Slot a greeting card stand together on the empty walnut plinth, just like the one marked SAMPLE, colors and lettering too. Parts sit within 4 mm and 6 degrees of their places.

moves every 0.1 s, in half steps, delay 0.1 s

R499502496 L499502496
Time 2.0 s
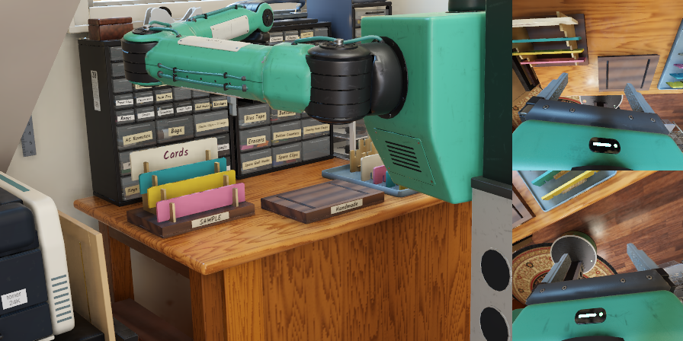C514 R638567696501600501591499541110e726527659 L496574686499600500591501541110e450530603

B504500500
B515500500
B527500500
B533500500
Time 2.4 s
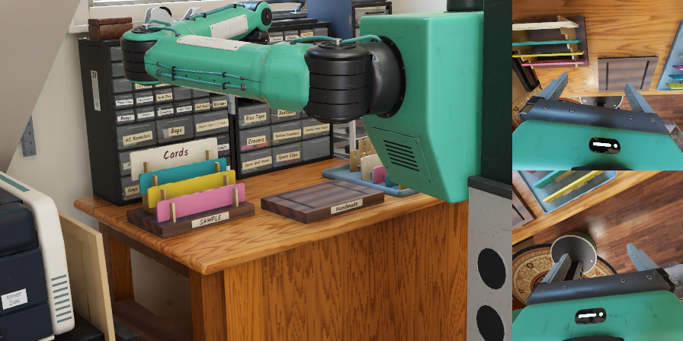C514 R637566699500600501591499541110e725527661 L495574689499600500591501541110e449530606

R497502503 B530500500
B520500500
hold
hold
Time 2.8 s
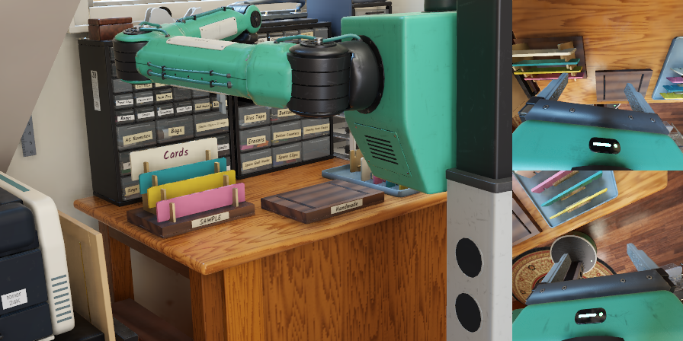C514 R631567711501600500591499541110e720527673 L490575701499600499591501541110e444530617

hold
hold
hold
hold
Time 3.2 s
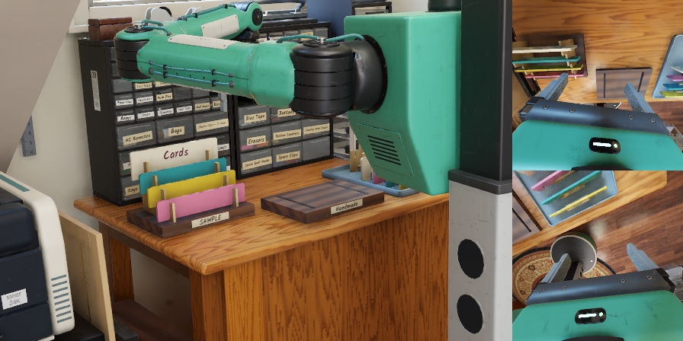C514 R632567710500600501591499541110e720527672 L490574700499600500591501541110e444530617

hold
hold
hold
hold
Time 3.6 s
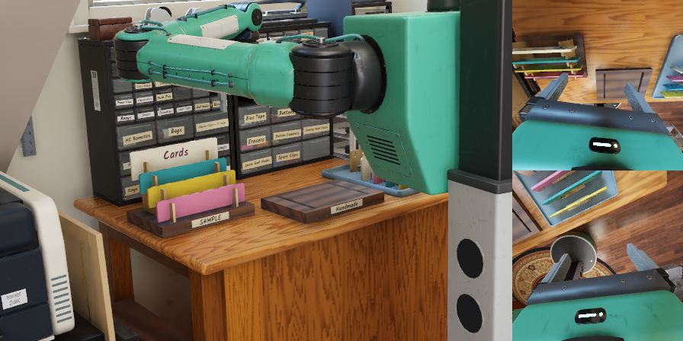C514 R632567710500600501591499541110e720527672 L490574700499600500591501541110e444530617

R493504502500504500460 L497502482
R486508510500510500460 L496502465
R477512520500516500460 L492500443
R468516530500524500460 L490498422
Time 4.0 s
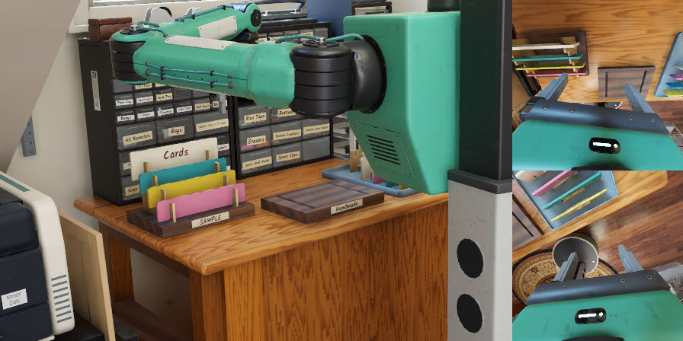C514 R630568712501600501593499536068e719526674 L490575695499600500591501541110e442531614

R459518538500530500470 L488498404
R455522545500534500500 L485498393
R454524549502536501500e424472565 L486498389e472506433
R452524548502536501500e422474562 L486498387
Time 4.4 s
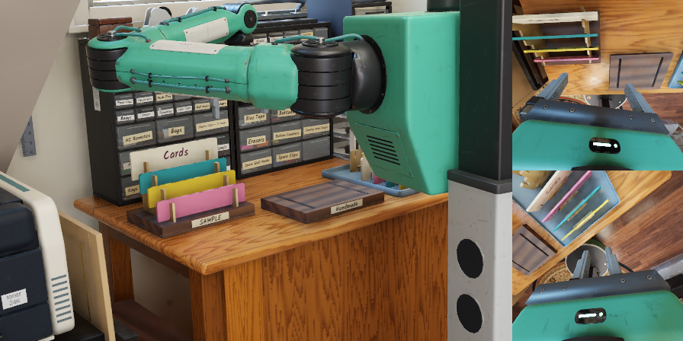C514 R619573723501600500600499510030e708521684 L486574671499600501591501541110e432532593

R452522548502536501500e419480561 L486496387
R452524548500536500500e417486560 L486496387
R454522549500536500500 L486498387
R454524549502536501500 L486498389
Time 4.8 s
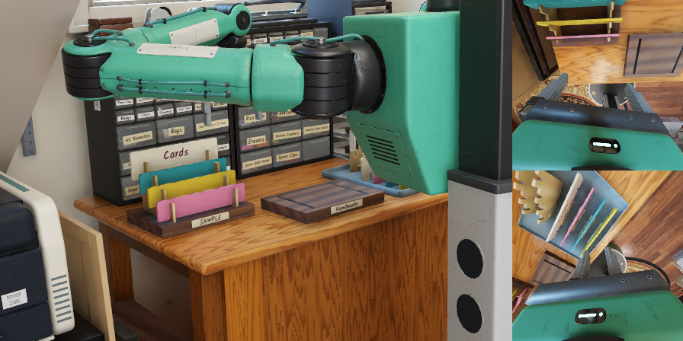C514 R610577733501600500599499486030e700519691 L483573650499600501591501541110e428533577

R454524549502536501500 L488496390
R454524549502536501500 L488496390
R453524551501536502500 L489498398
R454524549501534502500e407506543 L489498413
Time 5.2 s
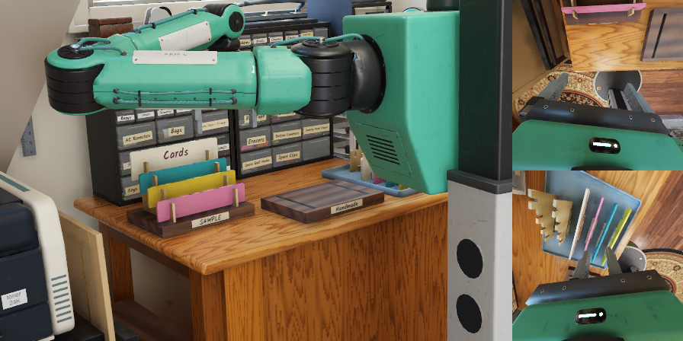C514 R599583745501600500591499459030e687518699 L480573627499600501591501541110e427535552

R454524549502534501500 L492496437
R456522549502536501500 L496498459
R456526549502536501500 L500500481
R459532546502536501500
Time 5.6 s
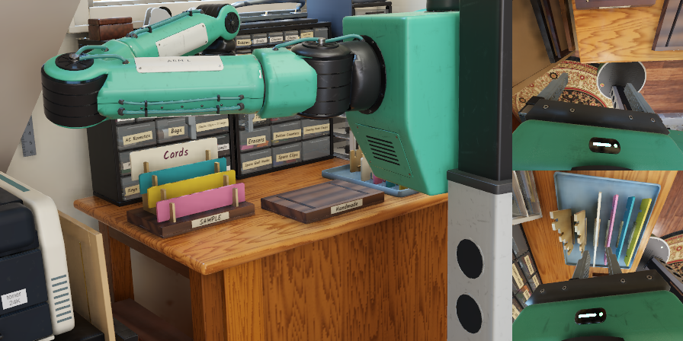C514 R589588756500600500577500436030e673518705 L479573615499600500591501541110e430537535

R466536536502532501500
R478538525502526501500 L501498496
R490536512502516501500
R499528502
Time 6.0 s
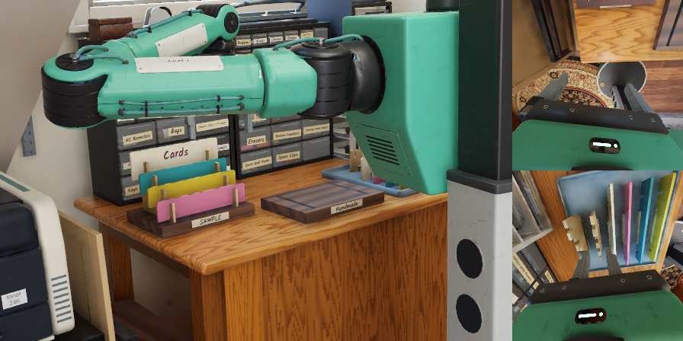C514 R582596764500600500561500421030e662522709 L478573615499600500591501541110e431538535

R502518499
R502510499
R503506497 L502500499
hold
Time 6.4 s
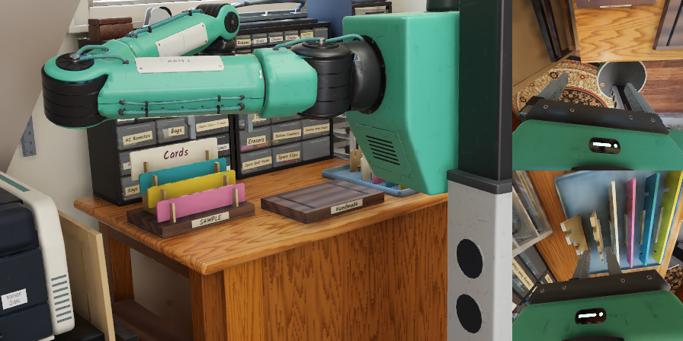C514 R581599764500600501560500420030e661524709 L479572615499600500591501541110e431538535

hold
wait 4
L504498495
R505500497
hold
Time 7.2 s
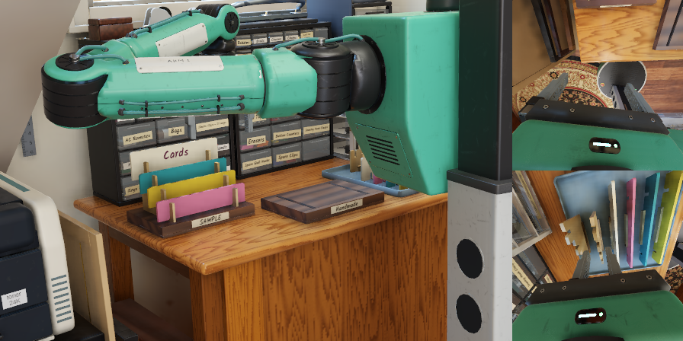C514 R581600764500600501560500420030e661524709 L479572614499600500591501541110e431538535

R503502497
hold
hold
R503508497
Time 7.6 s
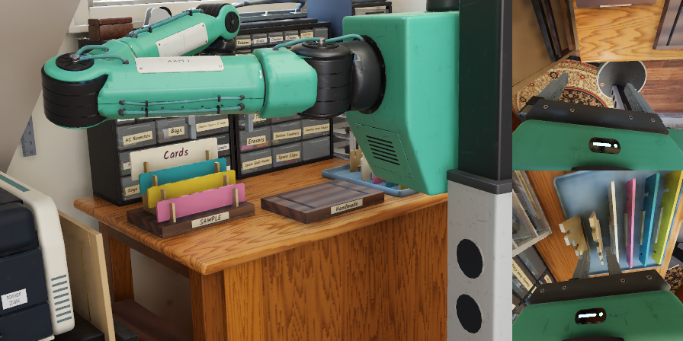C514 R582600764500600501560500420030e661524709 L479572614499600500591501541110e431538535

R503520497
R505538497
R505554497e454536513
R506556495e454538513
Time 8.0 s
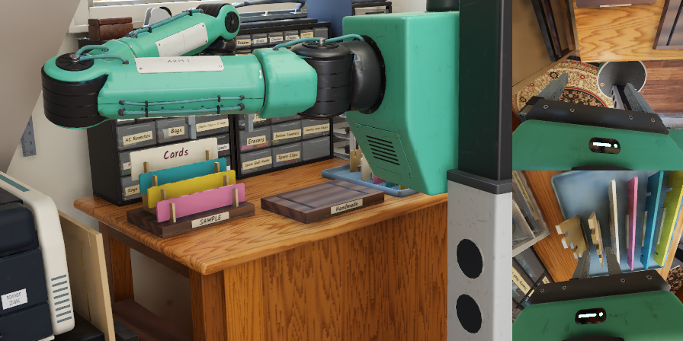C514 R582604764500600501560500420030e661526710 L479572614499600500591501541110e431538535

R503548497
R506538495
R505522497
R503510497
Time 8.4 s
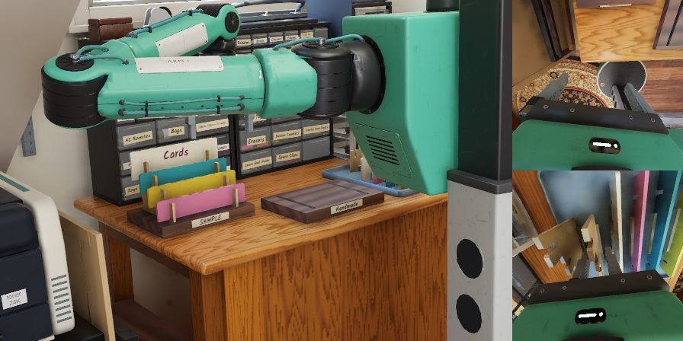C514 R582615764500600500560500420030e660530711 L479572614499600500591501541110e431538535

hold
R502500499500502500500
R502500499500502500470
hold
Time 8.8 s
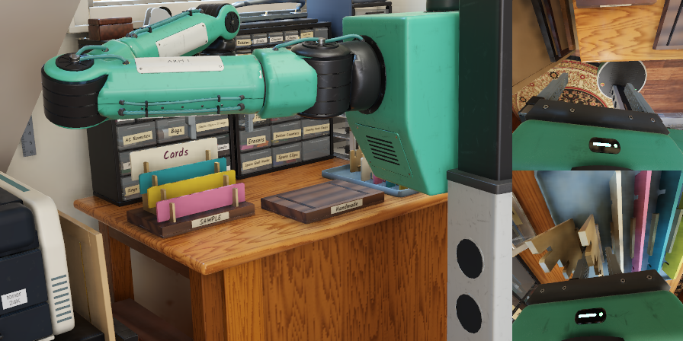C514 R582616764500600500560500420030e660531711 L479572614499600500591501541110e431538535

hold
hold
hold
hold
R503486497
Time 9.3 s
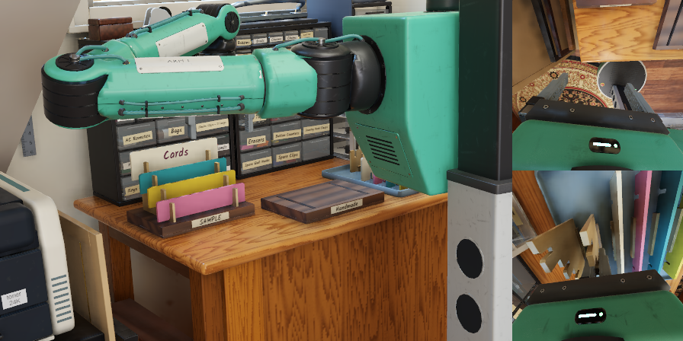C514 R582616764500600501560501420006e660531711 L479572614499600500591501541110e431538535

R503470497500498500500
R502450494500492500500
R497432491500484500500
R484422476500474500500
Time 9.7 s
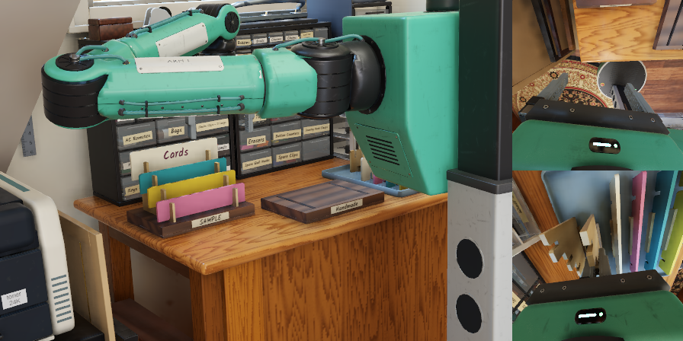C514 R582608763500600501563501422006e661526710 L479572614499600500591501541110e431538534

R472422460498466499500
R459438442498464499500e455484505
R450456430498464501500e448488507
R444474422499462502500
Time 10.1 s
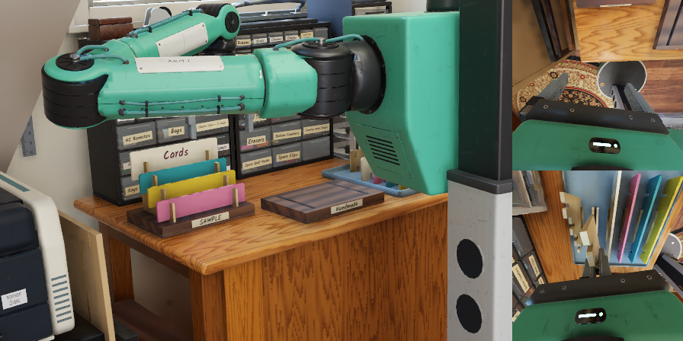C514 R576594755500600500578500438006e661521709 L479572614499600500591501541110e431538535

R443488420498464501500
R443496420498464499500
R443500420498464499500
R442502417499464502500e428510509
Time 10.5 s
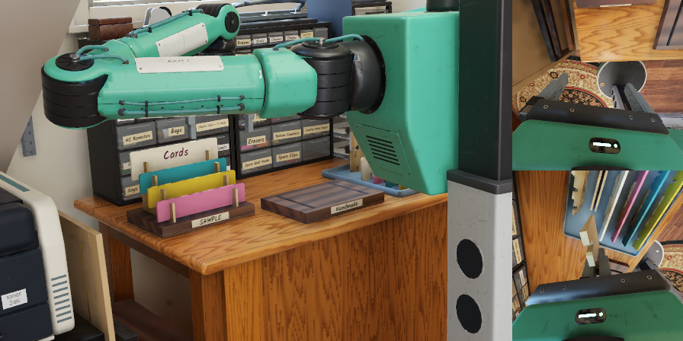C514 R563590738499600499593500462006e655518709 L479572614499600500591501541110e431538535

R443504420499464502500
R443504420498464501500
R442504417498464501500
R442506417498462499500
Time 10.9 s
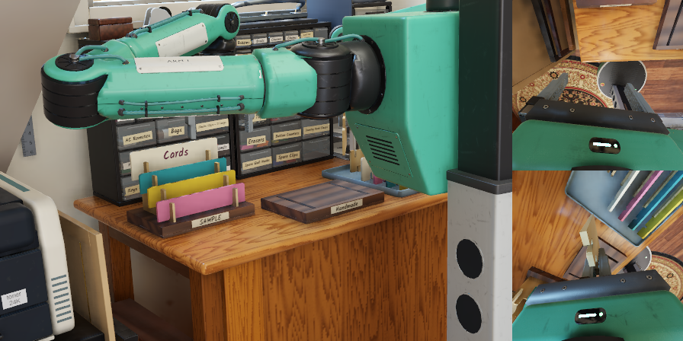C514 R550591721500600498599500489006e644517710 L479572614499600500591501541110e431538535

R443504420500462500500e416516500
R443504420499464502500e418514496
R444504418499464502500
R445504420498464499500
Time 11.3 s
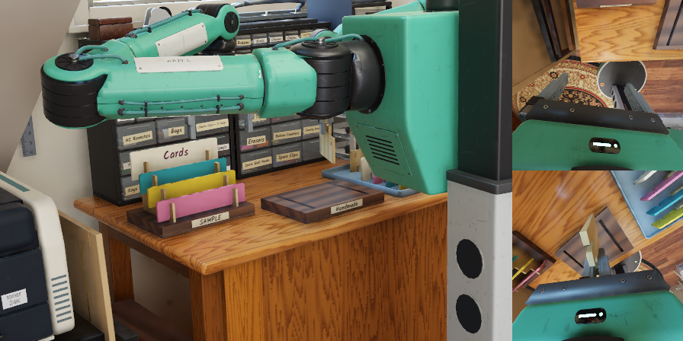C514 R535592701500600498598500521006e626516709 L479572614499600500591501541110e431538535

R444504422498466499500
R449504426498468501500
R455506434499470502500
R463510445499474502500
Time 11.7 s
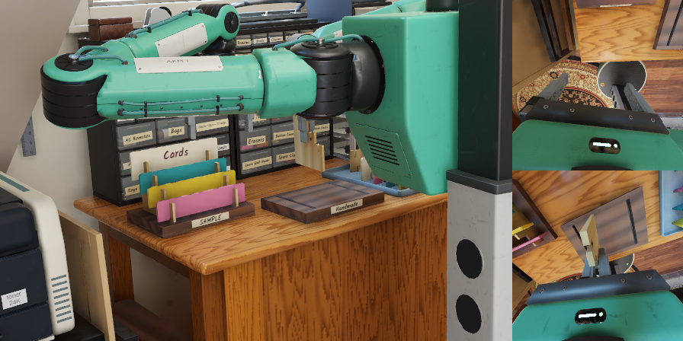C514 R524593686502600497590500543006e614518707 L479572614499600500591501541110e431537535

R470518455500478500500
R480526469500484500500
R489530480500490500500e474532496
R499524489e485528500
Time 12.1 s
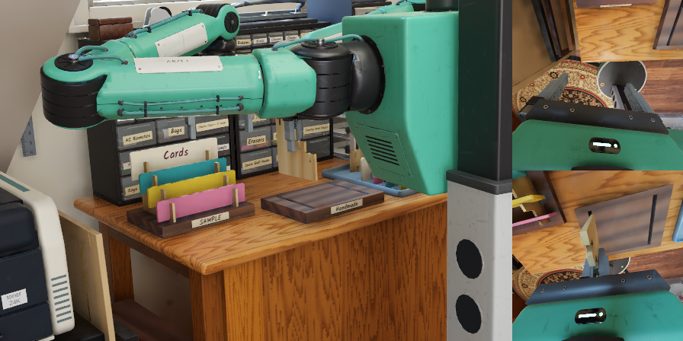C514 R517598676503600497581500559006e603522704 L479572614499600500591501541110e431537535

R503516497500498500500e491526501
R502512499e493526502
R501508498e492520500
Re494520500
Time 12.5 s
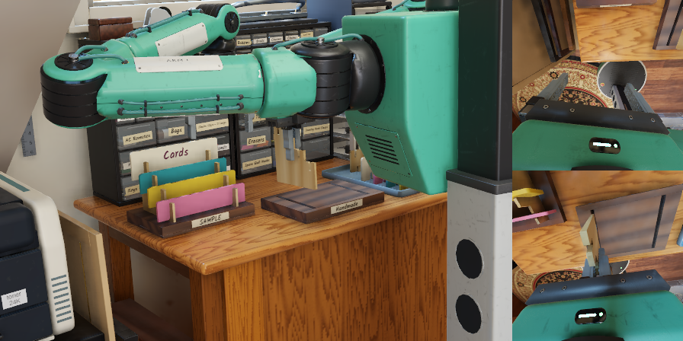C514 R516601676503600497580500560006e603523703 L479572614499600500591501541110e431537535

R503502497
hold
R502502499
hold
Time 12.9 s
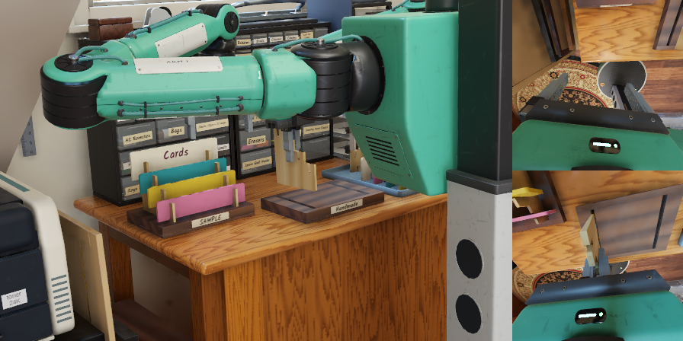C514 R516601676503600497580500560006e603523703 L479572614499600500591501541110e431538535

hold
hold
R502518499501500502500
R501534498503500503500
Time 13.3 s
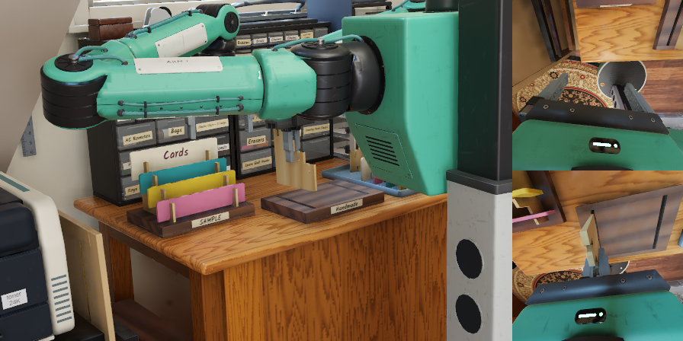C514 R516602676502600497580500560006e603523703 L479572614499600500591501541110e431538535

R502538499
R501530498
R501524498
R502518499
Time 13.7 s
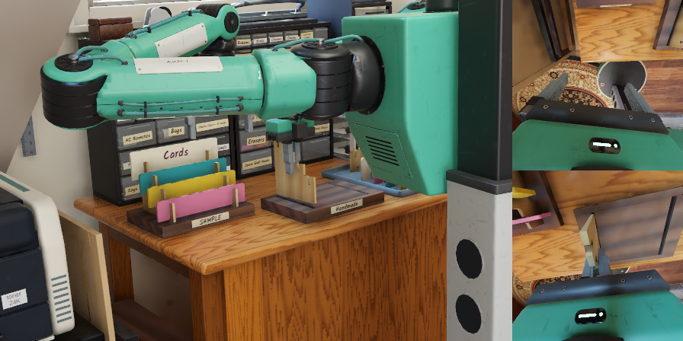C514 R516609676501600498580500560006e602527704 L479572614499600500591501541110e431538535

R501512502
R499506504
R499506502503500503500
R501508498507500504500
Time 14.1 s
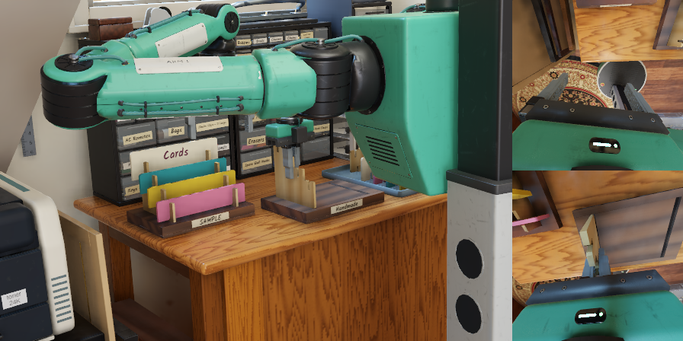C514 R516612677501600498580500560006e601529704 L479572614499600500591501541110e431538535

R502514499
R502518499503500503500
R502518499
R502516499
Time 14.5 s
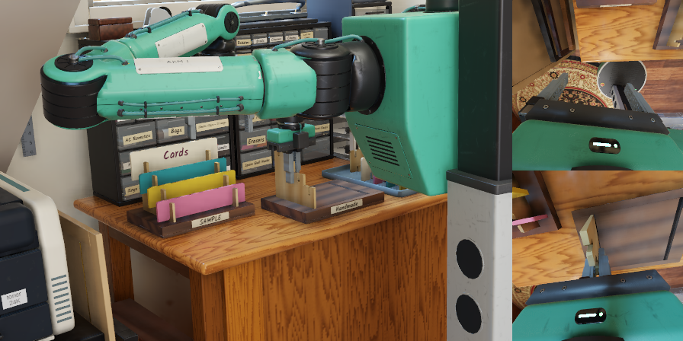C514 R516615676500600501580500560006e601530704 L479572614499600500591501541110e431538535

R502510499
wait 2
R502504499
R502502499
hold
R502502499502500501524
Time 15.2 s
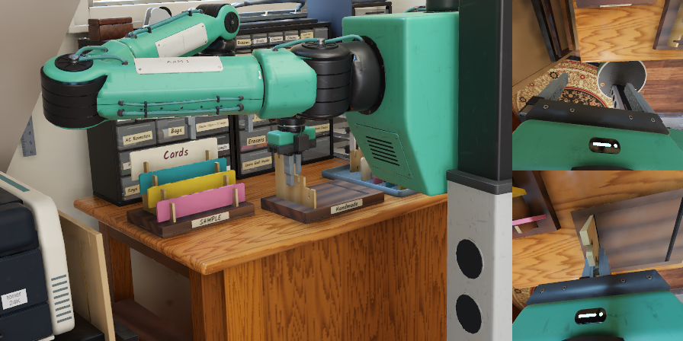C514 R516616676499600501580500560006e601530704 L479572614499600500591501541110e431538535

hold
hold
hold
R503498497
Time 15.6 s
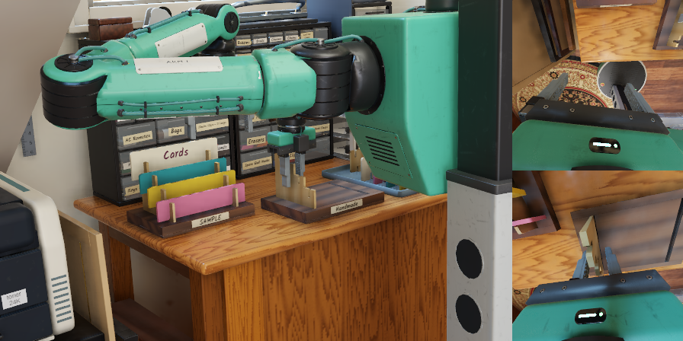C514 R516616676499600501580500560030e601530704 L479572614499600500591501541110e431538535

R503486497
R502470499
R502448499500502500500
R504426501500506500500e505472497
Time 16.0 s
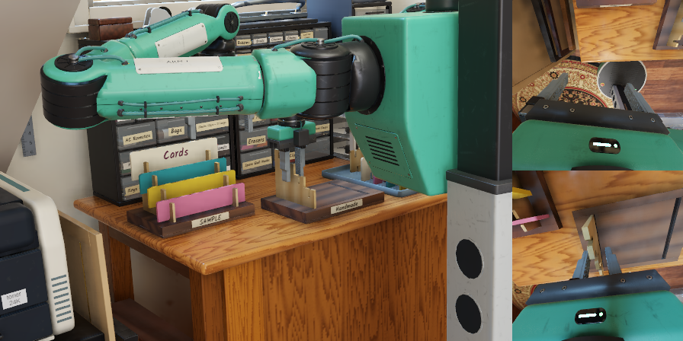C514 R516611676499600502580500560030e601528704 L479572614499600500591501541110e431538535

R512416514500518500500
R525418533500530500500
R539442556498536501500
R551466574498538499500
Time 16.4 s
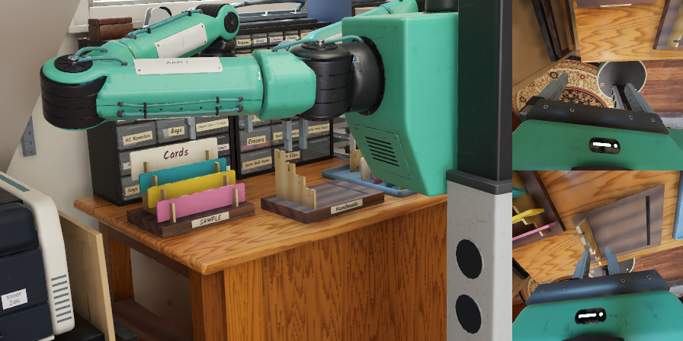C514 R519594682499600502589500546030e607518704 L479572614499600500591501541110e431538535

R554484583500538500500
R556494584500538500500
R556502582500536500500e546516514
R556504584500536500500
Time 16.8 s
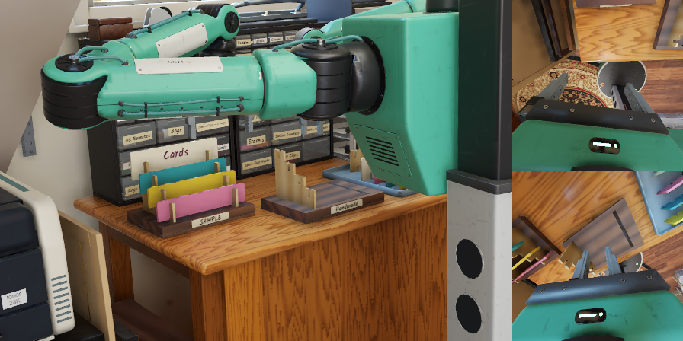C514 R532591703499600501599501515030e626515708 L479572614499600500591501541110e431538535

R556502584500536500500
R556504584500538500500
R556504584500538500500
R558504585500538500500
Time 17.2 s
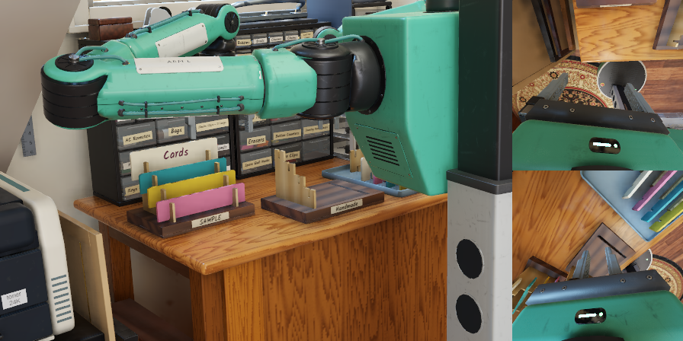C514 R543591719499600500599501490030e636516710 L479572614499600500591501541110e431538535

R558504585502538499500e513522506
R556504584502536499500e507520504
R554502583500536500500e498524506
R556502584500538500500
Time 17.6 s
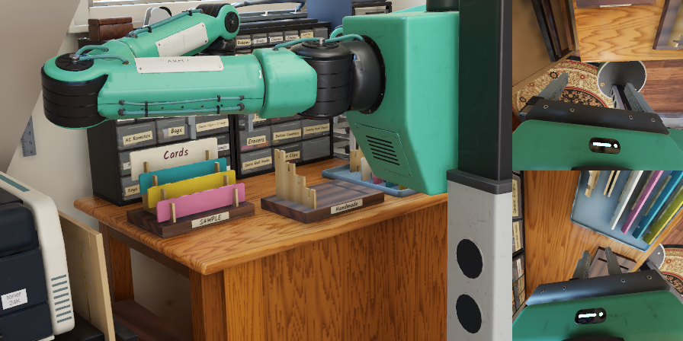C514 R554591739499600501593501462030e645518710 L479572614499600500591501541110e431538535

R556502584502538501500
R558504585502538501500
R556504582500538500500
R555506582500536500500
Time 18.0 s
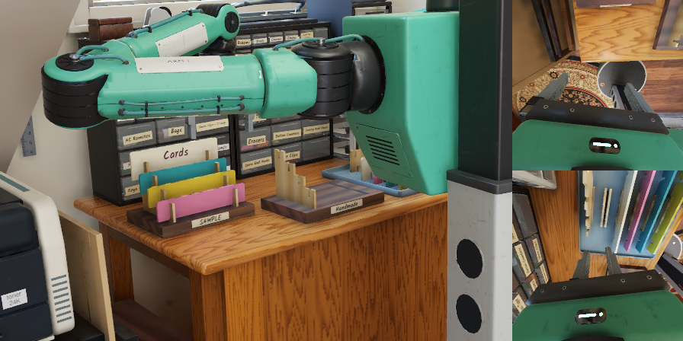C514 R566592758499600501578501437030e651520710 L479572614499600500591501541110e431538534

R548518569502532501500
R540530554502528499500
R524534530502518499500
R510530509
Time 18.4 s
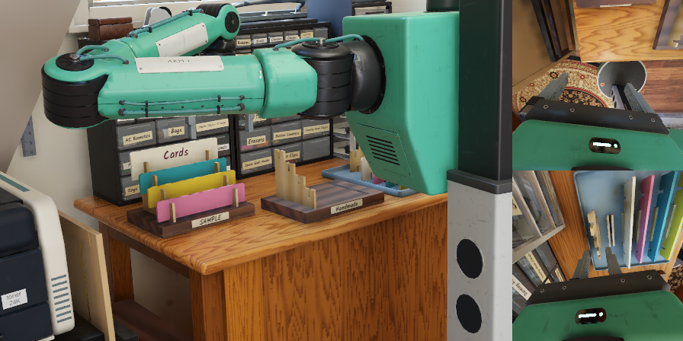C514 R575596772499600501561501421030e652524711 L479572614499600500591501541110e431538534

R504520499
R503510497500500500500
R501506496
hold
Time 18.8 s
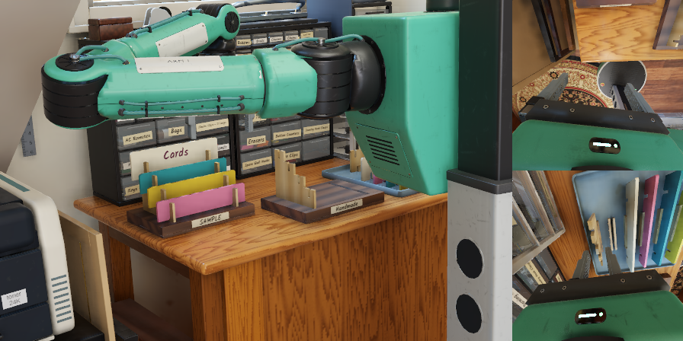C514 R576600773500600501560501420030e652526711 L479572614499600500591501541110e431538534

hold
hold
hold
R503510497
R503522497
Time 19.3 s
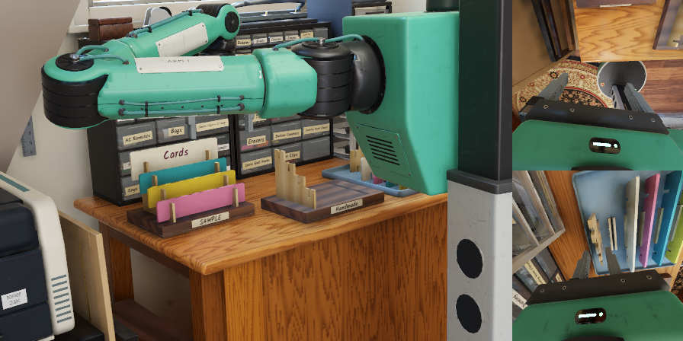C514 R576600773499600501560501420030e651527711 L479572614499600500591501541110e431538534

R503538497e447538509
R501548498e445544508
R501552498e445548508
R503548497
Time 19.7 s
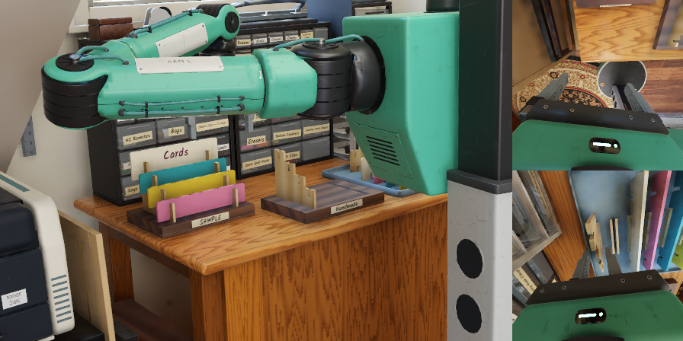C514 R575611773500600501560501420030e649531712 L479572614499600500591501541110e431538535

R503534497
R503522497
hold
R502502499
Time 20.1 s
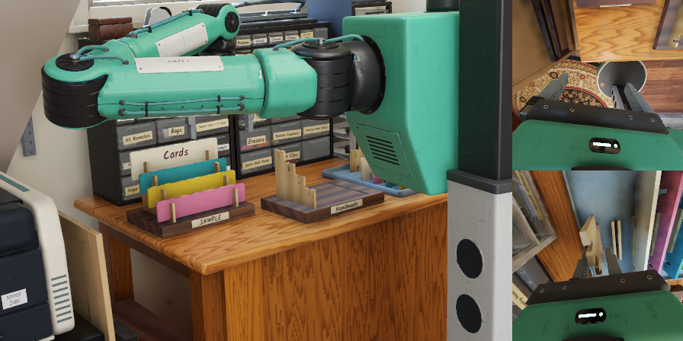C514 R575616773499600501560501420030e649533712 L479572614499600500591501541110e431538535

R502500499500500500470
R503500497
hold
hold
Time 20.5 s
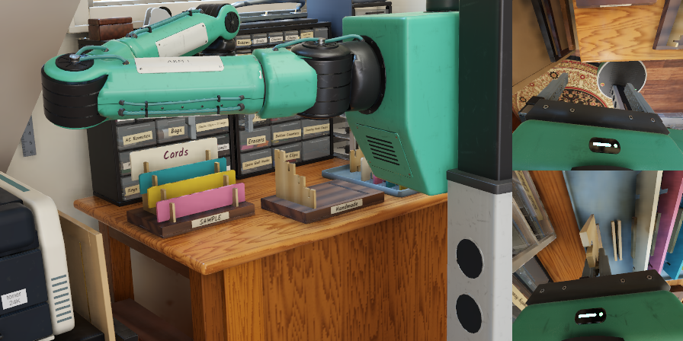C514 R575616773499600501560501420006e649534712 L479572614499600500591501541110e431538535

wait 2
R503486497
R503472497
R503456497500492500500
R502444494500484500500
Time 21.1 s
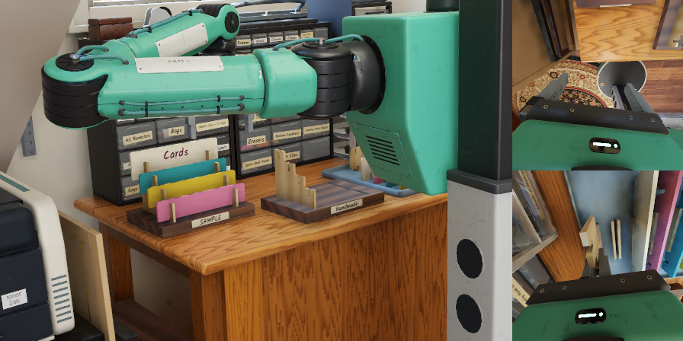C514 R575612773499600501561501421006e650531712 L479572614499600500591501541110e431538535

R498438485500474500500
R494436473500468500500
R488444459500464500500
R485454447498462499500
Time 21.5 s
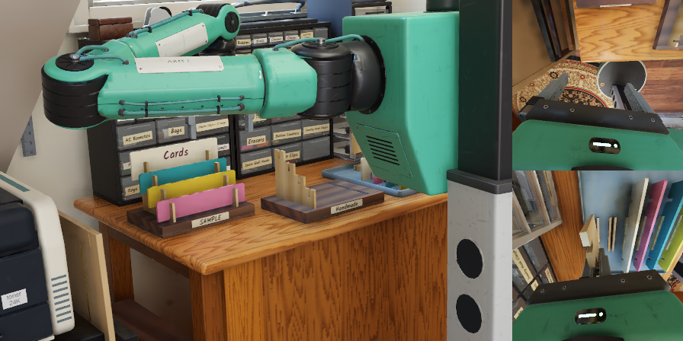C514 R574600770499600501574501432006e652526711 L479572614499600500591501541110e431538534

R483468440498464499500
R479478437498464499500
R478484435498464499500e465500504
R477490430498464501500
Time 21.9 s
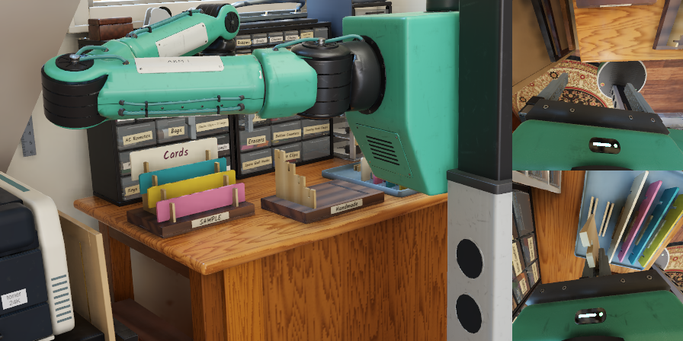C514 R570592758499600500590501456006e655522710 L479572614499600500591501541110e431538535

R478496428499464502500
R479500431500464500500
R479504433498464499500
R479506431498464499500
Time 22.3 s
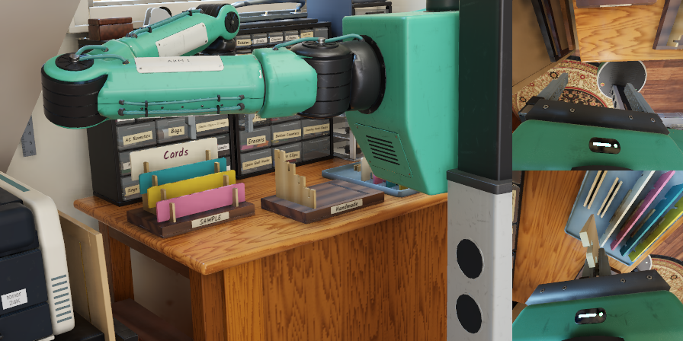C514 R564591743499600500598501483006e655519710 L479572614499600500591501541110e431537534

R477506430498464499500
R477504430498464499500
R480504429498464499500
R479506431499464502500e458512506
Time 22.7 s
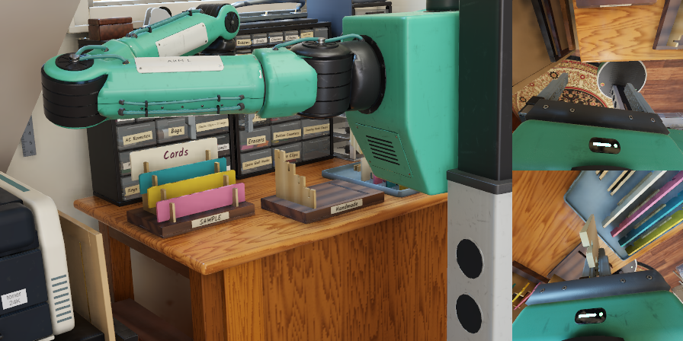C514 R559592728500600499599500510006e652519710 L479572614499600500591501541110e431537535

R479506433499464502500e456510506
R479504433498464499500
R481506438498468499500
R483510445500470500500
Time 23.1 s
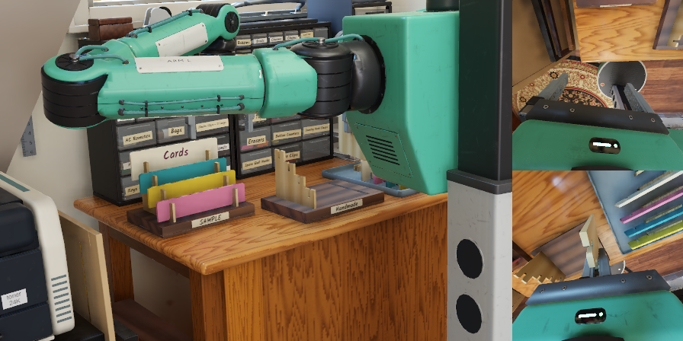C514 R554593713501600498593500538006e647518710 L479572614499600500591501541110e431537535

R487514454500474500500
R491520462498478499500
R496524474498484499500
R498526485500490500500
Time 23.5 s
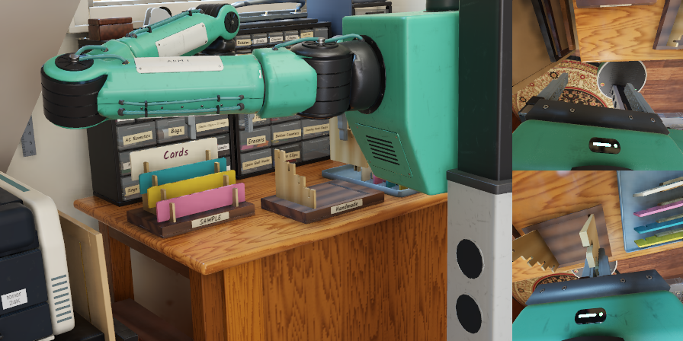C514 R550597703502600498582500557006e642521711 L479572614499600500591501541110e431537535

R500522494
R501518496499498502500
R503512497
R503508497
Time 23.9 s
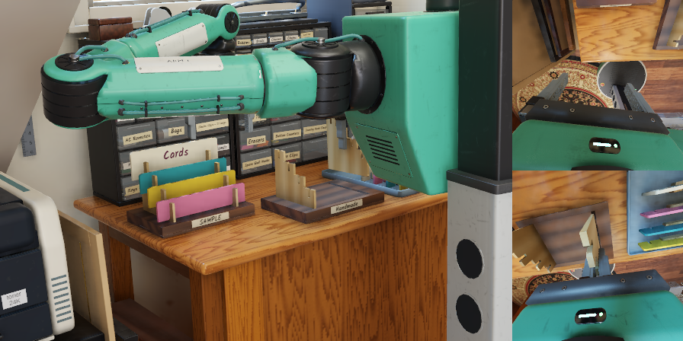C514 R550601701502600498580500559006e641523711 L479572614499600500591501541110e431537535

R502504499
R502502499
R502502499
hold
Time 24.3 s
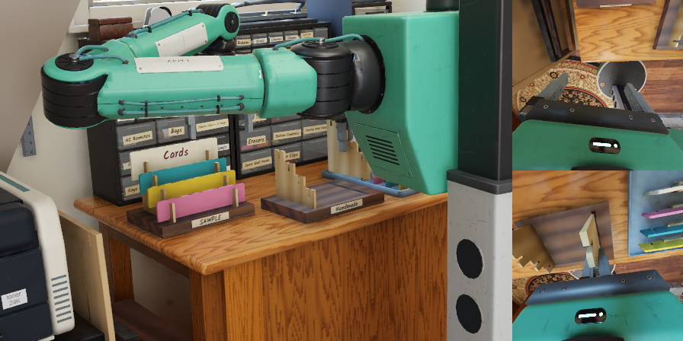C514 R550602701501600498580500560006e641523711 L479572614499600500591501541110e431537535

hold
hold
R503516497502500499500
R505530497e476524503
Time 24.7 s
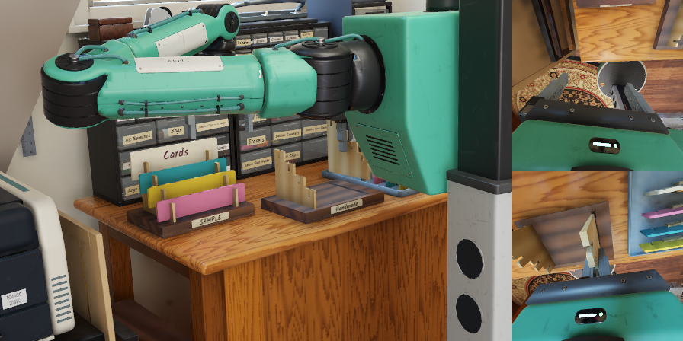C514 R550603702501600498580500559006e641523711 L479572614499600500591501541110e431537535

R505534497500498500500e478528504
R502530499
R502526499
R502520499
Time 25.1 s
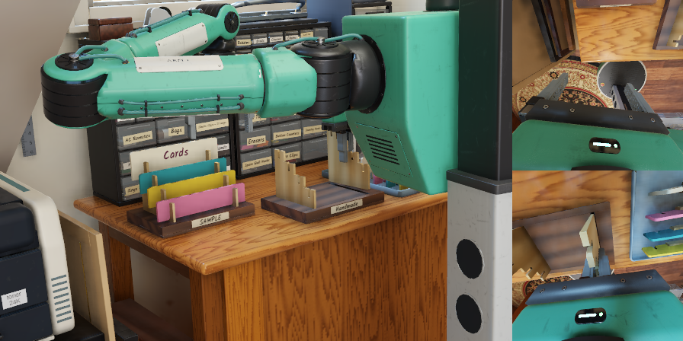C514 R550610701502600498580500560006e640526712 L479572614499600500591501541110e431537535

R499510502
R499506504
R499508502504502501500
R502510499505500504500
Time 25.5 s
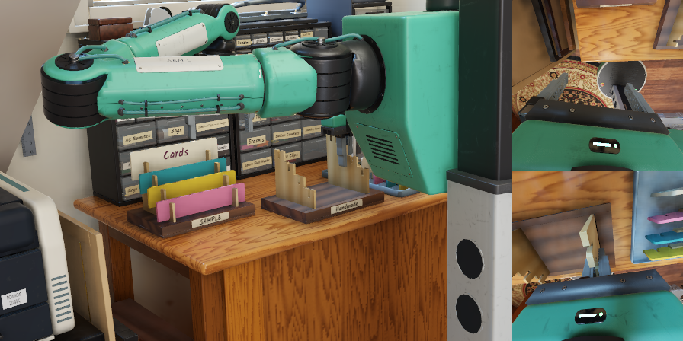C514 R550612702502600498580500560006e639528712 L479572614499600500591501541110e431537535

R502514499505500504500
R505518497
R503520497504500501500
R503516497
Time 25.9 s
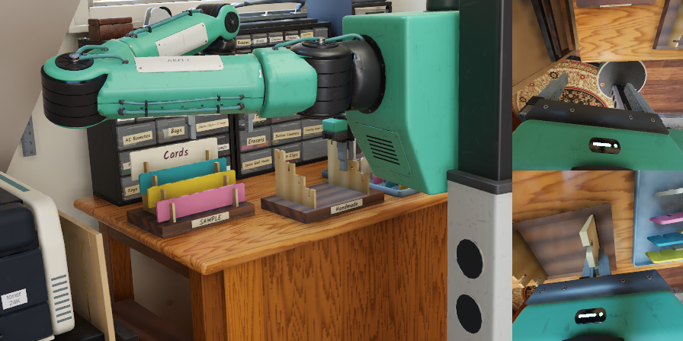C514 R550616702500600501580500560006e639529712 L479572614499600500591501541110e431537535

R502508499
hold
R504506499
hold
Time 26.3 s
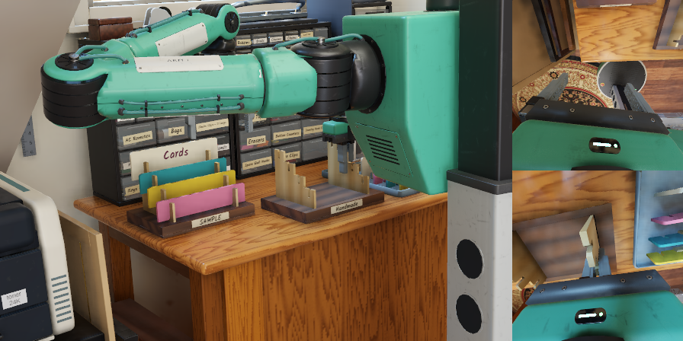C514 R550616702500600501580500560006e639530712 L479572614499600500591501541110e431537535

hold
R502504499
R502502499
hold
R503502497500500500524
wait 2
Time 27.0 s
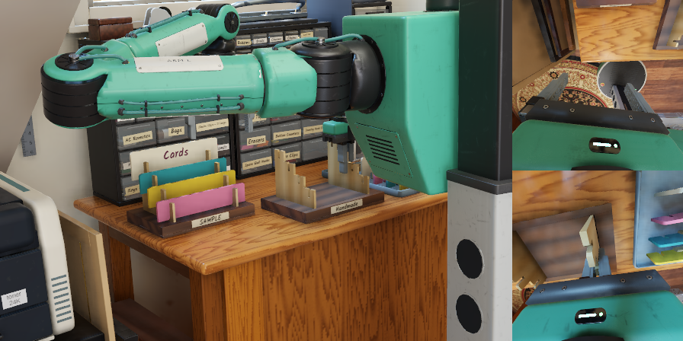C514 R550616702500600501580500560018e639530712 L479572614499600500591501541110e431537535

R501500498
R501498498
R502486499
R502472499
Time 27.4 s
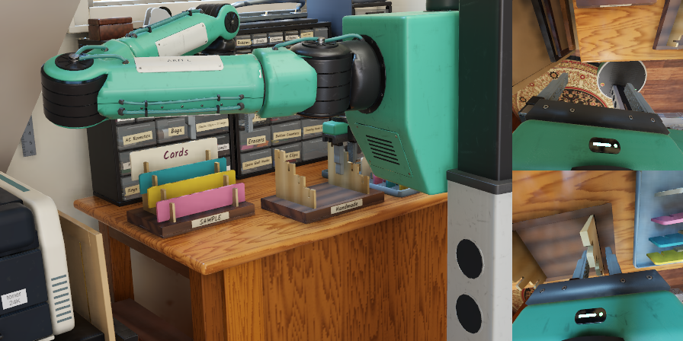C514 R550616702500600501580499560030e639530712 L479572614499600500591501541110e431537535

R502448499
R503430497500504500500e499472496
R506430502500518500500
R512438508500532500500
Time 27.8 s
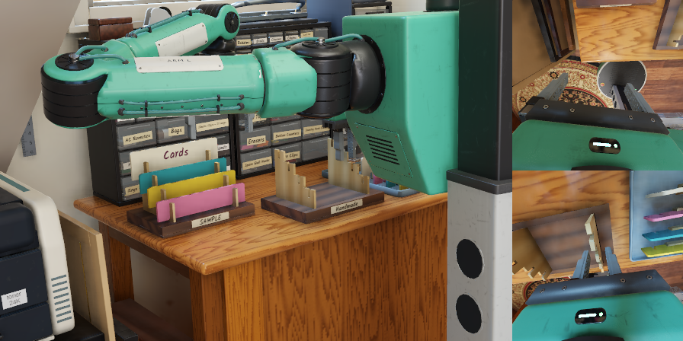C514 R550603702500600501582500558030e642521711 L479572614499600500591501541110e431538535

R523452520500538500500
R535466528500538500500
R543480536500538500500
R547494539500536500500
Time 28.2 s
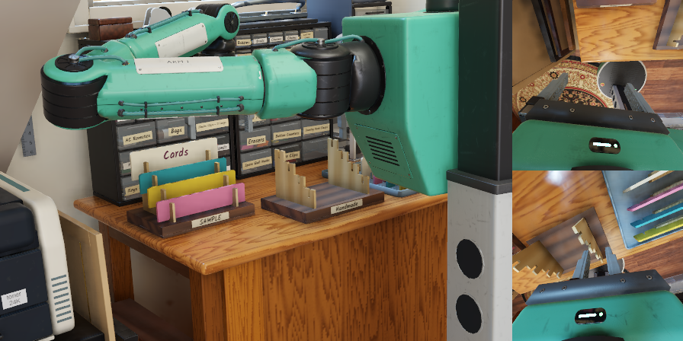C514 R554594706500600501593500536030e648518710 L479572614499600500591501541110e431538535

R547506539500536500500
R547512539500538500500e518516501
R545518539500538500500e518516501
R545518539500536500500
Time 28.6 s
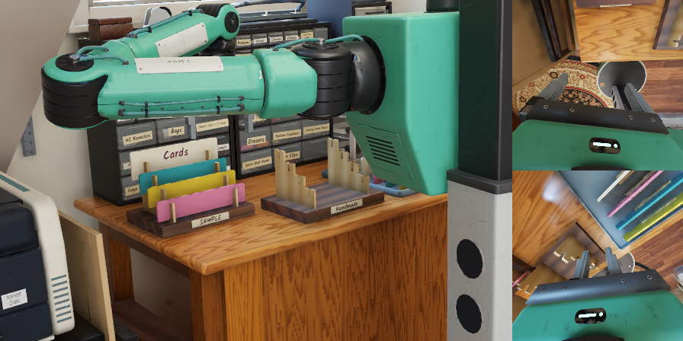C514 R564594715500600501600500508030e658518709 L479572614499600500591501541110e431538535

R545522539500538500500
R545522539500538500500
R545522539500536500500
R545522537502536501500
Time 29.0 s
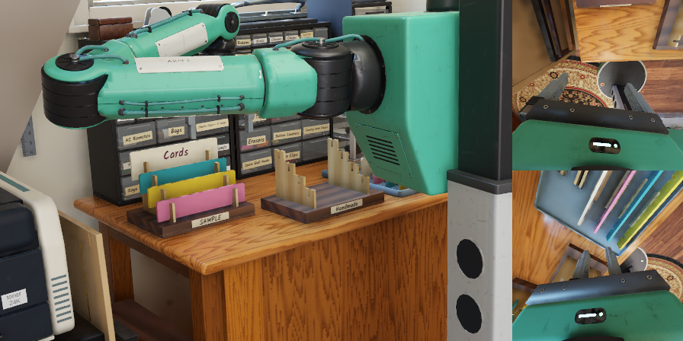C514 R573598724500600501598500479030e666520708 L479572614499600500591501541110e431538535

R543524536502538499500
R543522538500538500500e499518504
R543522538500536500500
R545522539500536500500
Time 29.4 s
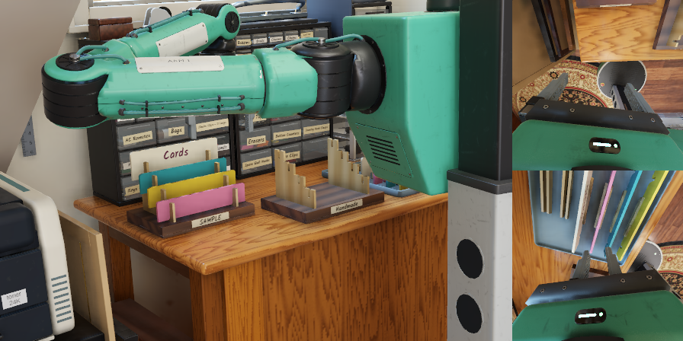C514 R582603733500600501588501452030e673523706 L479572614499600500591501541110e431538535

R543526536500538500500
R542528534502538501500
R534534525502532499500
R524538518501528498500
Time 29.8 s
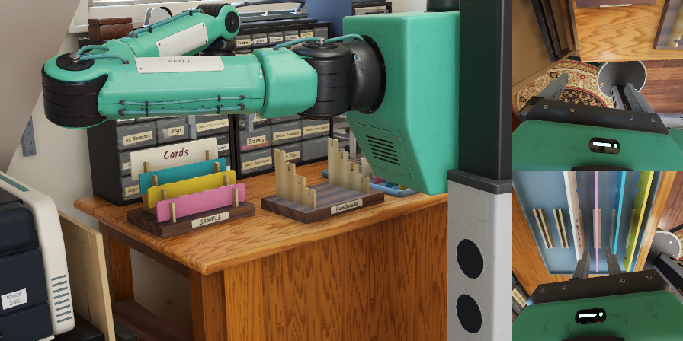C514 R592609742500600501568501427030e678527705 L479572614499600500591501541110e431538535

R512534510500518500500
R505530504
R504520499502502501500
R503510497
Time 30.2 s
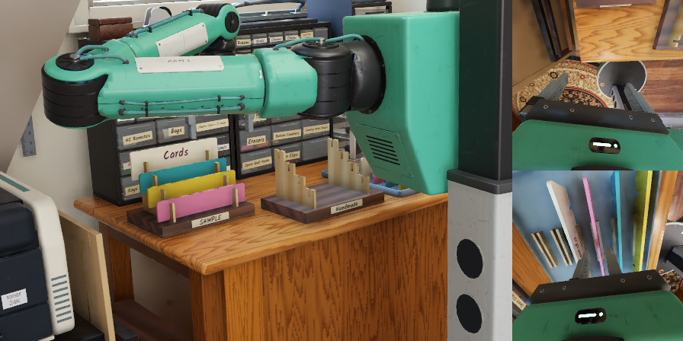C514 R594616745500600501560501420030e678529705 L479572614499600500591501541110e431538535

R503504497500500500500
R501504496
hold
hold
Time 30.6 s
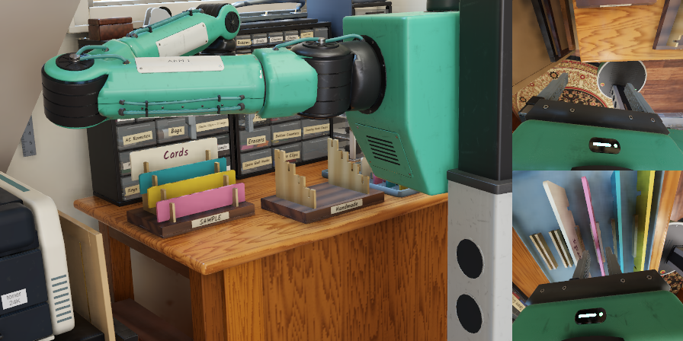C514 R595617745500600501560501420030e678530705 L479572614499600500591501541110e431538535

hold
R503510497
R503520497e462512515
R503534497e459518517
R501540498e464530516
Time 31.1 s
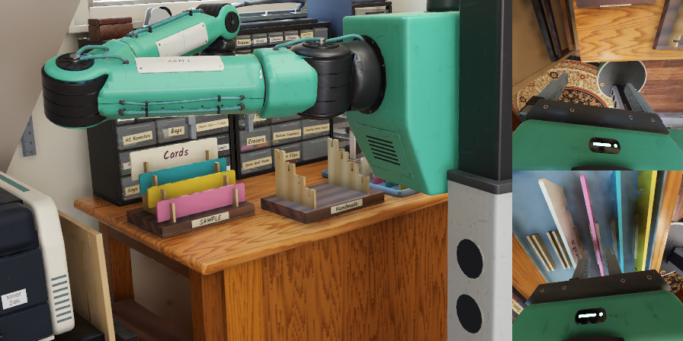C514 R595620745500600501560501420030e677531706 L479572614499600500591501541110e431537535

R503536497
R503522497
R503510497
hold
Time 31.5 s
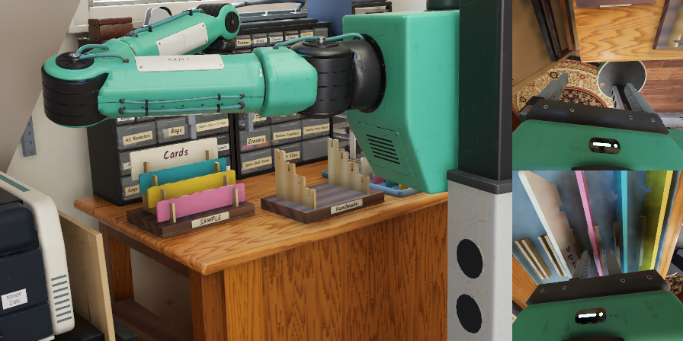C514 R595627744500600501560501420030e676533706 L479572614499600500591501541110e431537534

R502502499500500500470
hold
R501500496
hold
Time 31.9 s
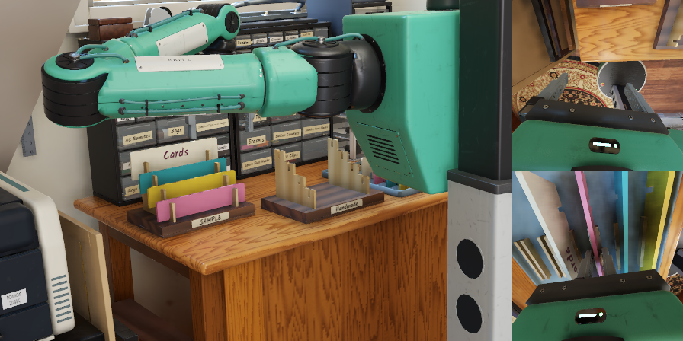C514 R595627745500600501560501420007e676534706 L479572614499600500591501541110e431537534

hold
hold
R502488499
R502472499
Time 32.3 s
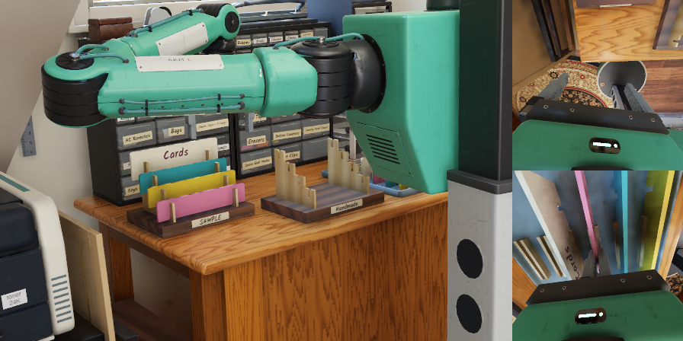C514 R595626744500600501560501420006e676533706 L479572614499600500591501541110e431537534

R501450496
R500428494
R492412485e475472505
R481406473e471466506
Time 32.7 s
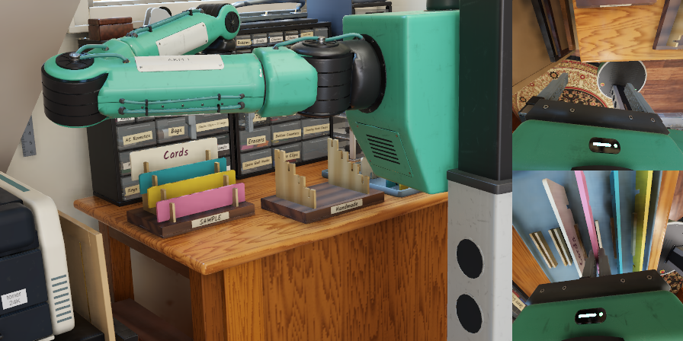C514 R594614744500600501560501420006e678529705 L479572614499600500591501541110e431537534

R469414459e462470509
R457424443e455472511
R448444430e445478515
R442458422e440482517
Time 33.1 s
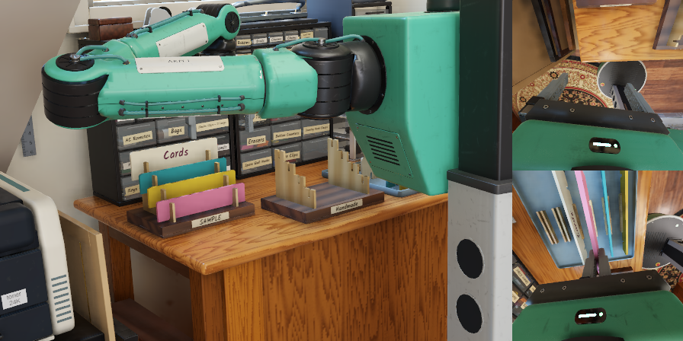C514 R586596734500600502560501420006e677520704 L479572614499600500591501541110e431538535

R439474419e429488520
R438486416e423492520
R437494414498498501500e421496520
R435500413e413500519
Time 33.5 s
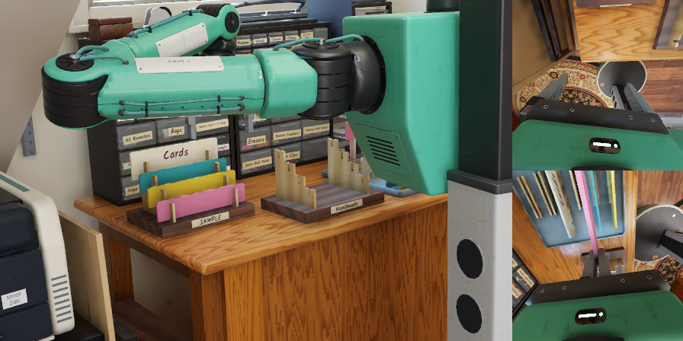C514 R572591716500600501560501420006e667514706 L479572614499600500591501541110e431538535

R437504414e409500516
R438506414
R436506416
R438506416
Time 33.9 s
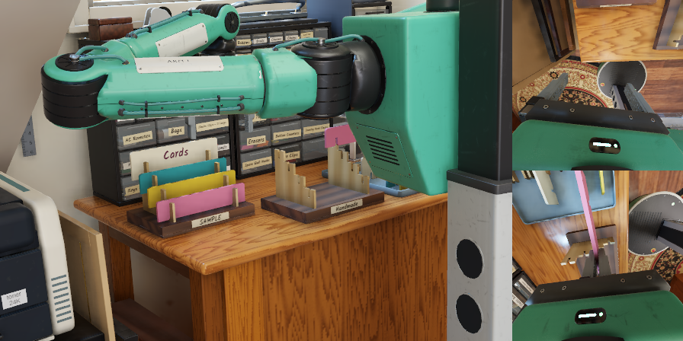C514 R558591697500600501560500420006e651511708 L479572614499600500591501541110e431538535

R444510422
R452516431
R463526445
R471536460e443528501
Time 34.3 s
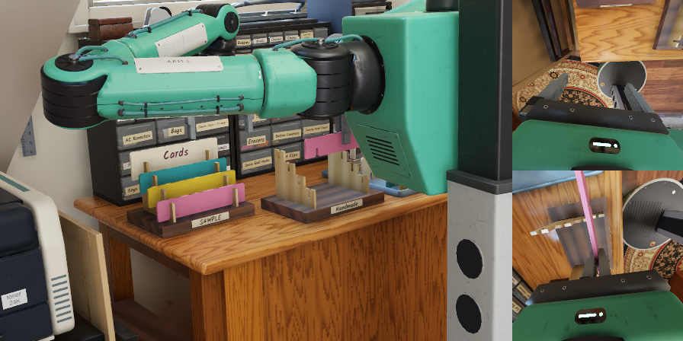C514 R546594681500600501560501420006e633510708 L479572614499600500591501541110e431538535

R483538474
R494534486
R500528494
R503520497
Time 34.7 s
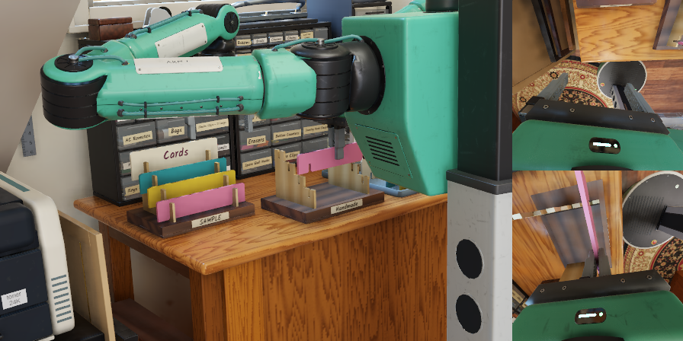C514 R542603677500600500560500420006e624514708 L479572614499600500591501541110e431538535

R502512499
R502508499
R501504496
R501502496
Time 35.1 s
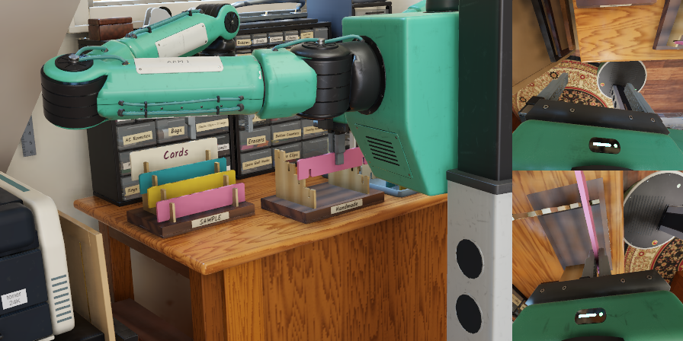C514 R542605677500600500560500420006e624515708 L479572614499600500591501541110e431538535

hold
R502502499
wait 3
R503512497500502500500
R505524497
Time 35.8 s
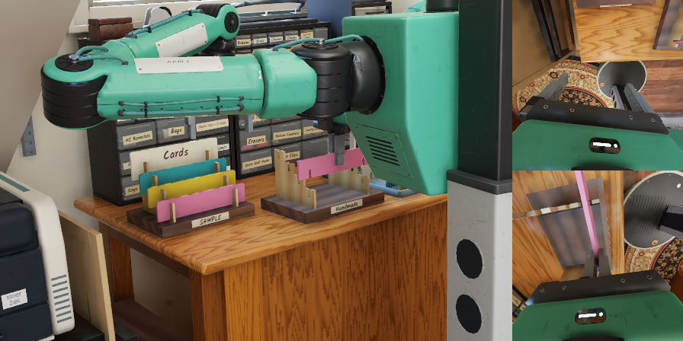C514 R542605677500600500560500420006e624515708 L479572614499600500591501541110e431538535

R504528499
R502524499
R503520497
R503518497
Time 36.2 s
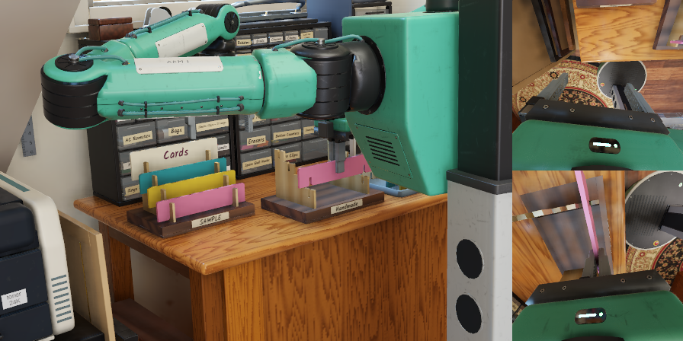C514 R542610677500600500560500420006e623519709 L479572614499600500591501541110e431538535

R502518499
R502520499
R503526497
R503530497
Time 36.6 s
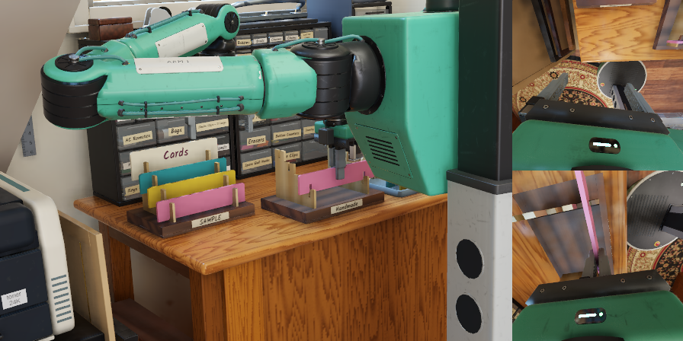C514 R543614677500600500560500420006e622521709 L479572614499600500591501541110e431538535

R501528498
R501524498
R503518497
R503514497e495520503
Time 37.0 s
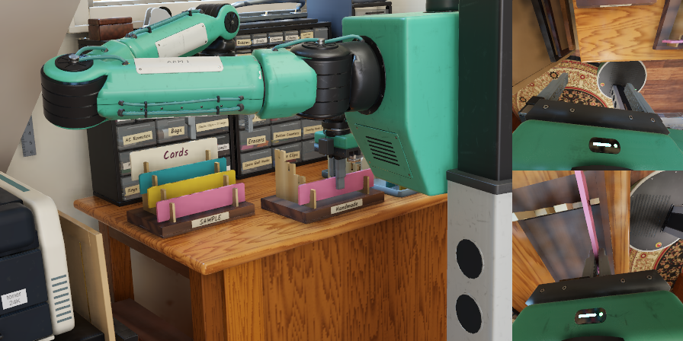C514 R542620677500600500560500420006e621525709 L479572614499600500591501541110e431538535

Re492512500
R502504499
hold
hold
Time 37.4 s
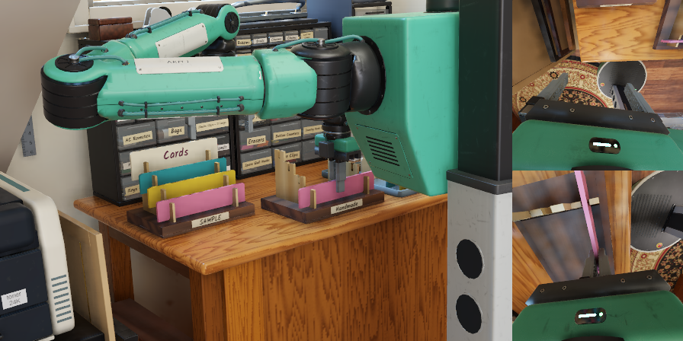C514 R542621677500600500560500420006e620524709 L479572614499600500591501541110e431538535

hold
R503502497500500500525
hold
hold
hold
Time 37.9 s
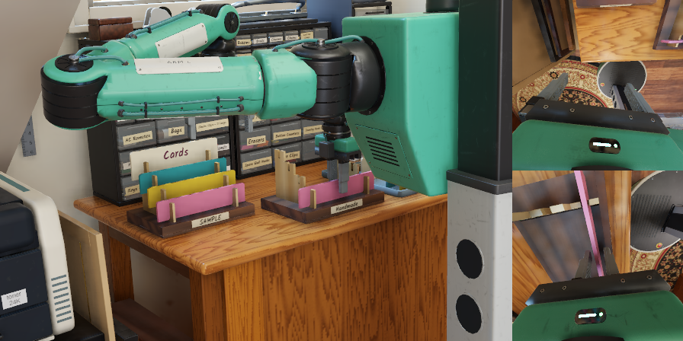C514 R543621677500600500560500420031e620525709 L479572614499600500591501541110e431538535

R501498496
R501486498
R502470499
R508448502
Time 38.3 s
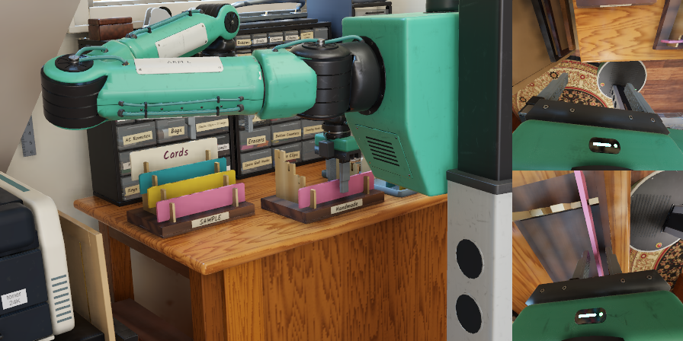C514 R542620677500600500560500420031e620524709 L479572614499600500591501541110e431538535

R517432507
R544440528
R571460549
R586484560e598502507
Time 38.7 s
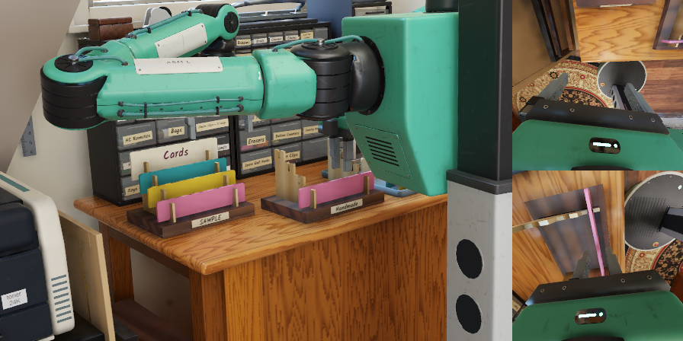C514 R547607680500600501560501420031e629517709 L478572614499600500591501541110e431538535

R591502564
R589510563
R591512564
R591510564e586524491
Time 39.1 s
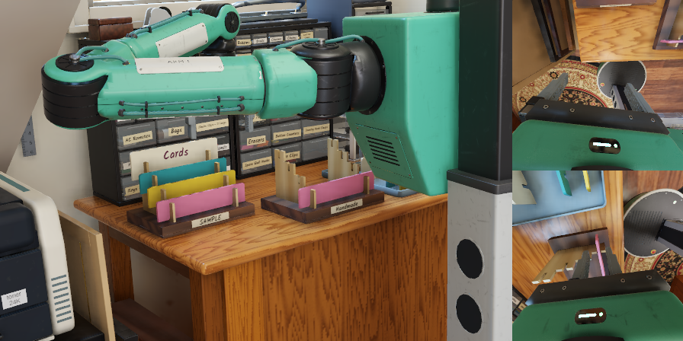C514 R566606694499600500560500420031e653516709 L479572614499600500591501541110e431538535

R591510564e579520487
R591510564e574522483
R591510564e568524481
R591510565e560528481
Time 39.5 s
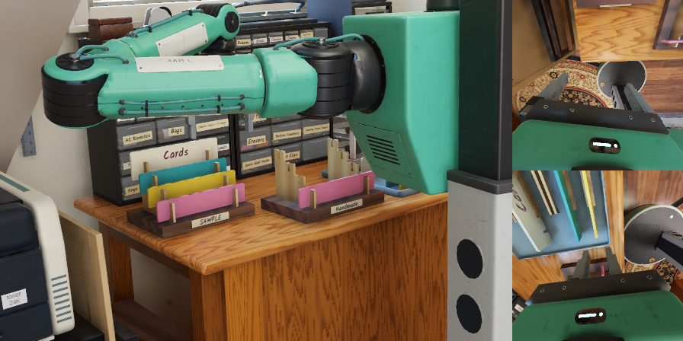C514 R585608708500600500560500420031e675519704 L479572614499600500591501541110e431538534

R589512563502500499500e552522480
R578524553
R560534542
R535538521
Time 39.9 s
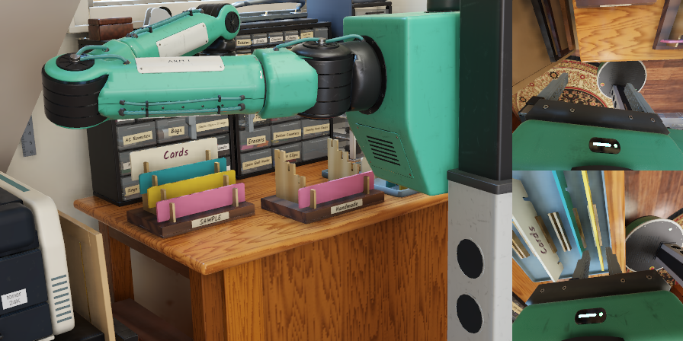C514 R605612723500600501560501420031e694525696 L479572614499600500591501541110e431538535

R515532507
R504520501
R501512498
R501506496
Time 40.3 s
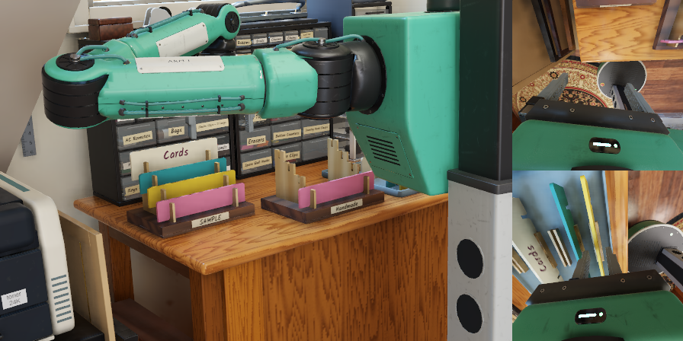C514 R608617726500600501560501420031e694527696 L479572614499600500591501541110e431538535

hold
hold
hold
R502502499
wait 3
R501510496
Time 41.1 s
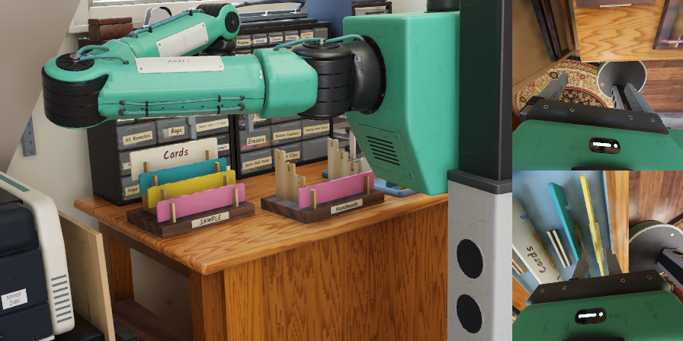C514 R608618726500600501560501420031e694528697 L479572614499600500591501541110e431538535

R503520497
R502532499
R502540499
R502534499e461512524
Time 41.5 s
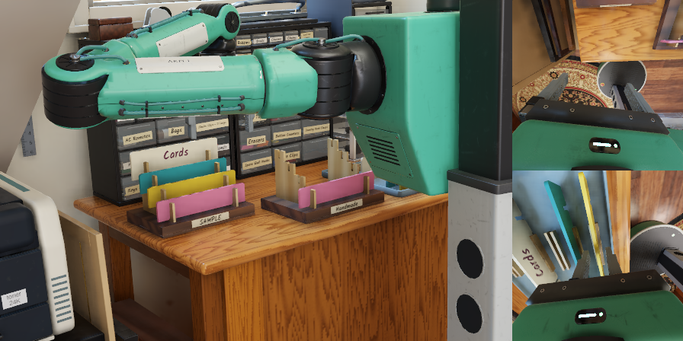C514 R608622726500600501560501420031e693529697 L479572614499600500591501541110e431538535

R502522499
R502508499
R503504497
hold
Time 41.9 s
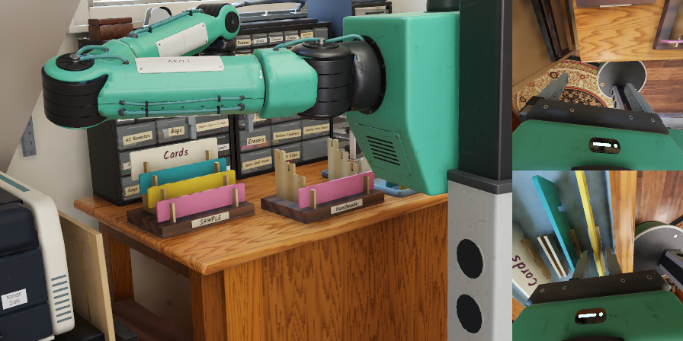C514 R608627726500600501560501420031e692530699 L479572614499600500591501541110e431538535

R502502499500500500470
hold
R501500496
R501500496
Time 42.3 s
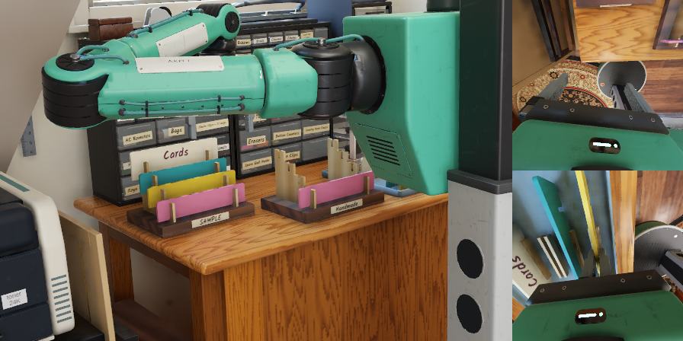C514 R609627726500600501560501420006e692530699 L479572614499600500591501541110e431538535

hold
hold
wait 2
R503488497
R502472499
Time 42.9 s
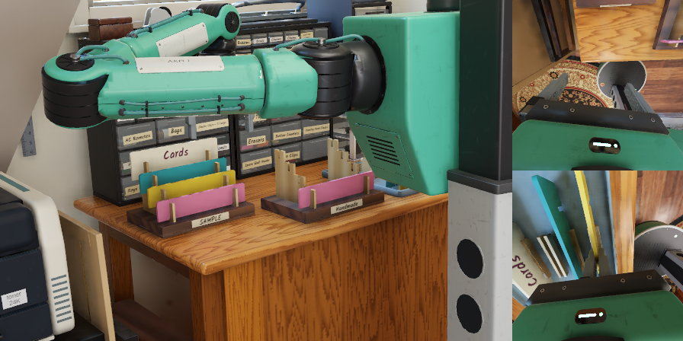C514 R608626726500600501560501420006e692530698 L479572614499600500591501541110e431538535

R499448498
R494428494
R476418482
R457416470500500500500e456466520
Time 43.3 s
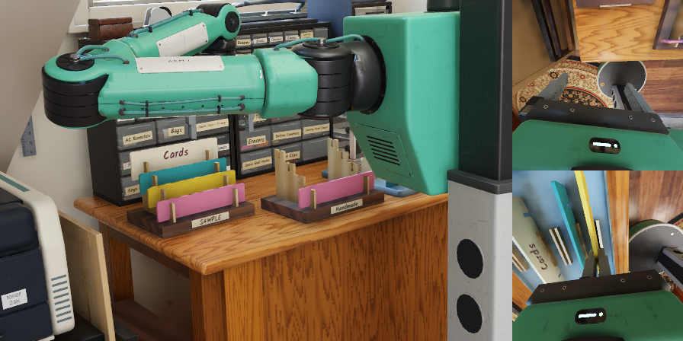C514 R606612725500600501560501420006e694525697 L479572614499600500591501541110e431538535

R439428460e432462530
R424444454e420468536
R415460449e404474540
R412470446e396478539
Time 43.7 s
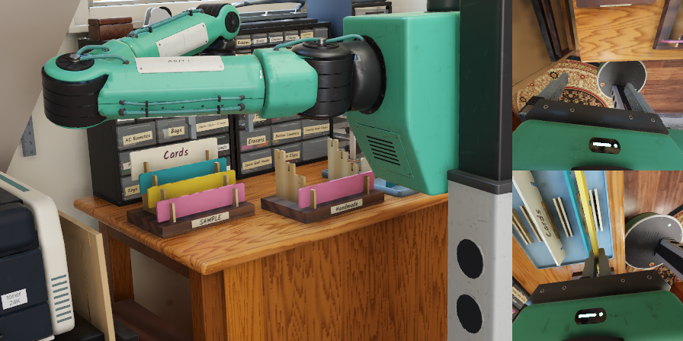C514 R592599717500600501560501420006e686518699 L479572614499600500591501541110e431538535

R411480443e393486536
R409486443e392490532
R408488445e387492526
R408486445e385498521
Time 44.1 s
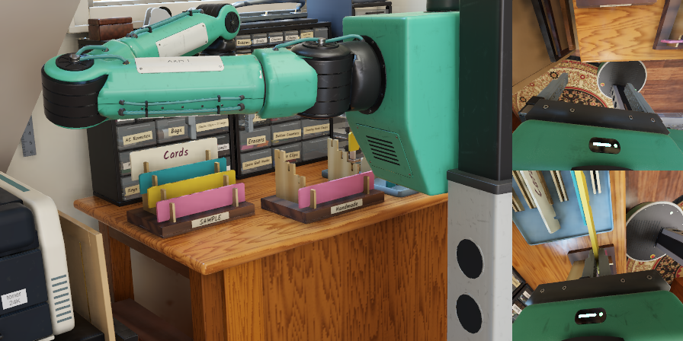C514 R570595703500600501560501420006e661511706 L479572614499600500591501541110e431538535

R411488443e388502516
R413488444e390506510
R419488450499500502500e400508505
R426490454e408512501
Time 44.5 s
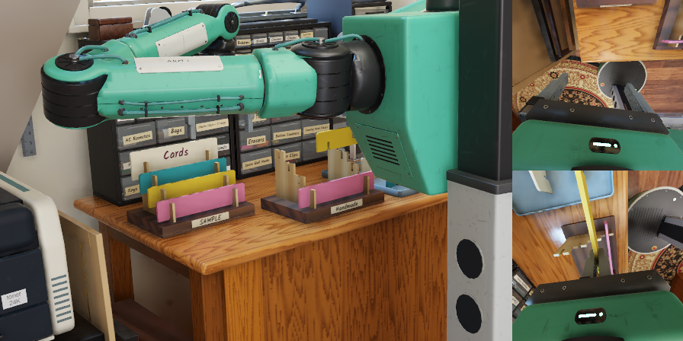C514 R552592693500600501560501420006e644508707 L479572614499600500591501541110e431537535

R437500460e419514498
R450508466
R465518477
R482528484
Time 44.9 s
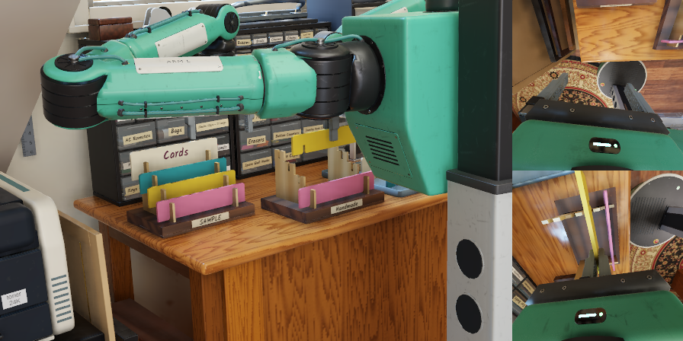C514 R539592685500600501560501420006e628507706 L479572614499600500591501541110e431538535

R494526492
R501518498
R502510499
R503508497
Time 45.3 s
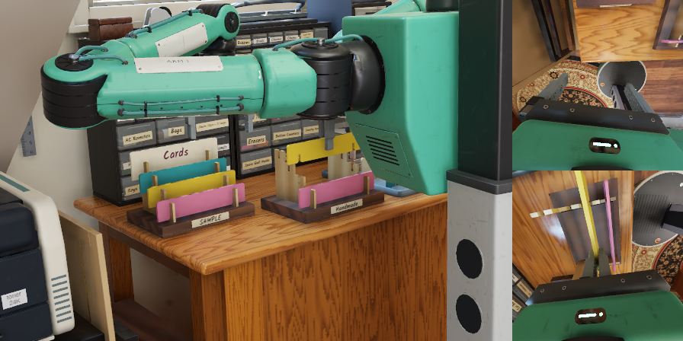C514 R537597684500600501560501420006e623510706 L479572614499600500591501541110e431538535

hold
R502502499
hold
R502502499
hold
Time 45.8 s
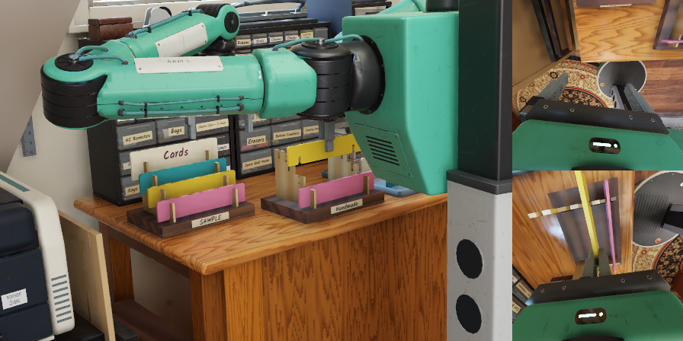C514 R537598684500600501560501420006e623511706 L479572614499600500591501541110e431538535

hold
hold
R501512496
R501526496498500499500
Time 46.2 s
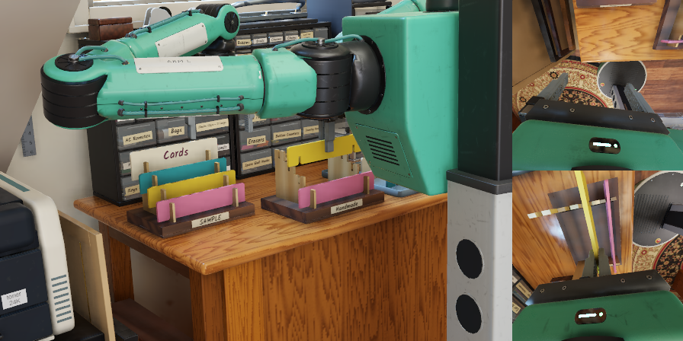C514 R537599684500600501560501420006e623511707 L479572614499600500591501541110e431538535

R501528496
R503524497500500500500
R503520497
R503518497
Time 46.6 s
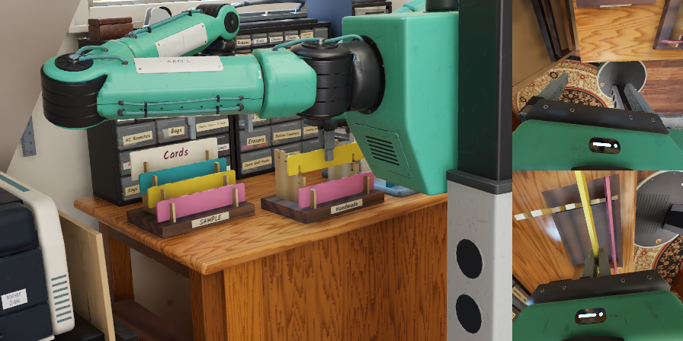C514 R537604684500600500560500420006e622514707 L479572614499600500591501541110e431538535

R503518497
R503522497
R503526497
R502530499
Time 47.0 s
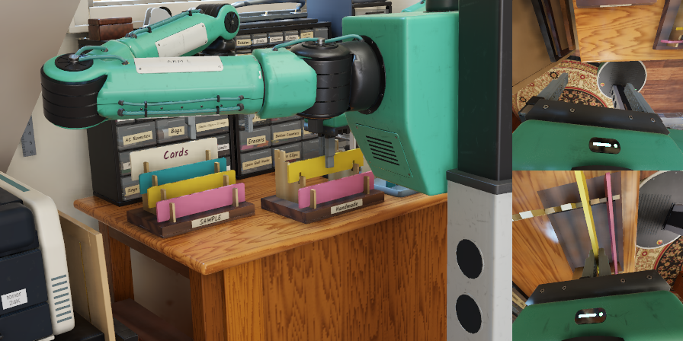C514 R537608684500600500560500420006e621516708 L479572614499600500591501541110e431538535

R502528499
R501524496
R501518496e487524502
R502512499
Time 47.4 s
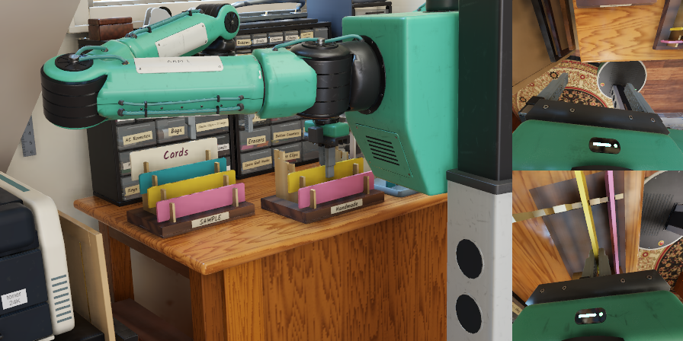C514 R537614684500600500560500420006e620520708 L479572614499600500591501541110e431538535

R502506499
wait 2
R502502499
R501500496
hold
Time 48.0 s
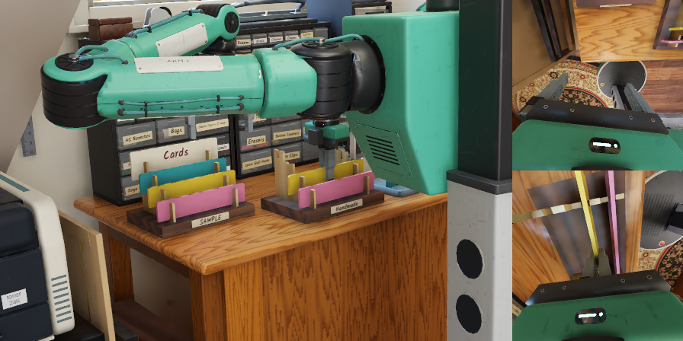C514 R537615684500600500560500420006e619520708 L479573614499600500591501541110e431537535

R503500497500500500525
hold
hold
hold
R502500499
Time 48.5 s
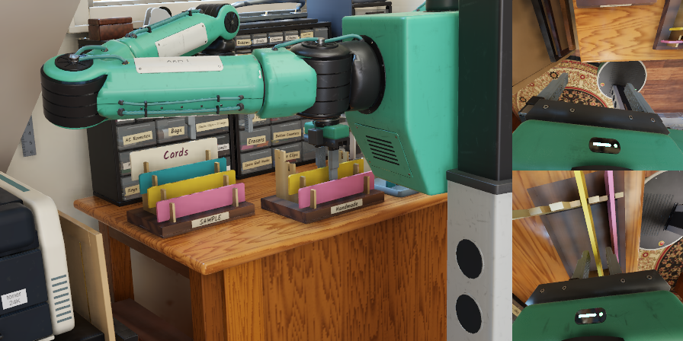C514 R537615684500600500560500420031e619520708 L479572614499600500591501541110e431537535

R502490499
R502474499
R502452499
R508436502
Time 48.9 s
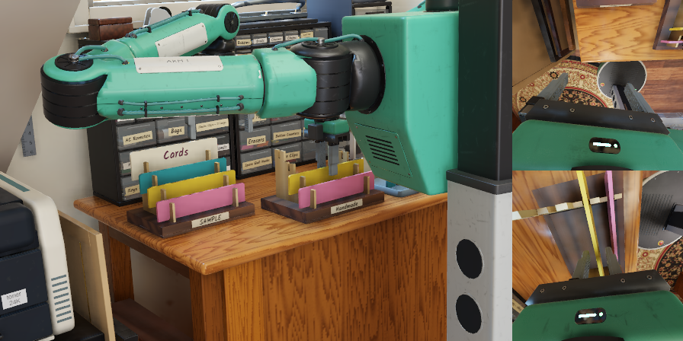C514 R537611684500600500560500420031e620518708 L479572614499600500591501541110e431537535

R530434520
R553446537
R572470553e575500508
R582494561
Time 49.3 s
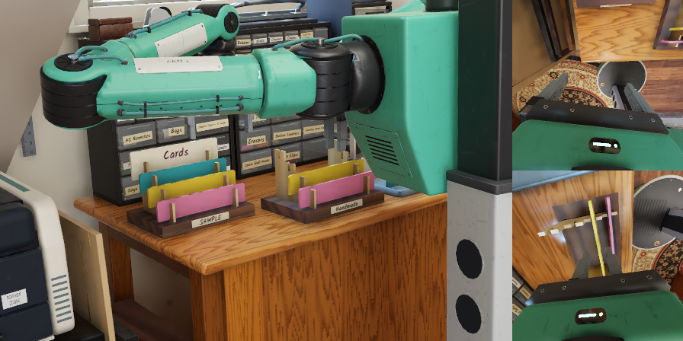C514 R545597690500600500560500420031e630511708 L479572614499600500591501541110e431537535

R581512563
R581520563
R582522561e566530503
R582520561502500501500
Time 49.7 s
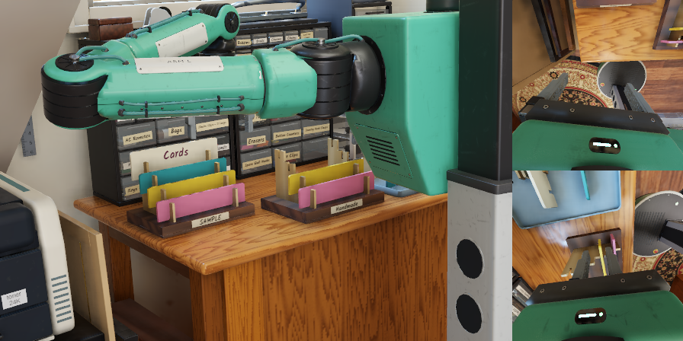C514 R562600704500600500560500420031e650513708 L479572614499600500591501541110e431538535

R584520561
R582522561
R582522561e544530495
R582522561e540526493
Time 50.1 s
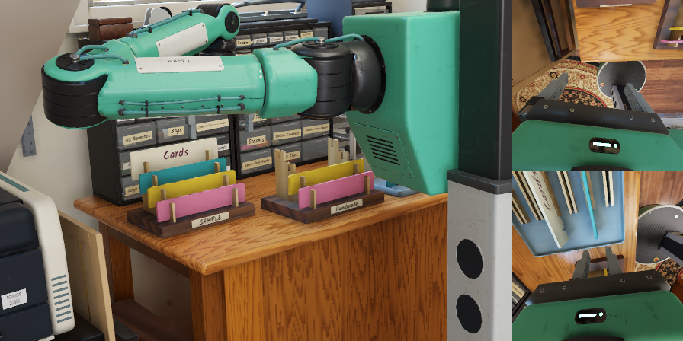C514 R580604718499600500560501420031e669518706 L479572614499600500591501541110e431538534

R582522561e538528493
R578524559
R566534550
R548542534
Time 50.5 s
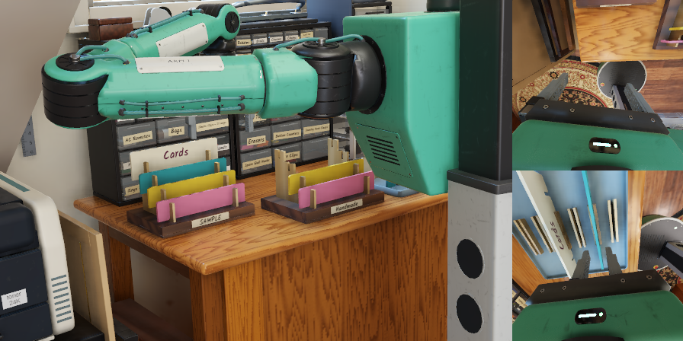C514 R597609732499600501560501420031e683522702 L479572614499600500591501541110e431538535

R526540516
R511530505
R502518499
R501510496
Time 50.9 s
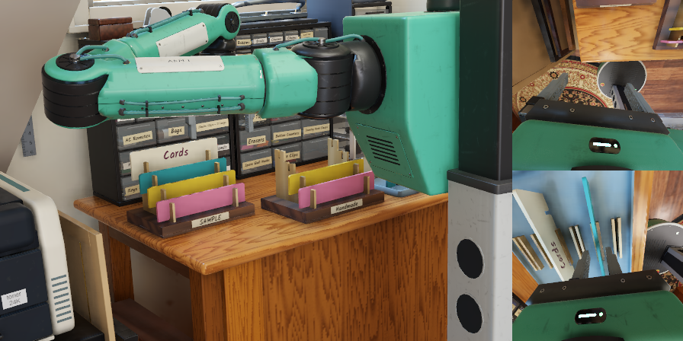C514 R602617735500600501560501420031e686526701 L479572614499600500591501541110e431538535

hold
R502504499
hold
hold
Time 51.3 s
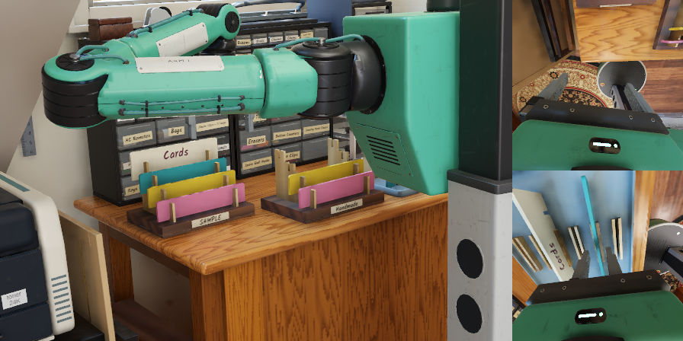C514 R602618736499600501560501420031e686527701 L479572614499600500591501541110e431538535

hold
R501510496
R503520497
R503532497
R503540497e460520521
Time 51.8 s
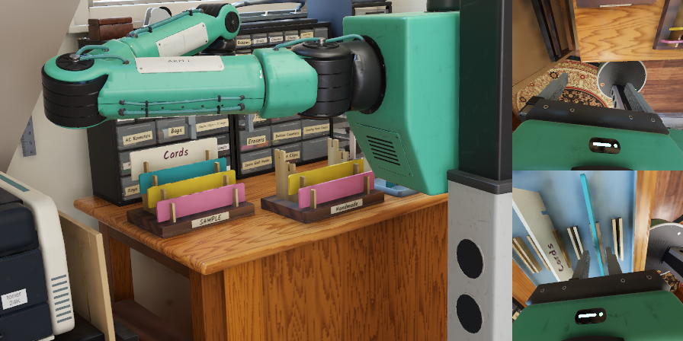C514 R602620735499600501560501420031e685528702 L479572614499600500591501541110e431538535

R503536497
R502522499
R503512497
hold
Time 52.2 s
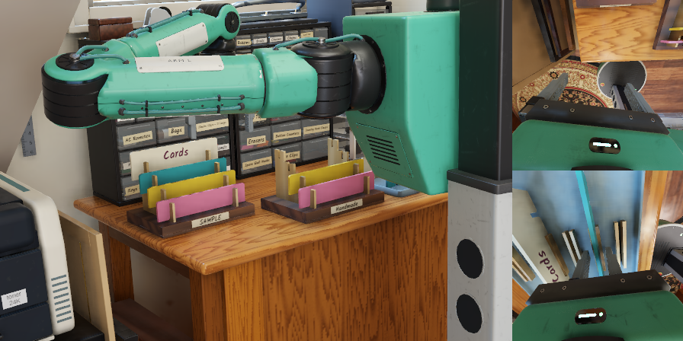C514 R602627736500600501560501420031e683530703 L479572614499600500591501541110e431537535

hold
R502500499500500500470
hold
hold
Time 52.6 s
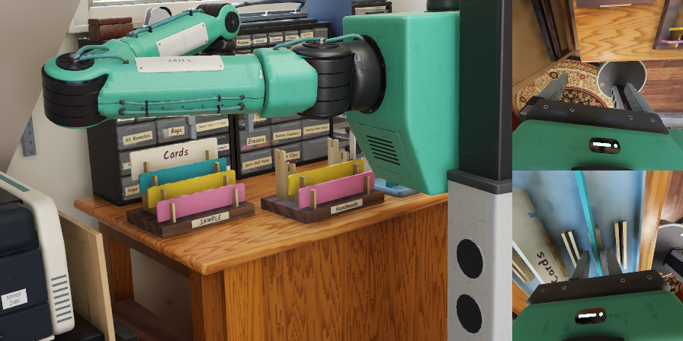C514 R602627735499600501560501420025e683530703 L479572614499600500591501541110e431537535

hold
hold
hold
R501488496
R501474496
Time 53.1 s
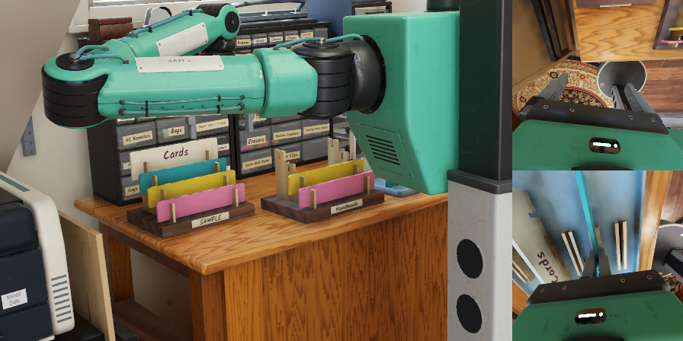C514 R602627735499600501560501420006e683530703 L479572614499600500591501541110e431537535

R501452498
R497434495
R487418488
R476410482501500498500e465466510
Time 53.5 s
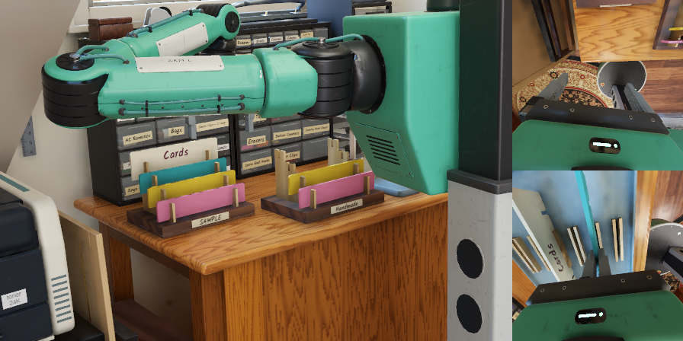C514 R601617735499600501560501420006e686526701 L479572614499600500591501541110e431537535

R459414471e449462516
R445426462e437468521
R434440455e425476525
R425452450e417478527
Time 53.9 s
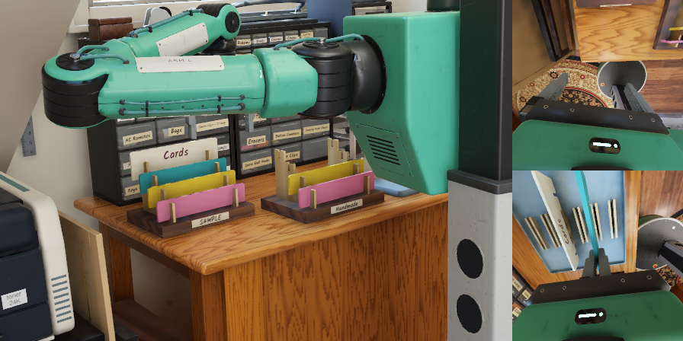C514 R593599729500600501560501420006e682517701 L479572614499600500591501541110e431538535

R420464446e408480526
R418472446e404486525
R416480445e401492524
R417486443e397496521
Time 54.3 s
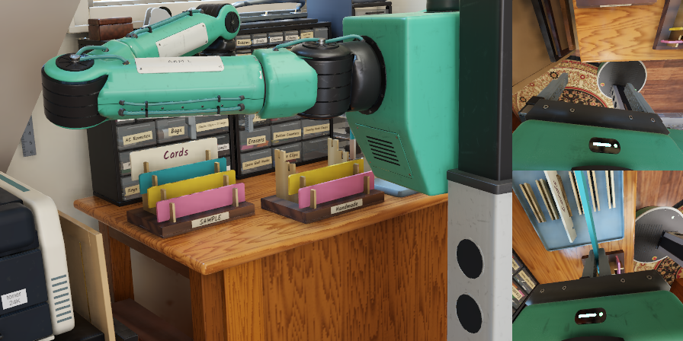C514 R575590718501600501560501420006e667510704 L479572614499600500591501541110e431538535

R415490443e397498516
R415490443
R416490445
R420490446
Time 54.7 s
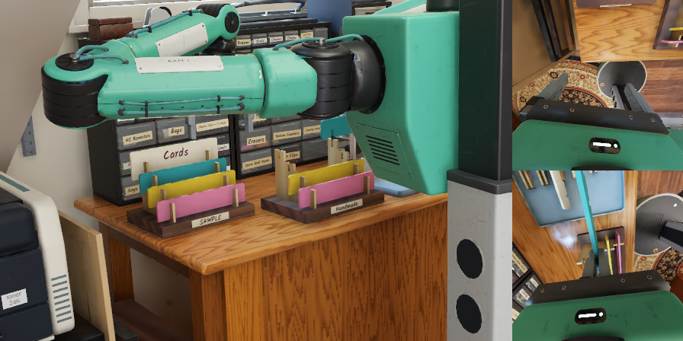C514 R554587705501600501560501420006e643506706 L479572614499600500591501541110e431538535

R428492449
R436494455e415512497
R445502462e424514496
R456512468
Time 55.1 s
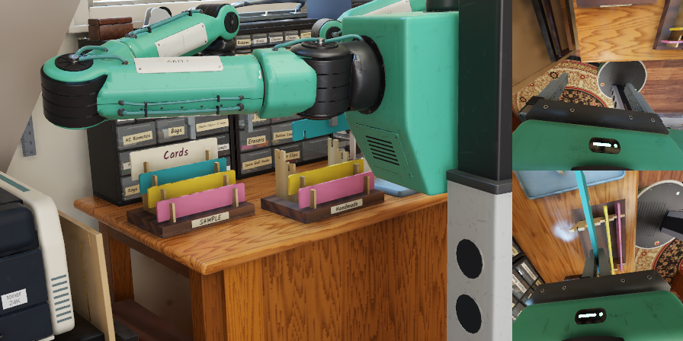C514 R539585696501600501560501420006e630504705 L479572614499600500591501541110e431537535

R472522477
R485526487
R495522494
R501516496
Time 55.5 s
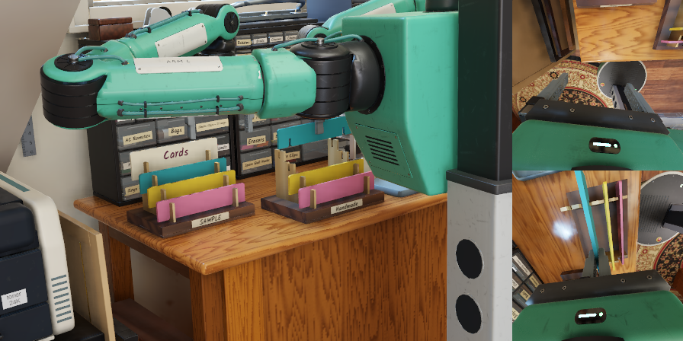C514 R532589691501600501560501420006e621506704 L479572614499600500591501541110e431537535

R505512497
R504508499
R502504499
hold
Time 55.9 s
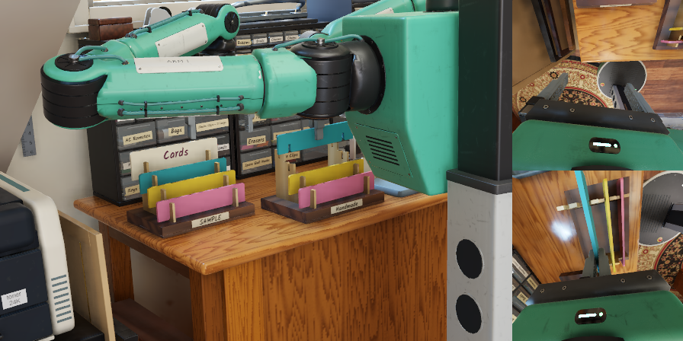C514 R532592691500600501560501420006e621507705 L479572614499600500591501541110e431537535

R502502499
hold
hold
hold
R502512499
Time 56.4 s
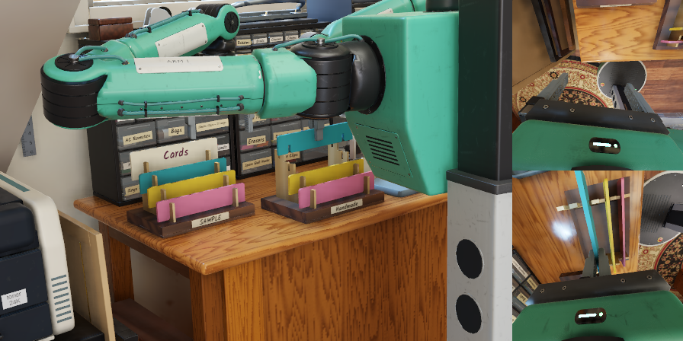C514 R532592691500600501560501420006e621508705 L479572614499600500591501541110e431538535

R504522499
R502526499
R502524499
R503520497
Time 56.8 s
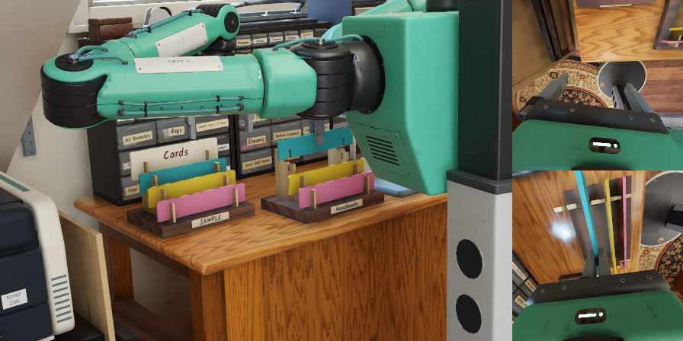C514 R532596691500600501560501420006e620510706 L479572614499600500591501541110e431538535

R503518497
R502518499
R502520499
R503526497
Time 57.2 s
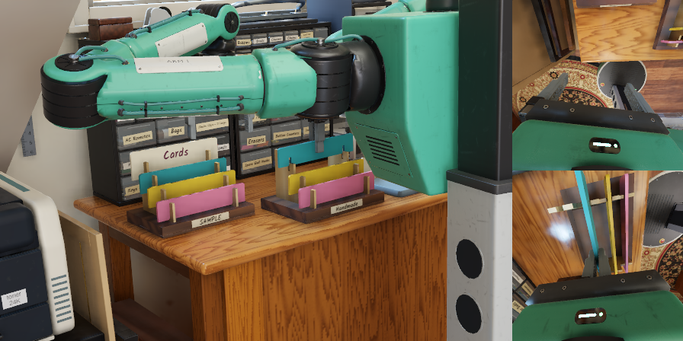C514 R532600691500600501560501420006e619512706 L479572614499600500591501541110e431538535

R503530497
R502528499
R502524499e482528503
R501518496
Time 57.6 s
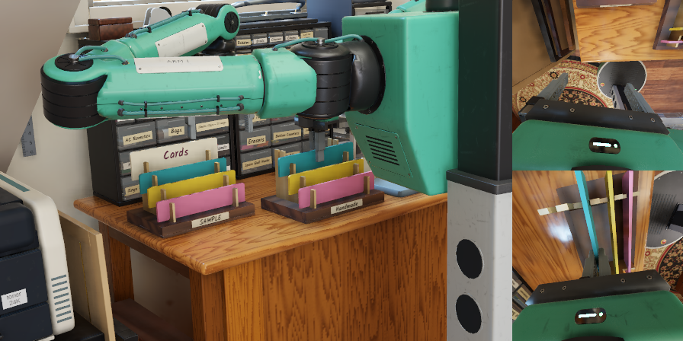C514 R532607691500600501560501420006e618515707 L479572614499600500591501541110e431538535

R501512496
hold
hold
hold
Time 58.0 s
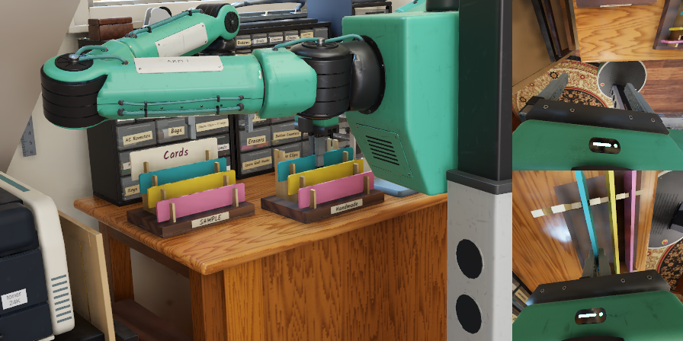C514 R532608691500600501560501420006e617516707 L479572614499600500591501541110e431537535

R503504497
R503502497
hold
R503502497500500500525
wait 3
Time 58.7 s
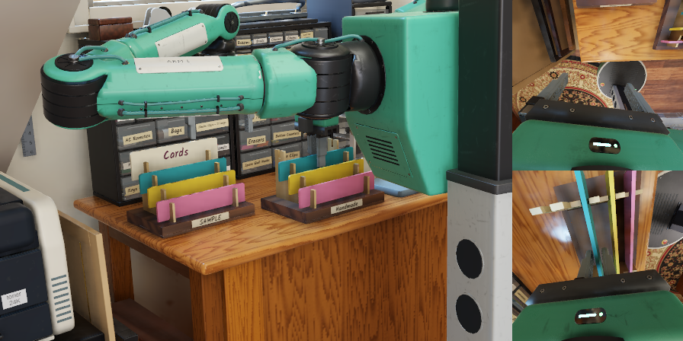C514 R532609691500600501560501420028e617516707 L479572614499600500591501541110e431538535

R502498499
R502488499
R502474499
R502452499
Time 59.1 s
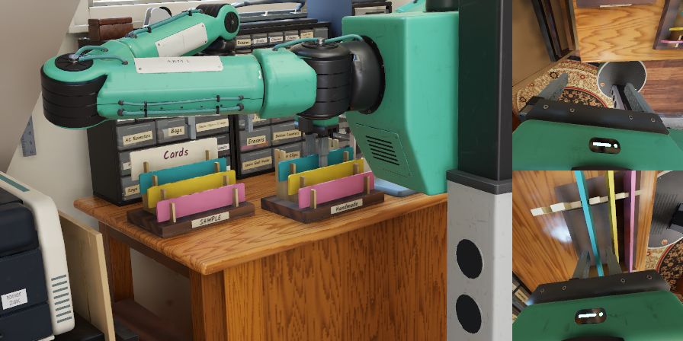C514 R532607691500600501560501420031e618514707 L479572614499600500591501541110e431537535

R507434504
R528434525
R547444550
R564472565
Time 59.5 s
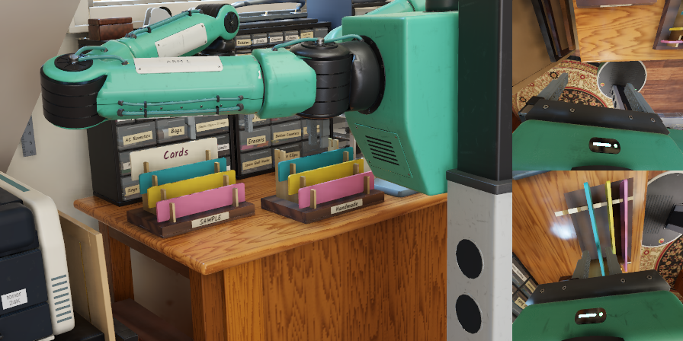C514 R535593695500600501560501420031e628508706 L478572614499600500591501541110e431537535

R571498574e559522514
R573514577
R571520574
R571524574
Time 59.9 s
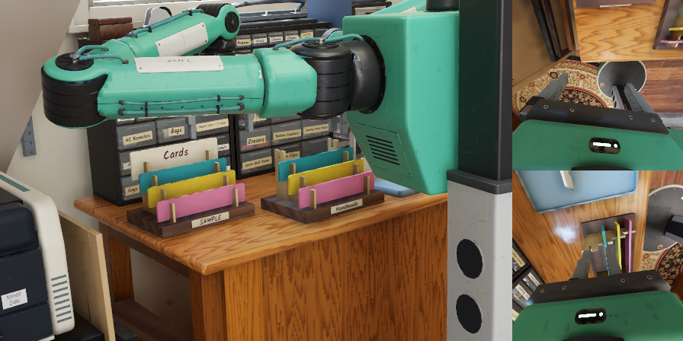C514 R548592710500600501560501420031e640509708 L479572614499600500591501541110e431537535

R571522574
R571522574e534534506
R571522574e530534505
R571522574e524536505
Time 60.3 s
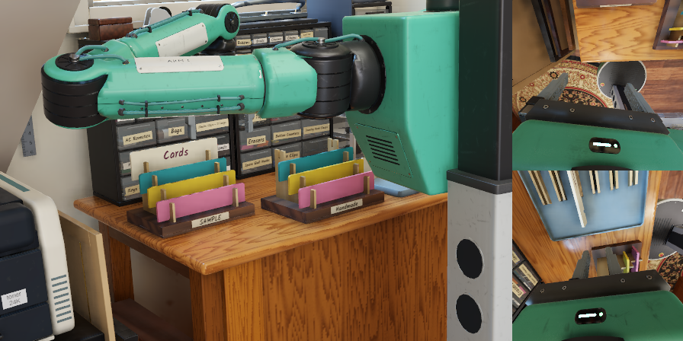C514 R563597726500600501560501420031e655514708 L479572614499600500591501541110e431538534

R571522574e519538506
R571522574e513538506
R568526571e504538507
R557536559e493542510
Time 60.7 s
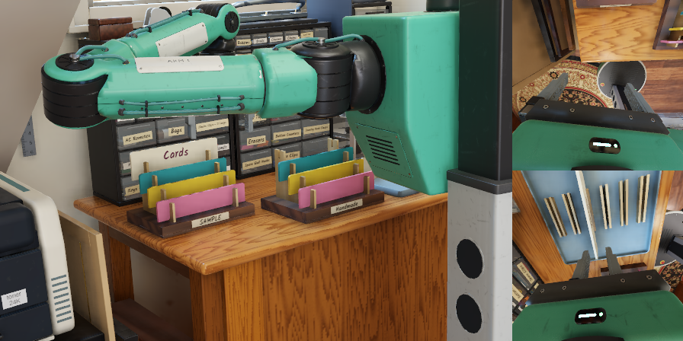C514 R578601743500600501560501420031e665519707 L479572614499600500591501541110e431538535

R543542543e481542513
R525540522e471538514
R510530507e464530514
R502520499
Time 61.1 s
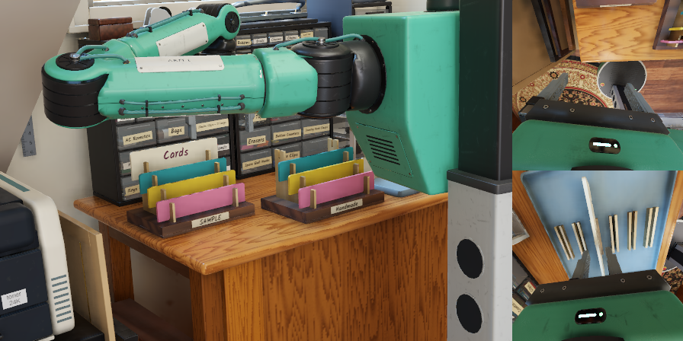C514 R588609754500600501560501420031e669524707 L479572614499600500591501541110e431538535

R501510496
hold
R502502499
R502502499
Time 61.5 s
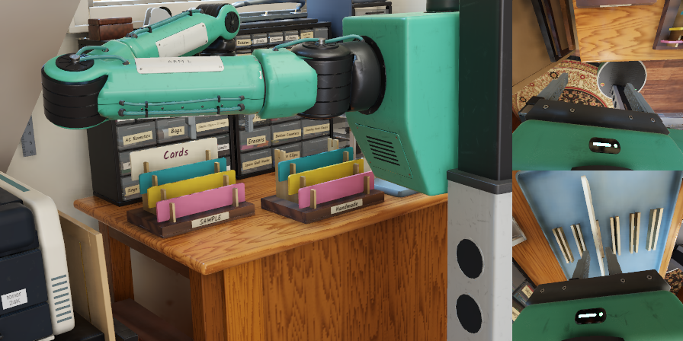C514 R588612754500600501560501420031e669525708 L479572614499600500591501541110e431538535

hold
hold
R503512497
R503526497
R502544499
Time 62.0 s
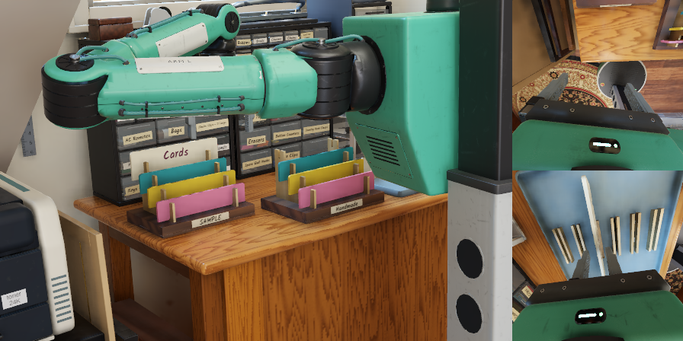C514 R588613754500600501560501420031e668526708 L479572614499600500591501541110e431538535

R502554499
R503546497
R501528496
R501512496
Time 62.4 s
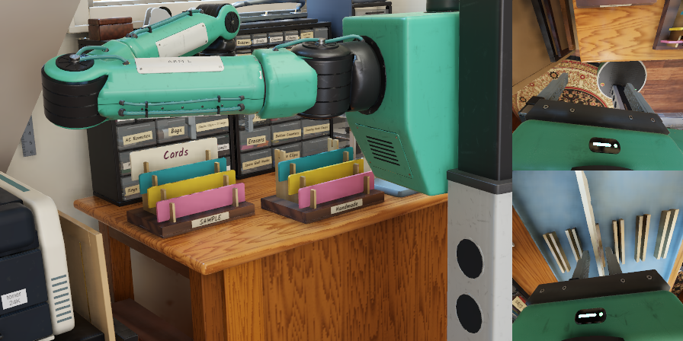C514 R588624754500600501560501420031e666531709 L479572614499600500591501541110e431538535

R503504497
hold
R502502499500500500470
hold
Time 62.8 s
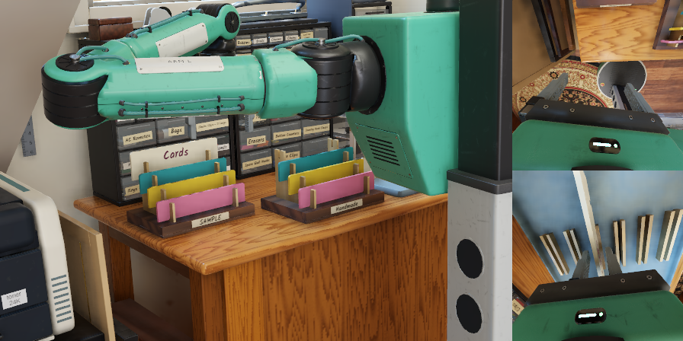C514 R588625754500600501560501420031e666532709 L479572614499600500591501541110e431538535

hold
hold
hold
hold
R503486497
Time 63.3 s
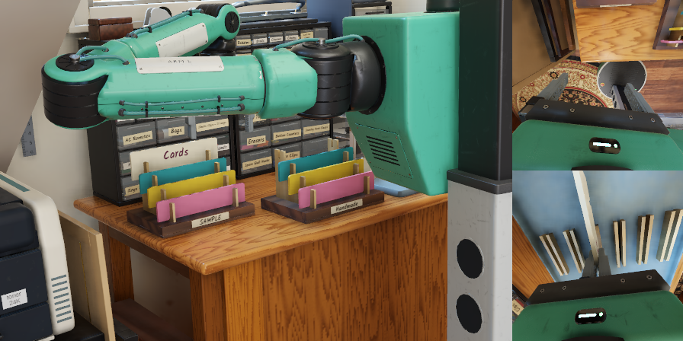C514 R588625754500600501560501420006e666532709 L479572614499600500591501541110e431538535

R503470497
R501448496
R499428496e474480504
R492412491e474472503
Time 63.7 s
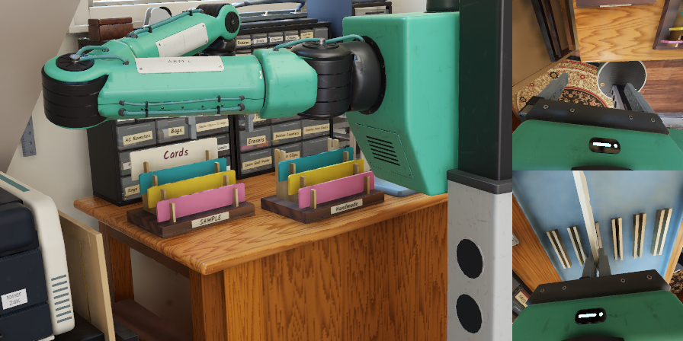C514 R587617754499600501560501420006e668529708 L479572614499600500591501541110e431538535

R484402483e470472503
R473404471e463470503
R464412462e452472506
R450422451e441472507
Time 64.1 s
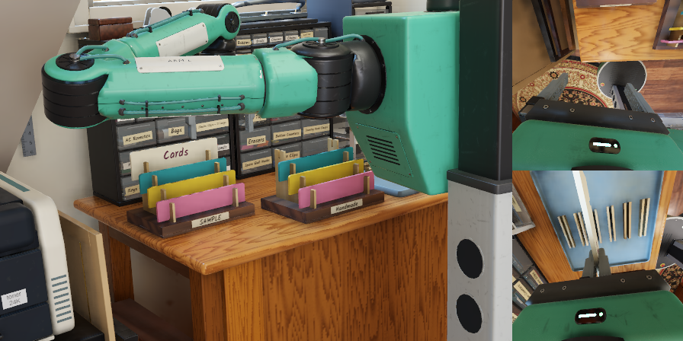C514 R582593748500600501560501420006e668516706 L479572614499600500591501541110e431538535

R440436444
R431448437
R429460432
R426474429
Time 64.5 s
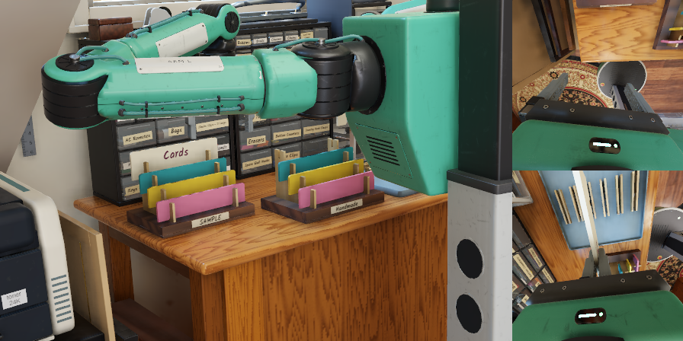C514 R567581735500600501560501420006e658509706 L479572614499600500591501541110e431538535

R426482427e414494509
R424488427e408494505
R424490427e406500505
R424490427e405506502
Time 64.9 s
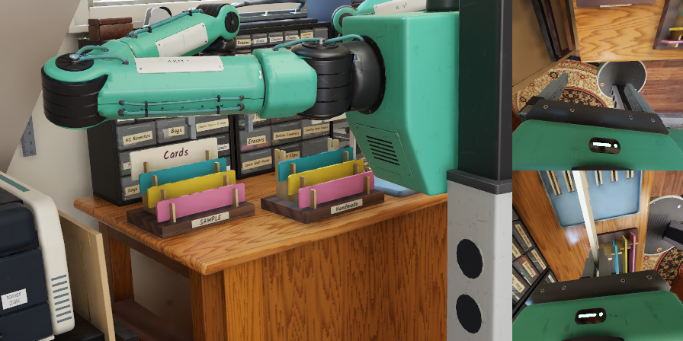C514 R552579721500600501560501420006e647505706 L479572614499600500591501541110e431538535

R425492429e406506499
R430492435
R438494441
R451502449
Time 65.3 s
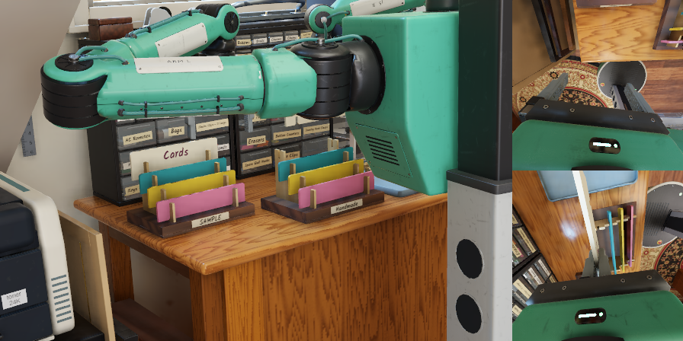C514 R535577706500600501560501420006e631502704 L479572614499600500591501541110e431538535

R459510456
R472520468
R484528483
R496524493
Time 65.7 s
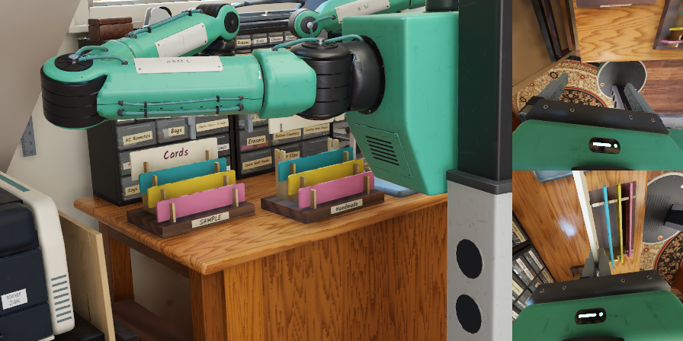C514 R527580698500600501560501420006e620502703 L479572614499600500591501541110e431538535

R501518496
R503512497
R503506497502500501500
R502504499
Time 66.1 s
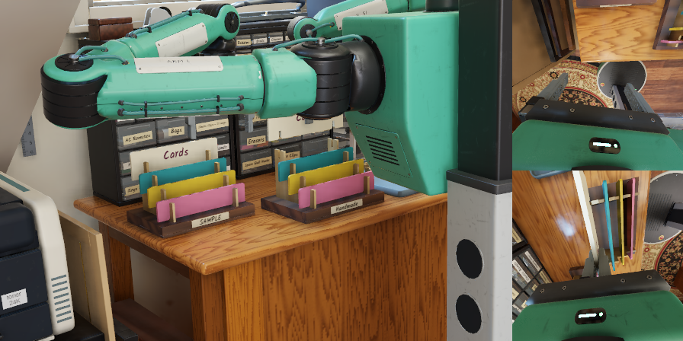C514 R526584698500600501560501420006e619504703 L479572614499600500591501541110e431538535

hold
hold
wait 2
R502514499
R502526499498500499500
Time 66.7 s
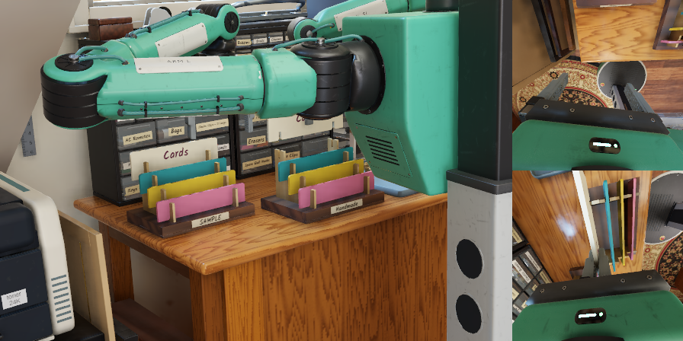C514 R526584698500600502560501420006e619504703 L479572614499600500591501541110e431538535

R502528499
R502524499
R503520497
R503516497
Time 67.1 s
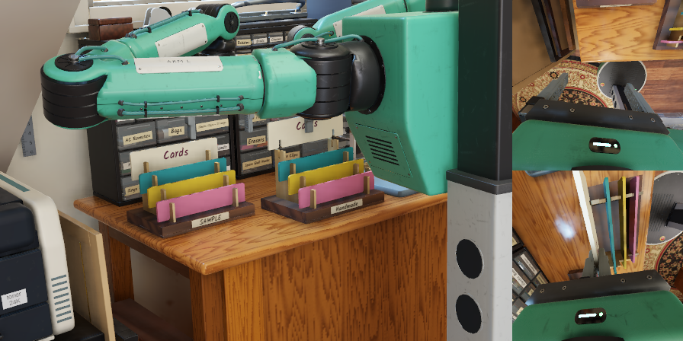C514 R526590698501600501560500420006e618508704 L479572614499600500591501541110e431538535

R502516499e482528505
R502520499e480528504
R503526497e482532505
R503530497
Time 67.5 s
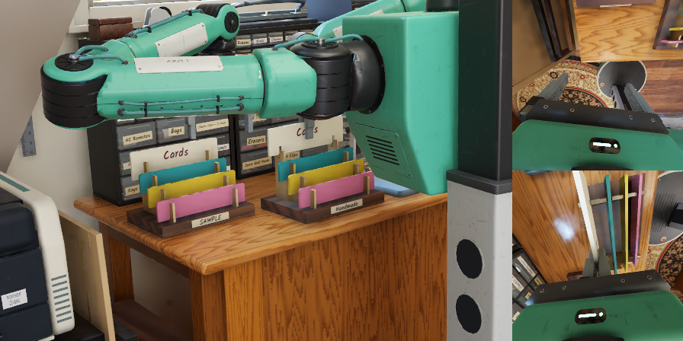C514 R526594698500600501560500420006e617509705 L479572614499600500591501541110e431538535

R502528499
R502522499
R503518497
R503514497
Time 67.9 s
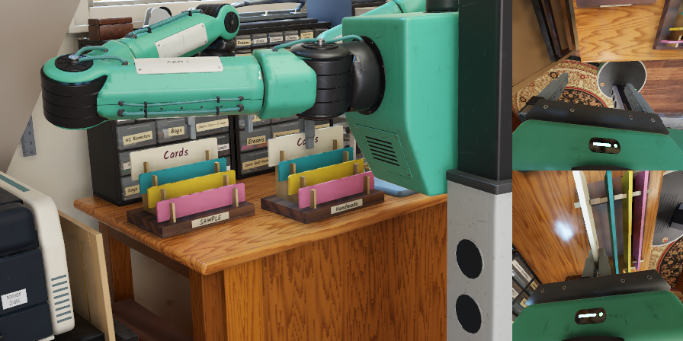C514 R526600698500600501560500420006e616512705 L479572614499600500591501541110e431538535

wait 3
R502504499
R502502499
hold
R503502497500500500525
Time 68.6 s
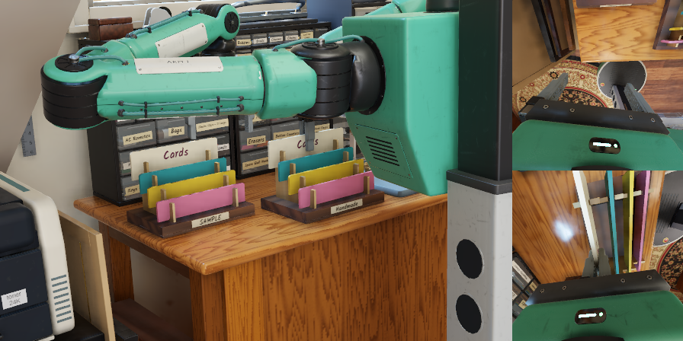C514 R526600698500600501560500420006e616512705 L479572614499600500591501541110e431538535

hold
hold
hold
R502498499
R502488499
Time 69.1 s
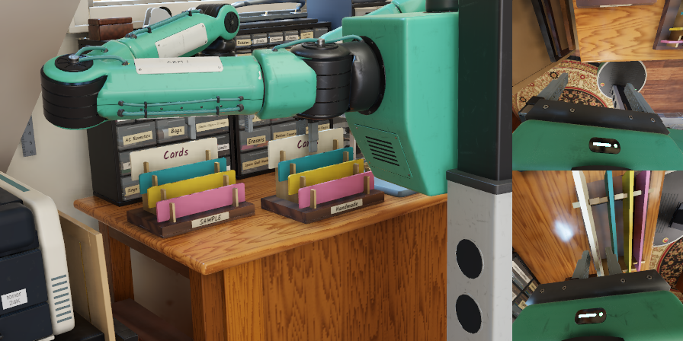C514 R526600698500600500560500420031e616512705 L479572614499600500591501541110e431538535

R502474499
R503454497
R503432497
R504414495
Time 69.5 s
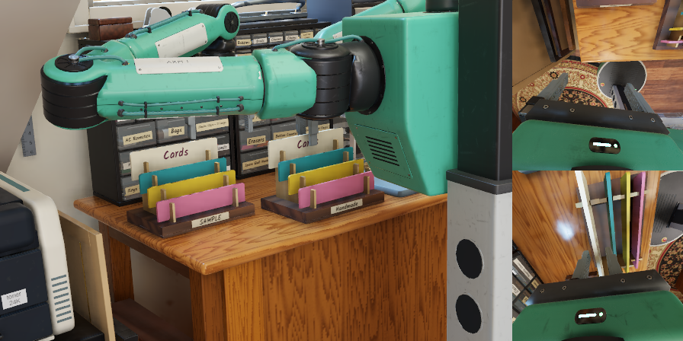C514 R526595698501600500560500420031e617510705 L479572614499600500591501541110e431538535

R506404487500500500540e501472490
R513404472500500500540e502468488
R518412455500500500540e506470487
R527440433500500500540e505478491
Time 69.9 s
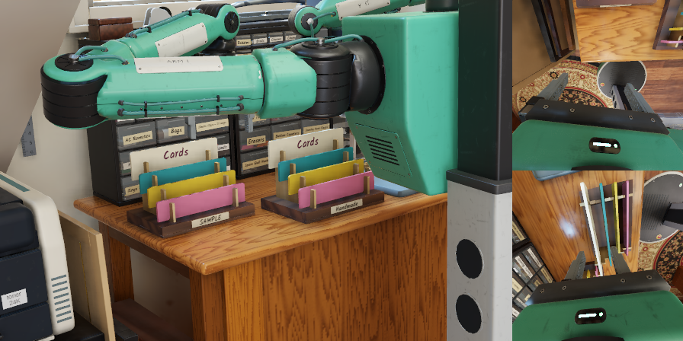C514 R528572694500600501560501420071e622496700 L479572614499600500591501541110e431538535

R534466416500500500532e504486495
R534486416e501496498
R529498427e496504501
R521502446e493510504
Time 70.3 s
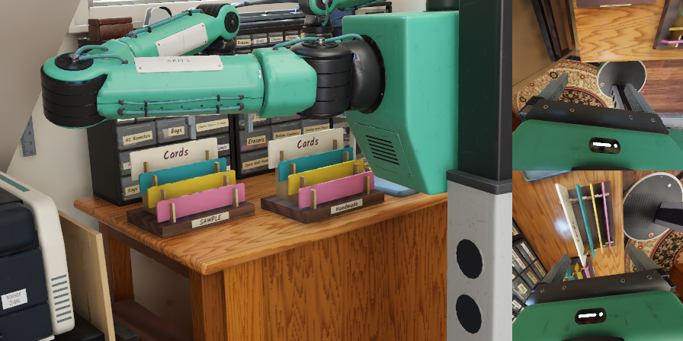C514 R535565678500600501560501420110e625490697 L479572614499600500591501541110e431537535

R513502464e492514506
R507502483e491518510
hold
hold
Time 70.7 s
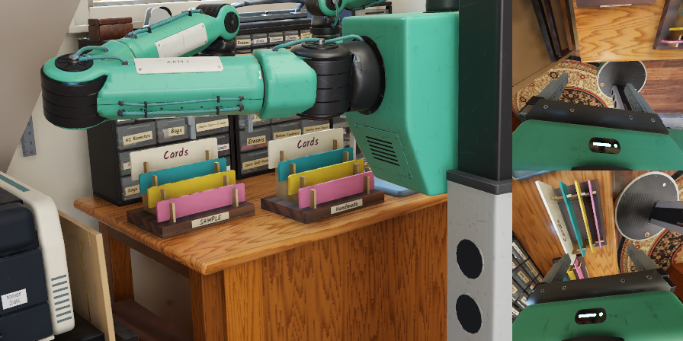C514 R537566671500600501560501420110e625489697 L479572614499600500591501541110e431538535

hold
R503500497
hold
hold
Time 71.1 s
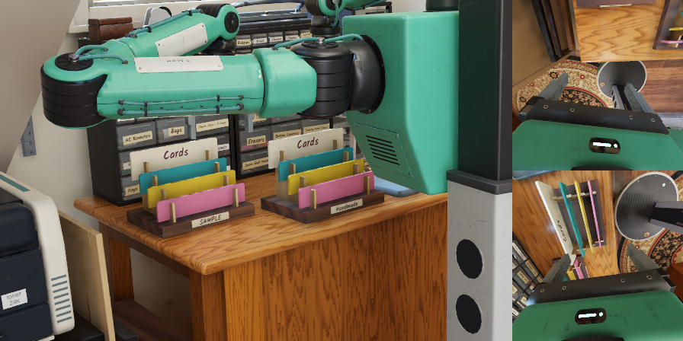C514 R537566672500600501560500420110e625489697 L479572614499600500591501541110e431537535

hold
hold
hold
hold
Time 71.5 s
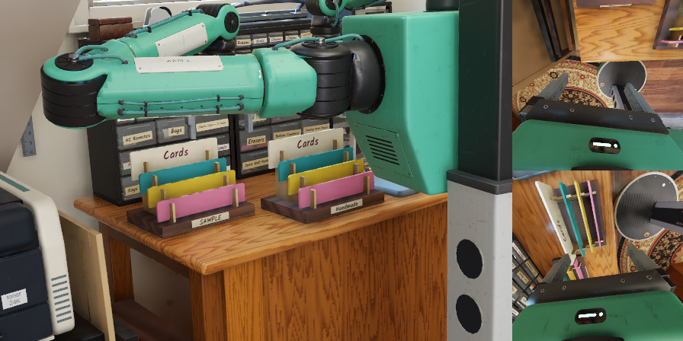C514 R537566671500600501560500420110e625489697 L479572614499600500591501541110e431537535

done
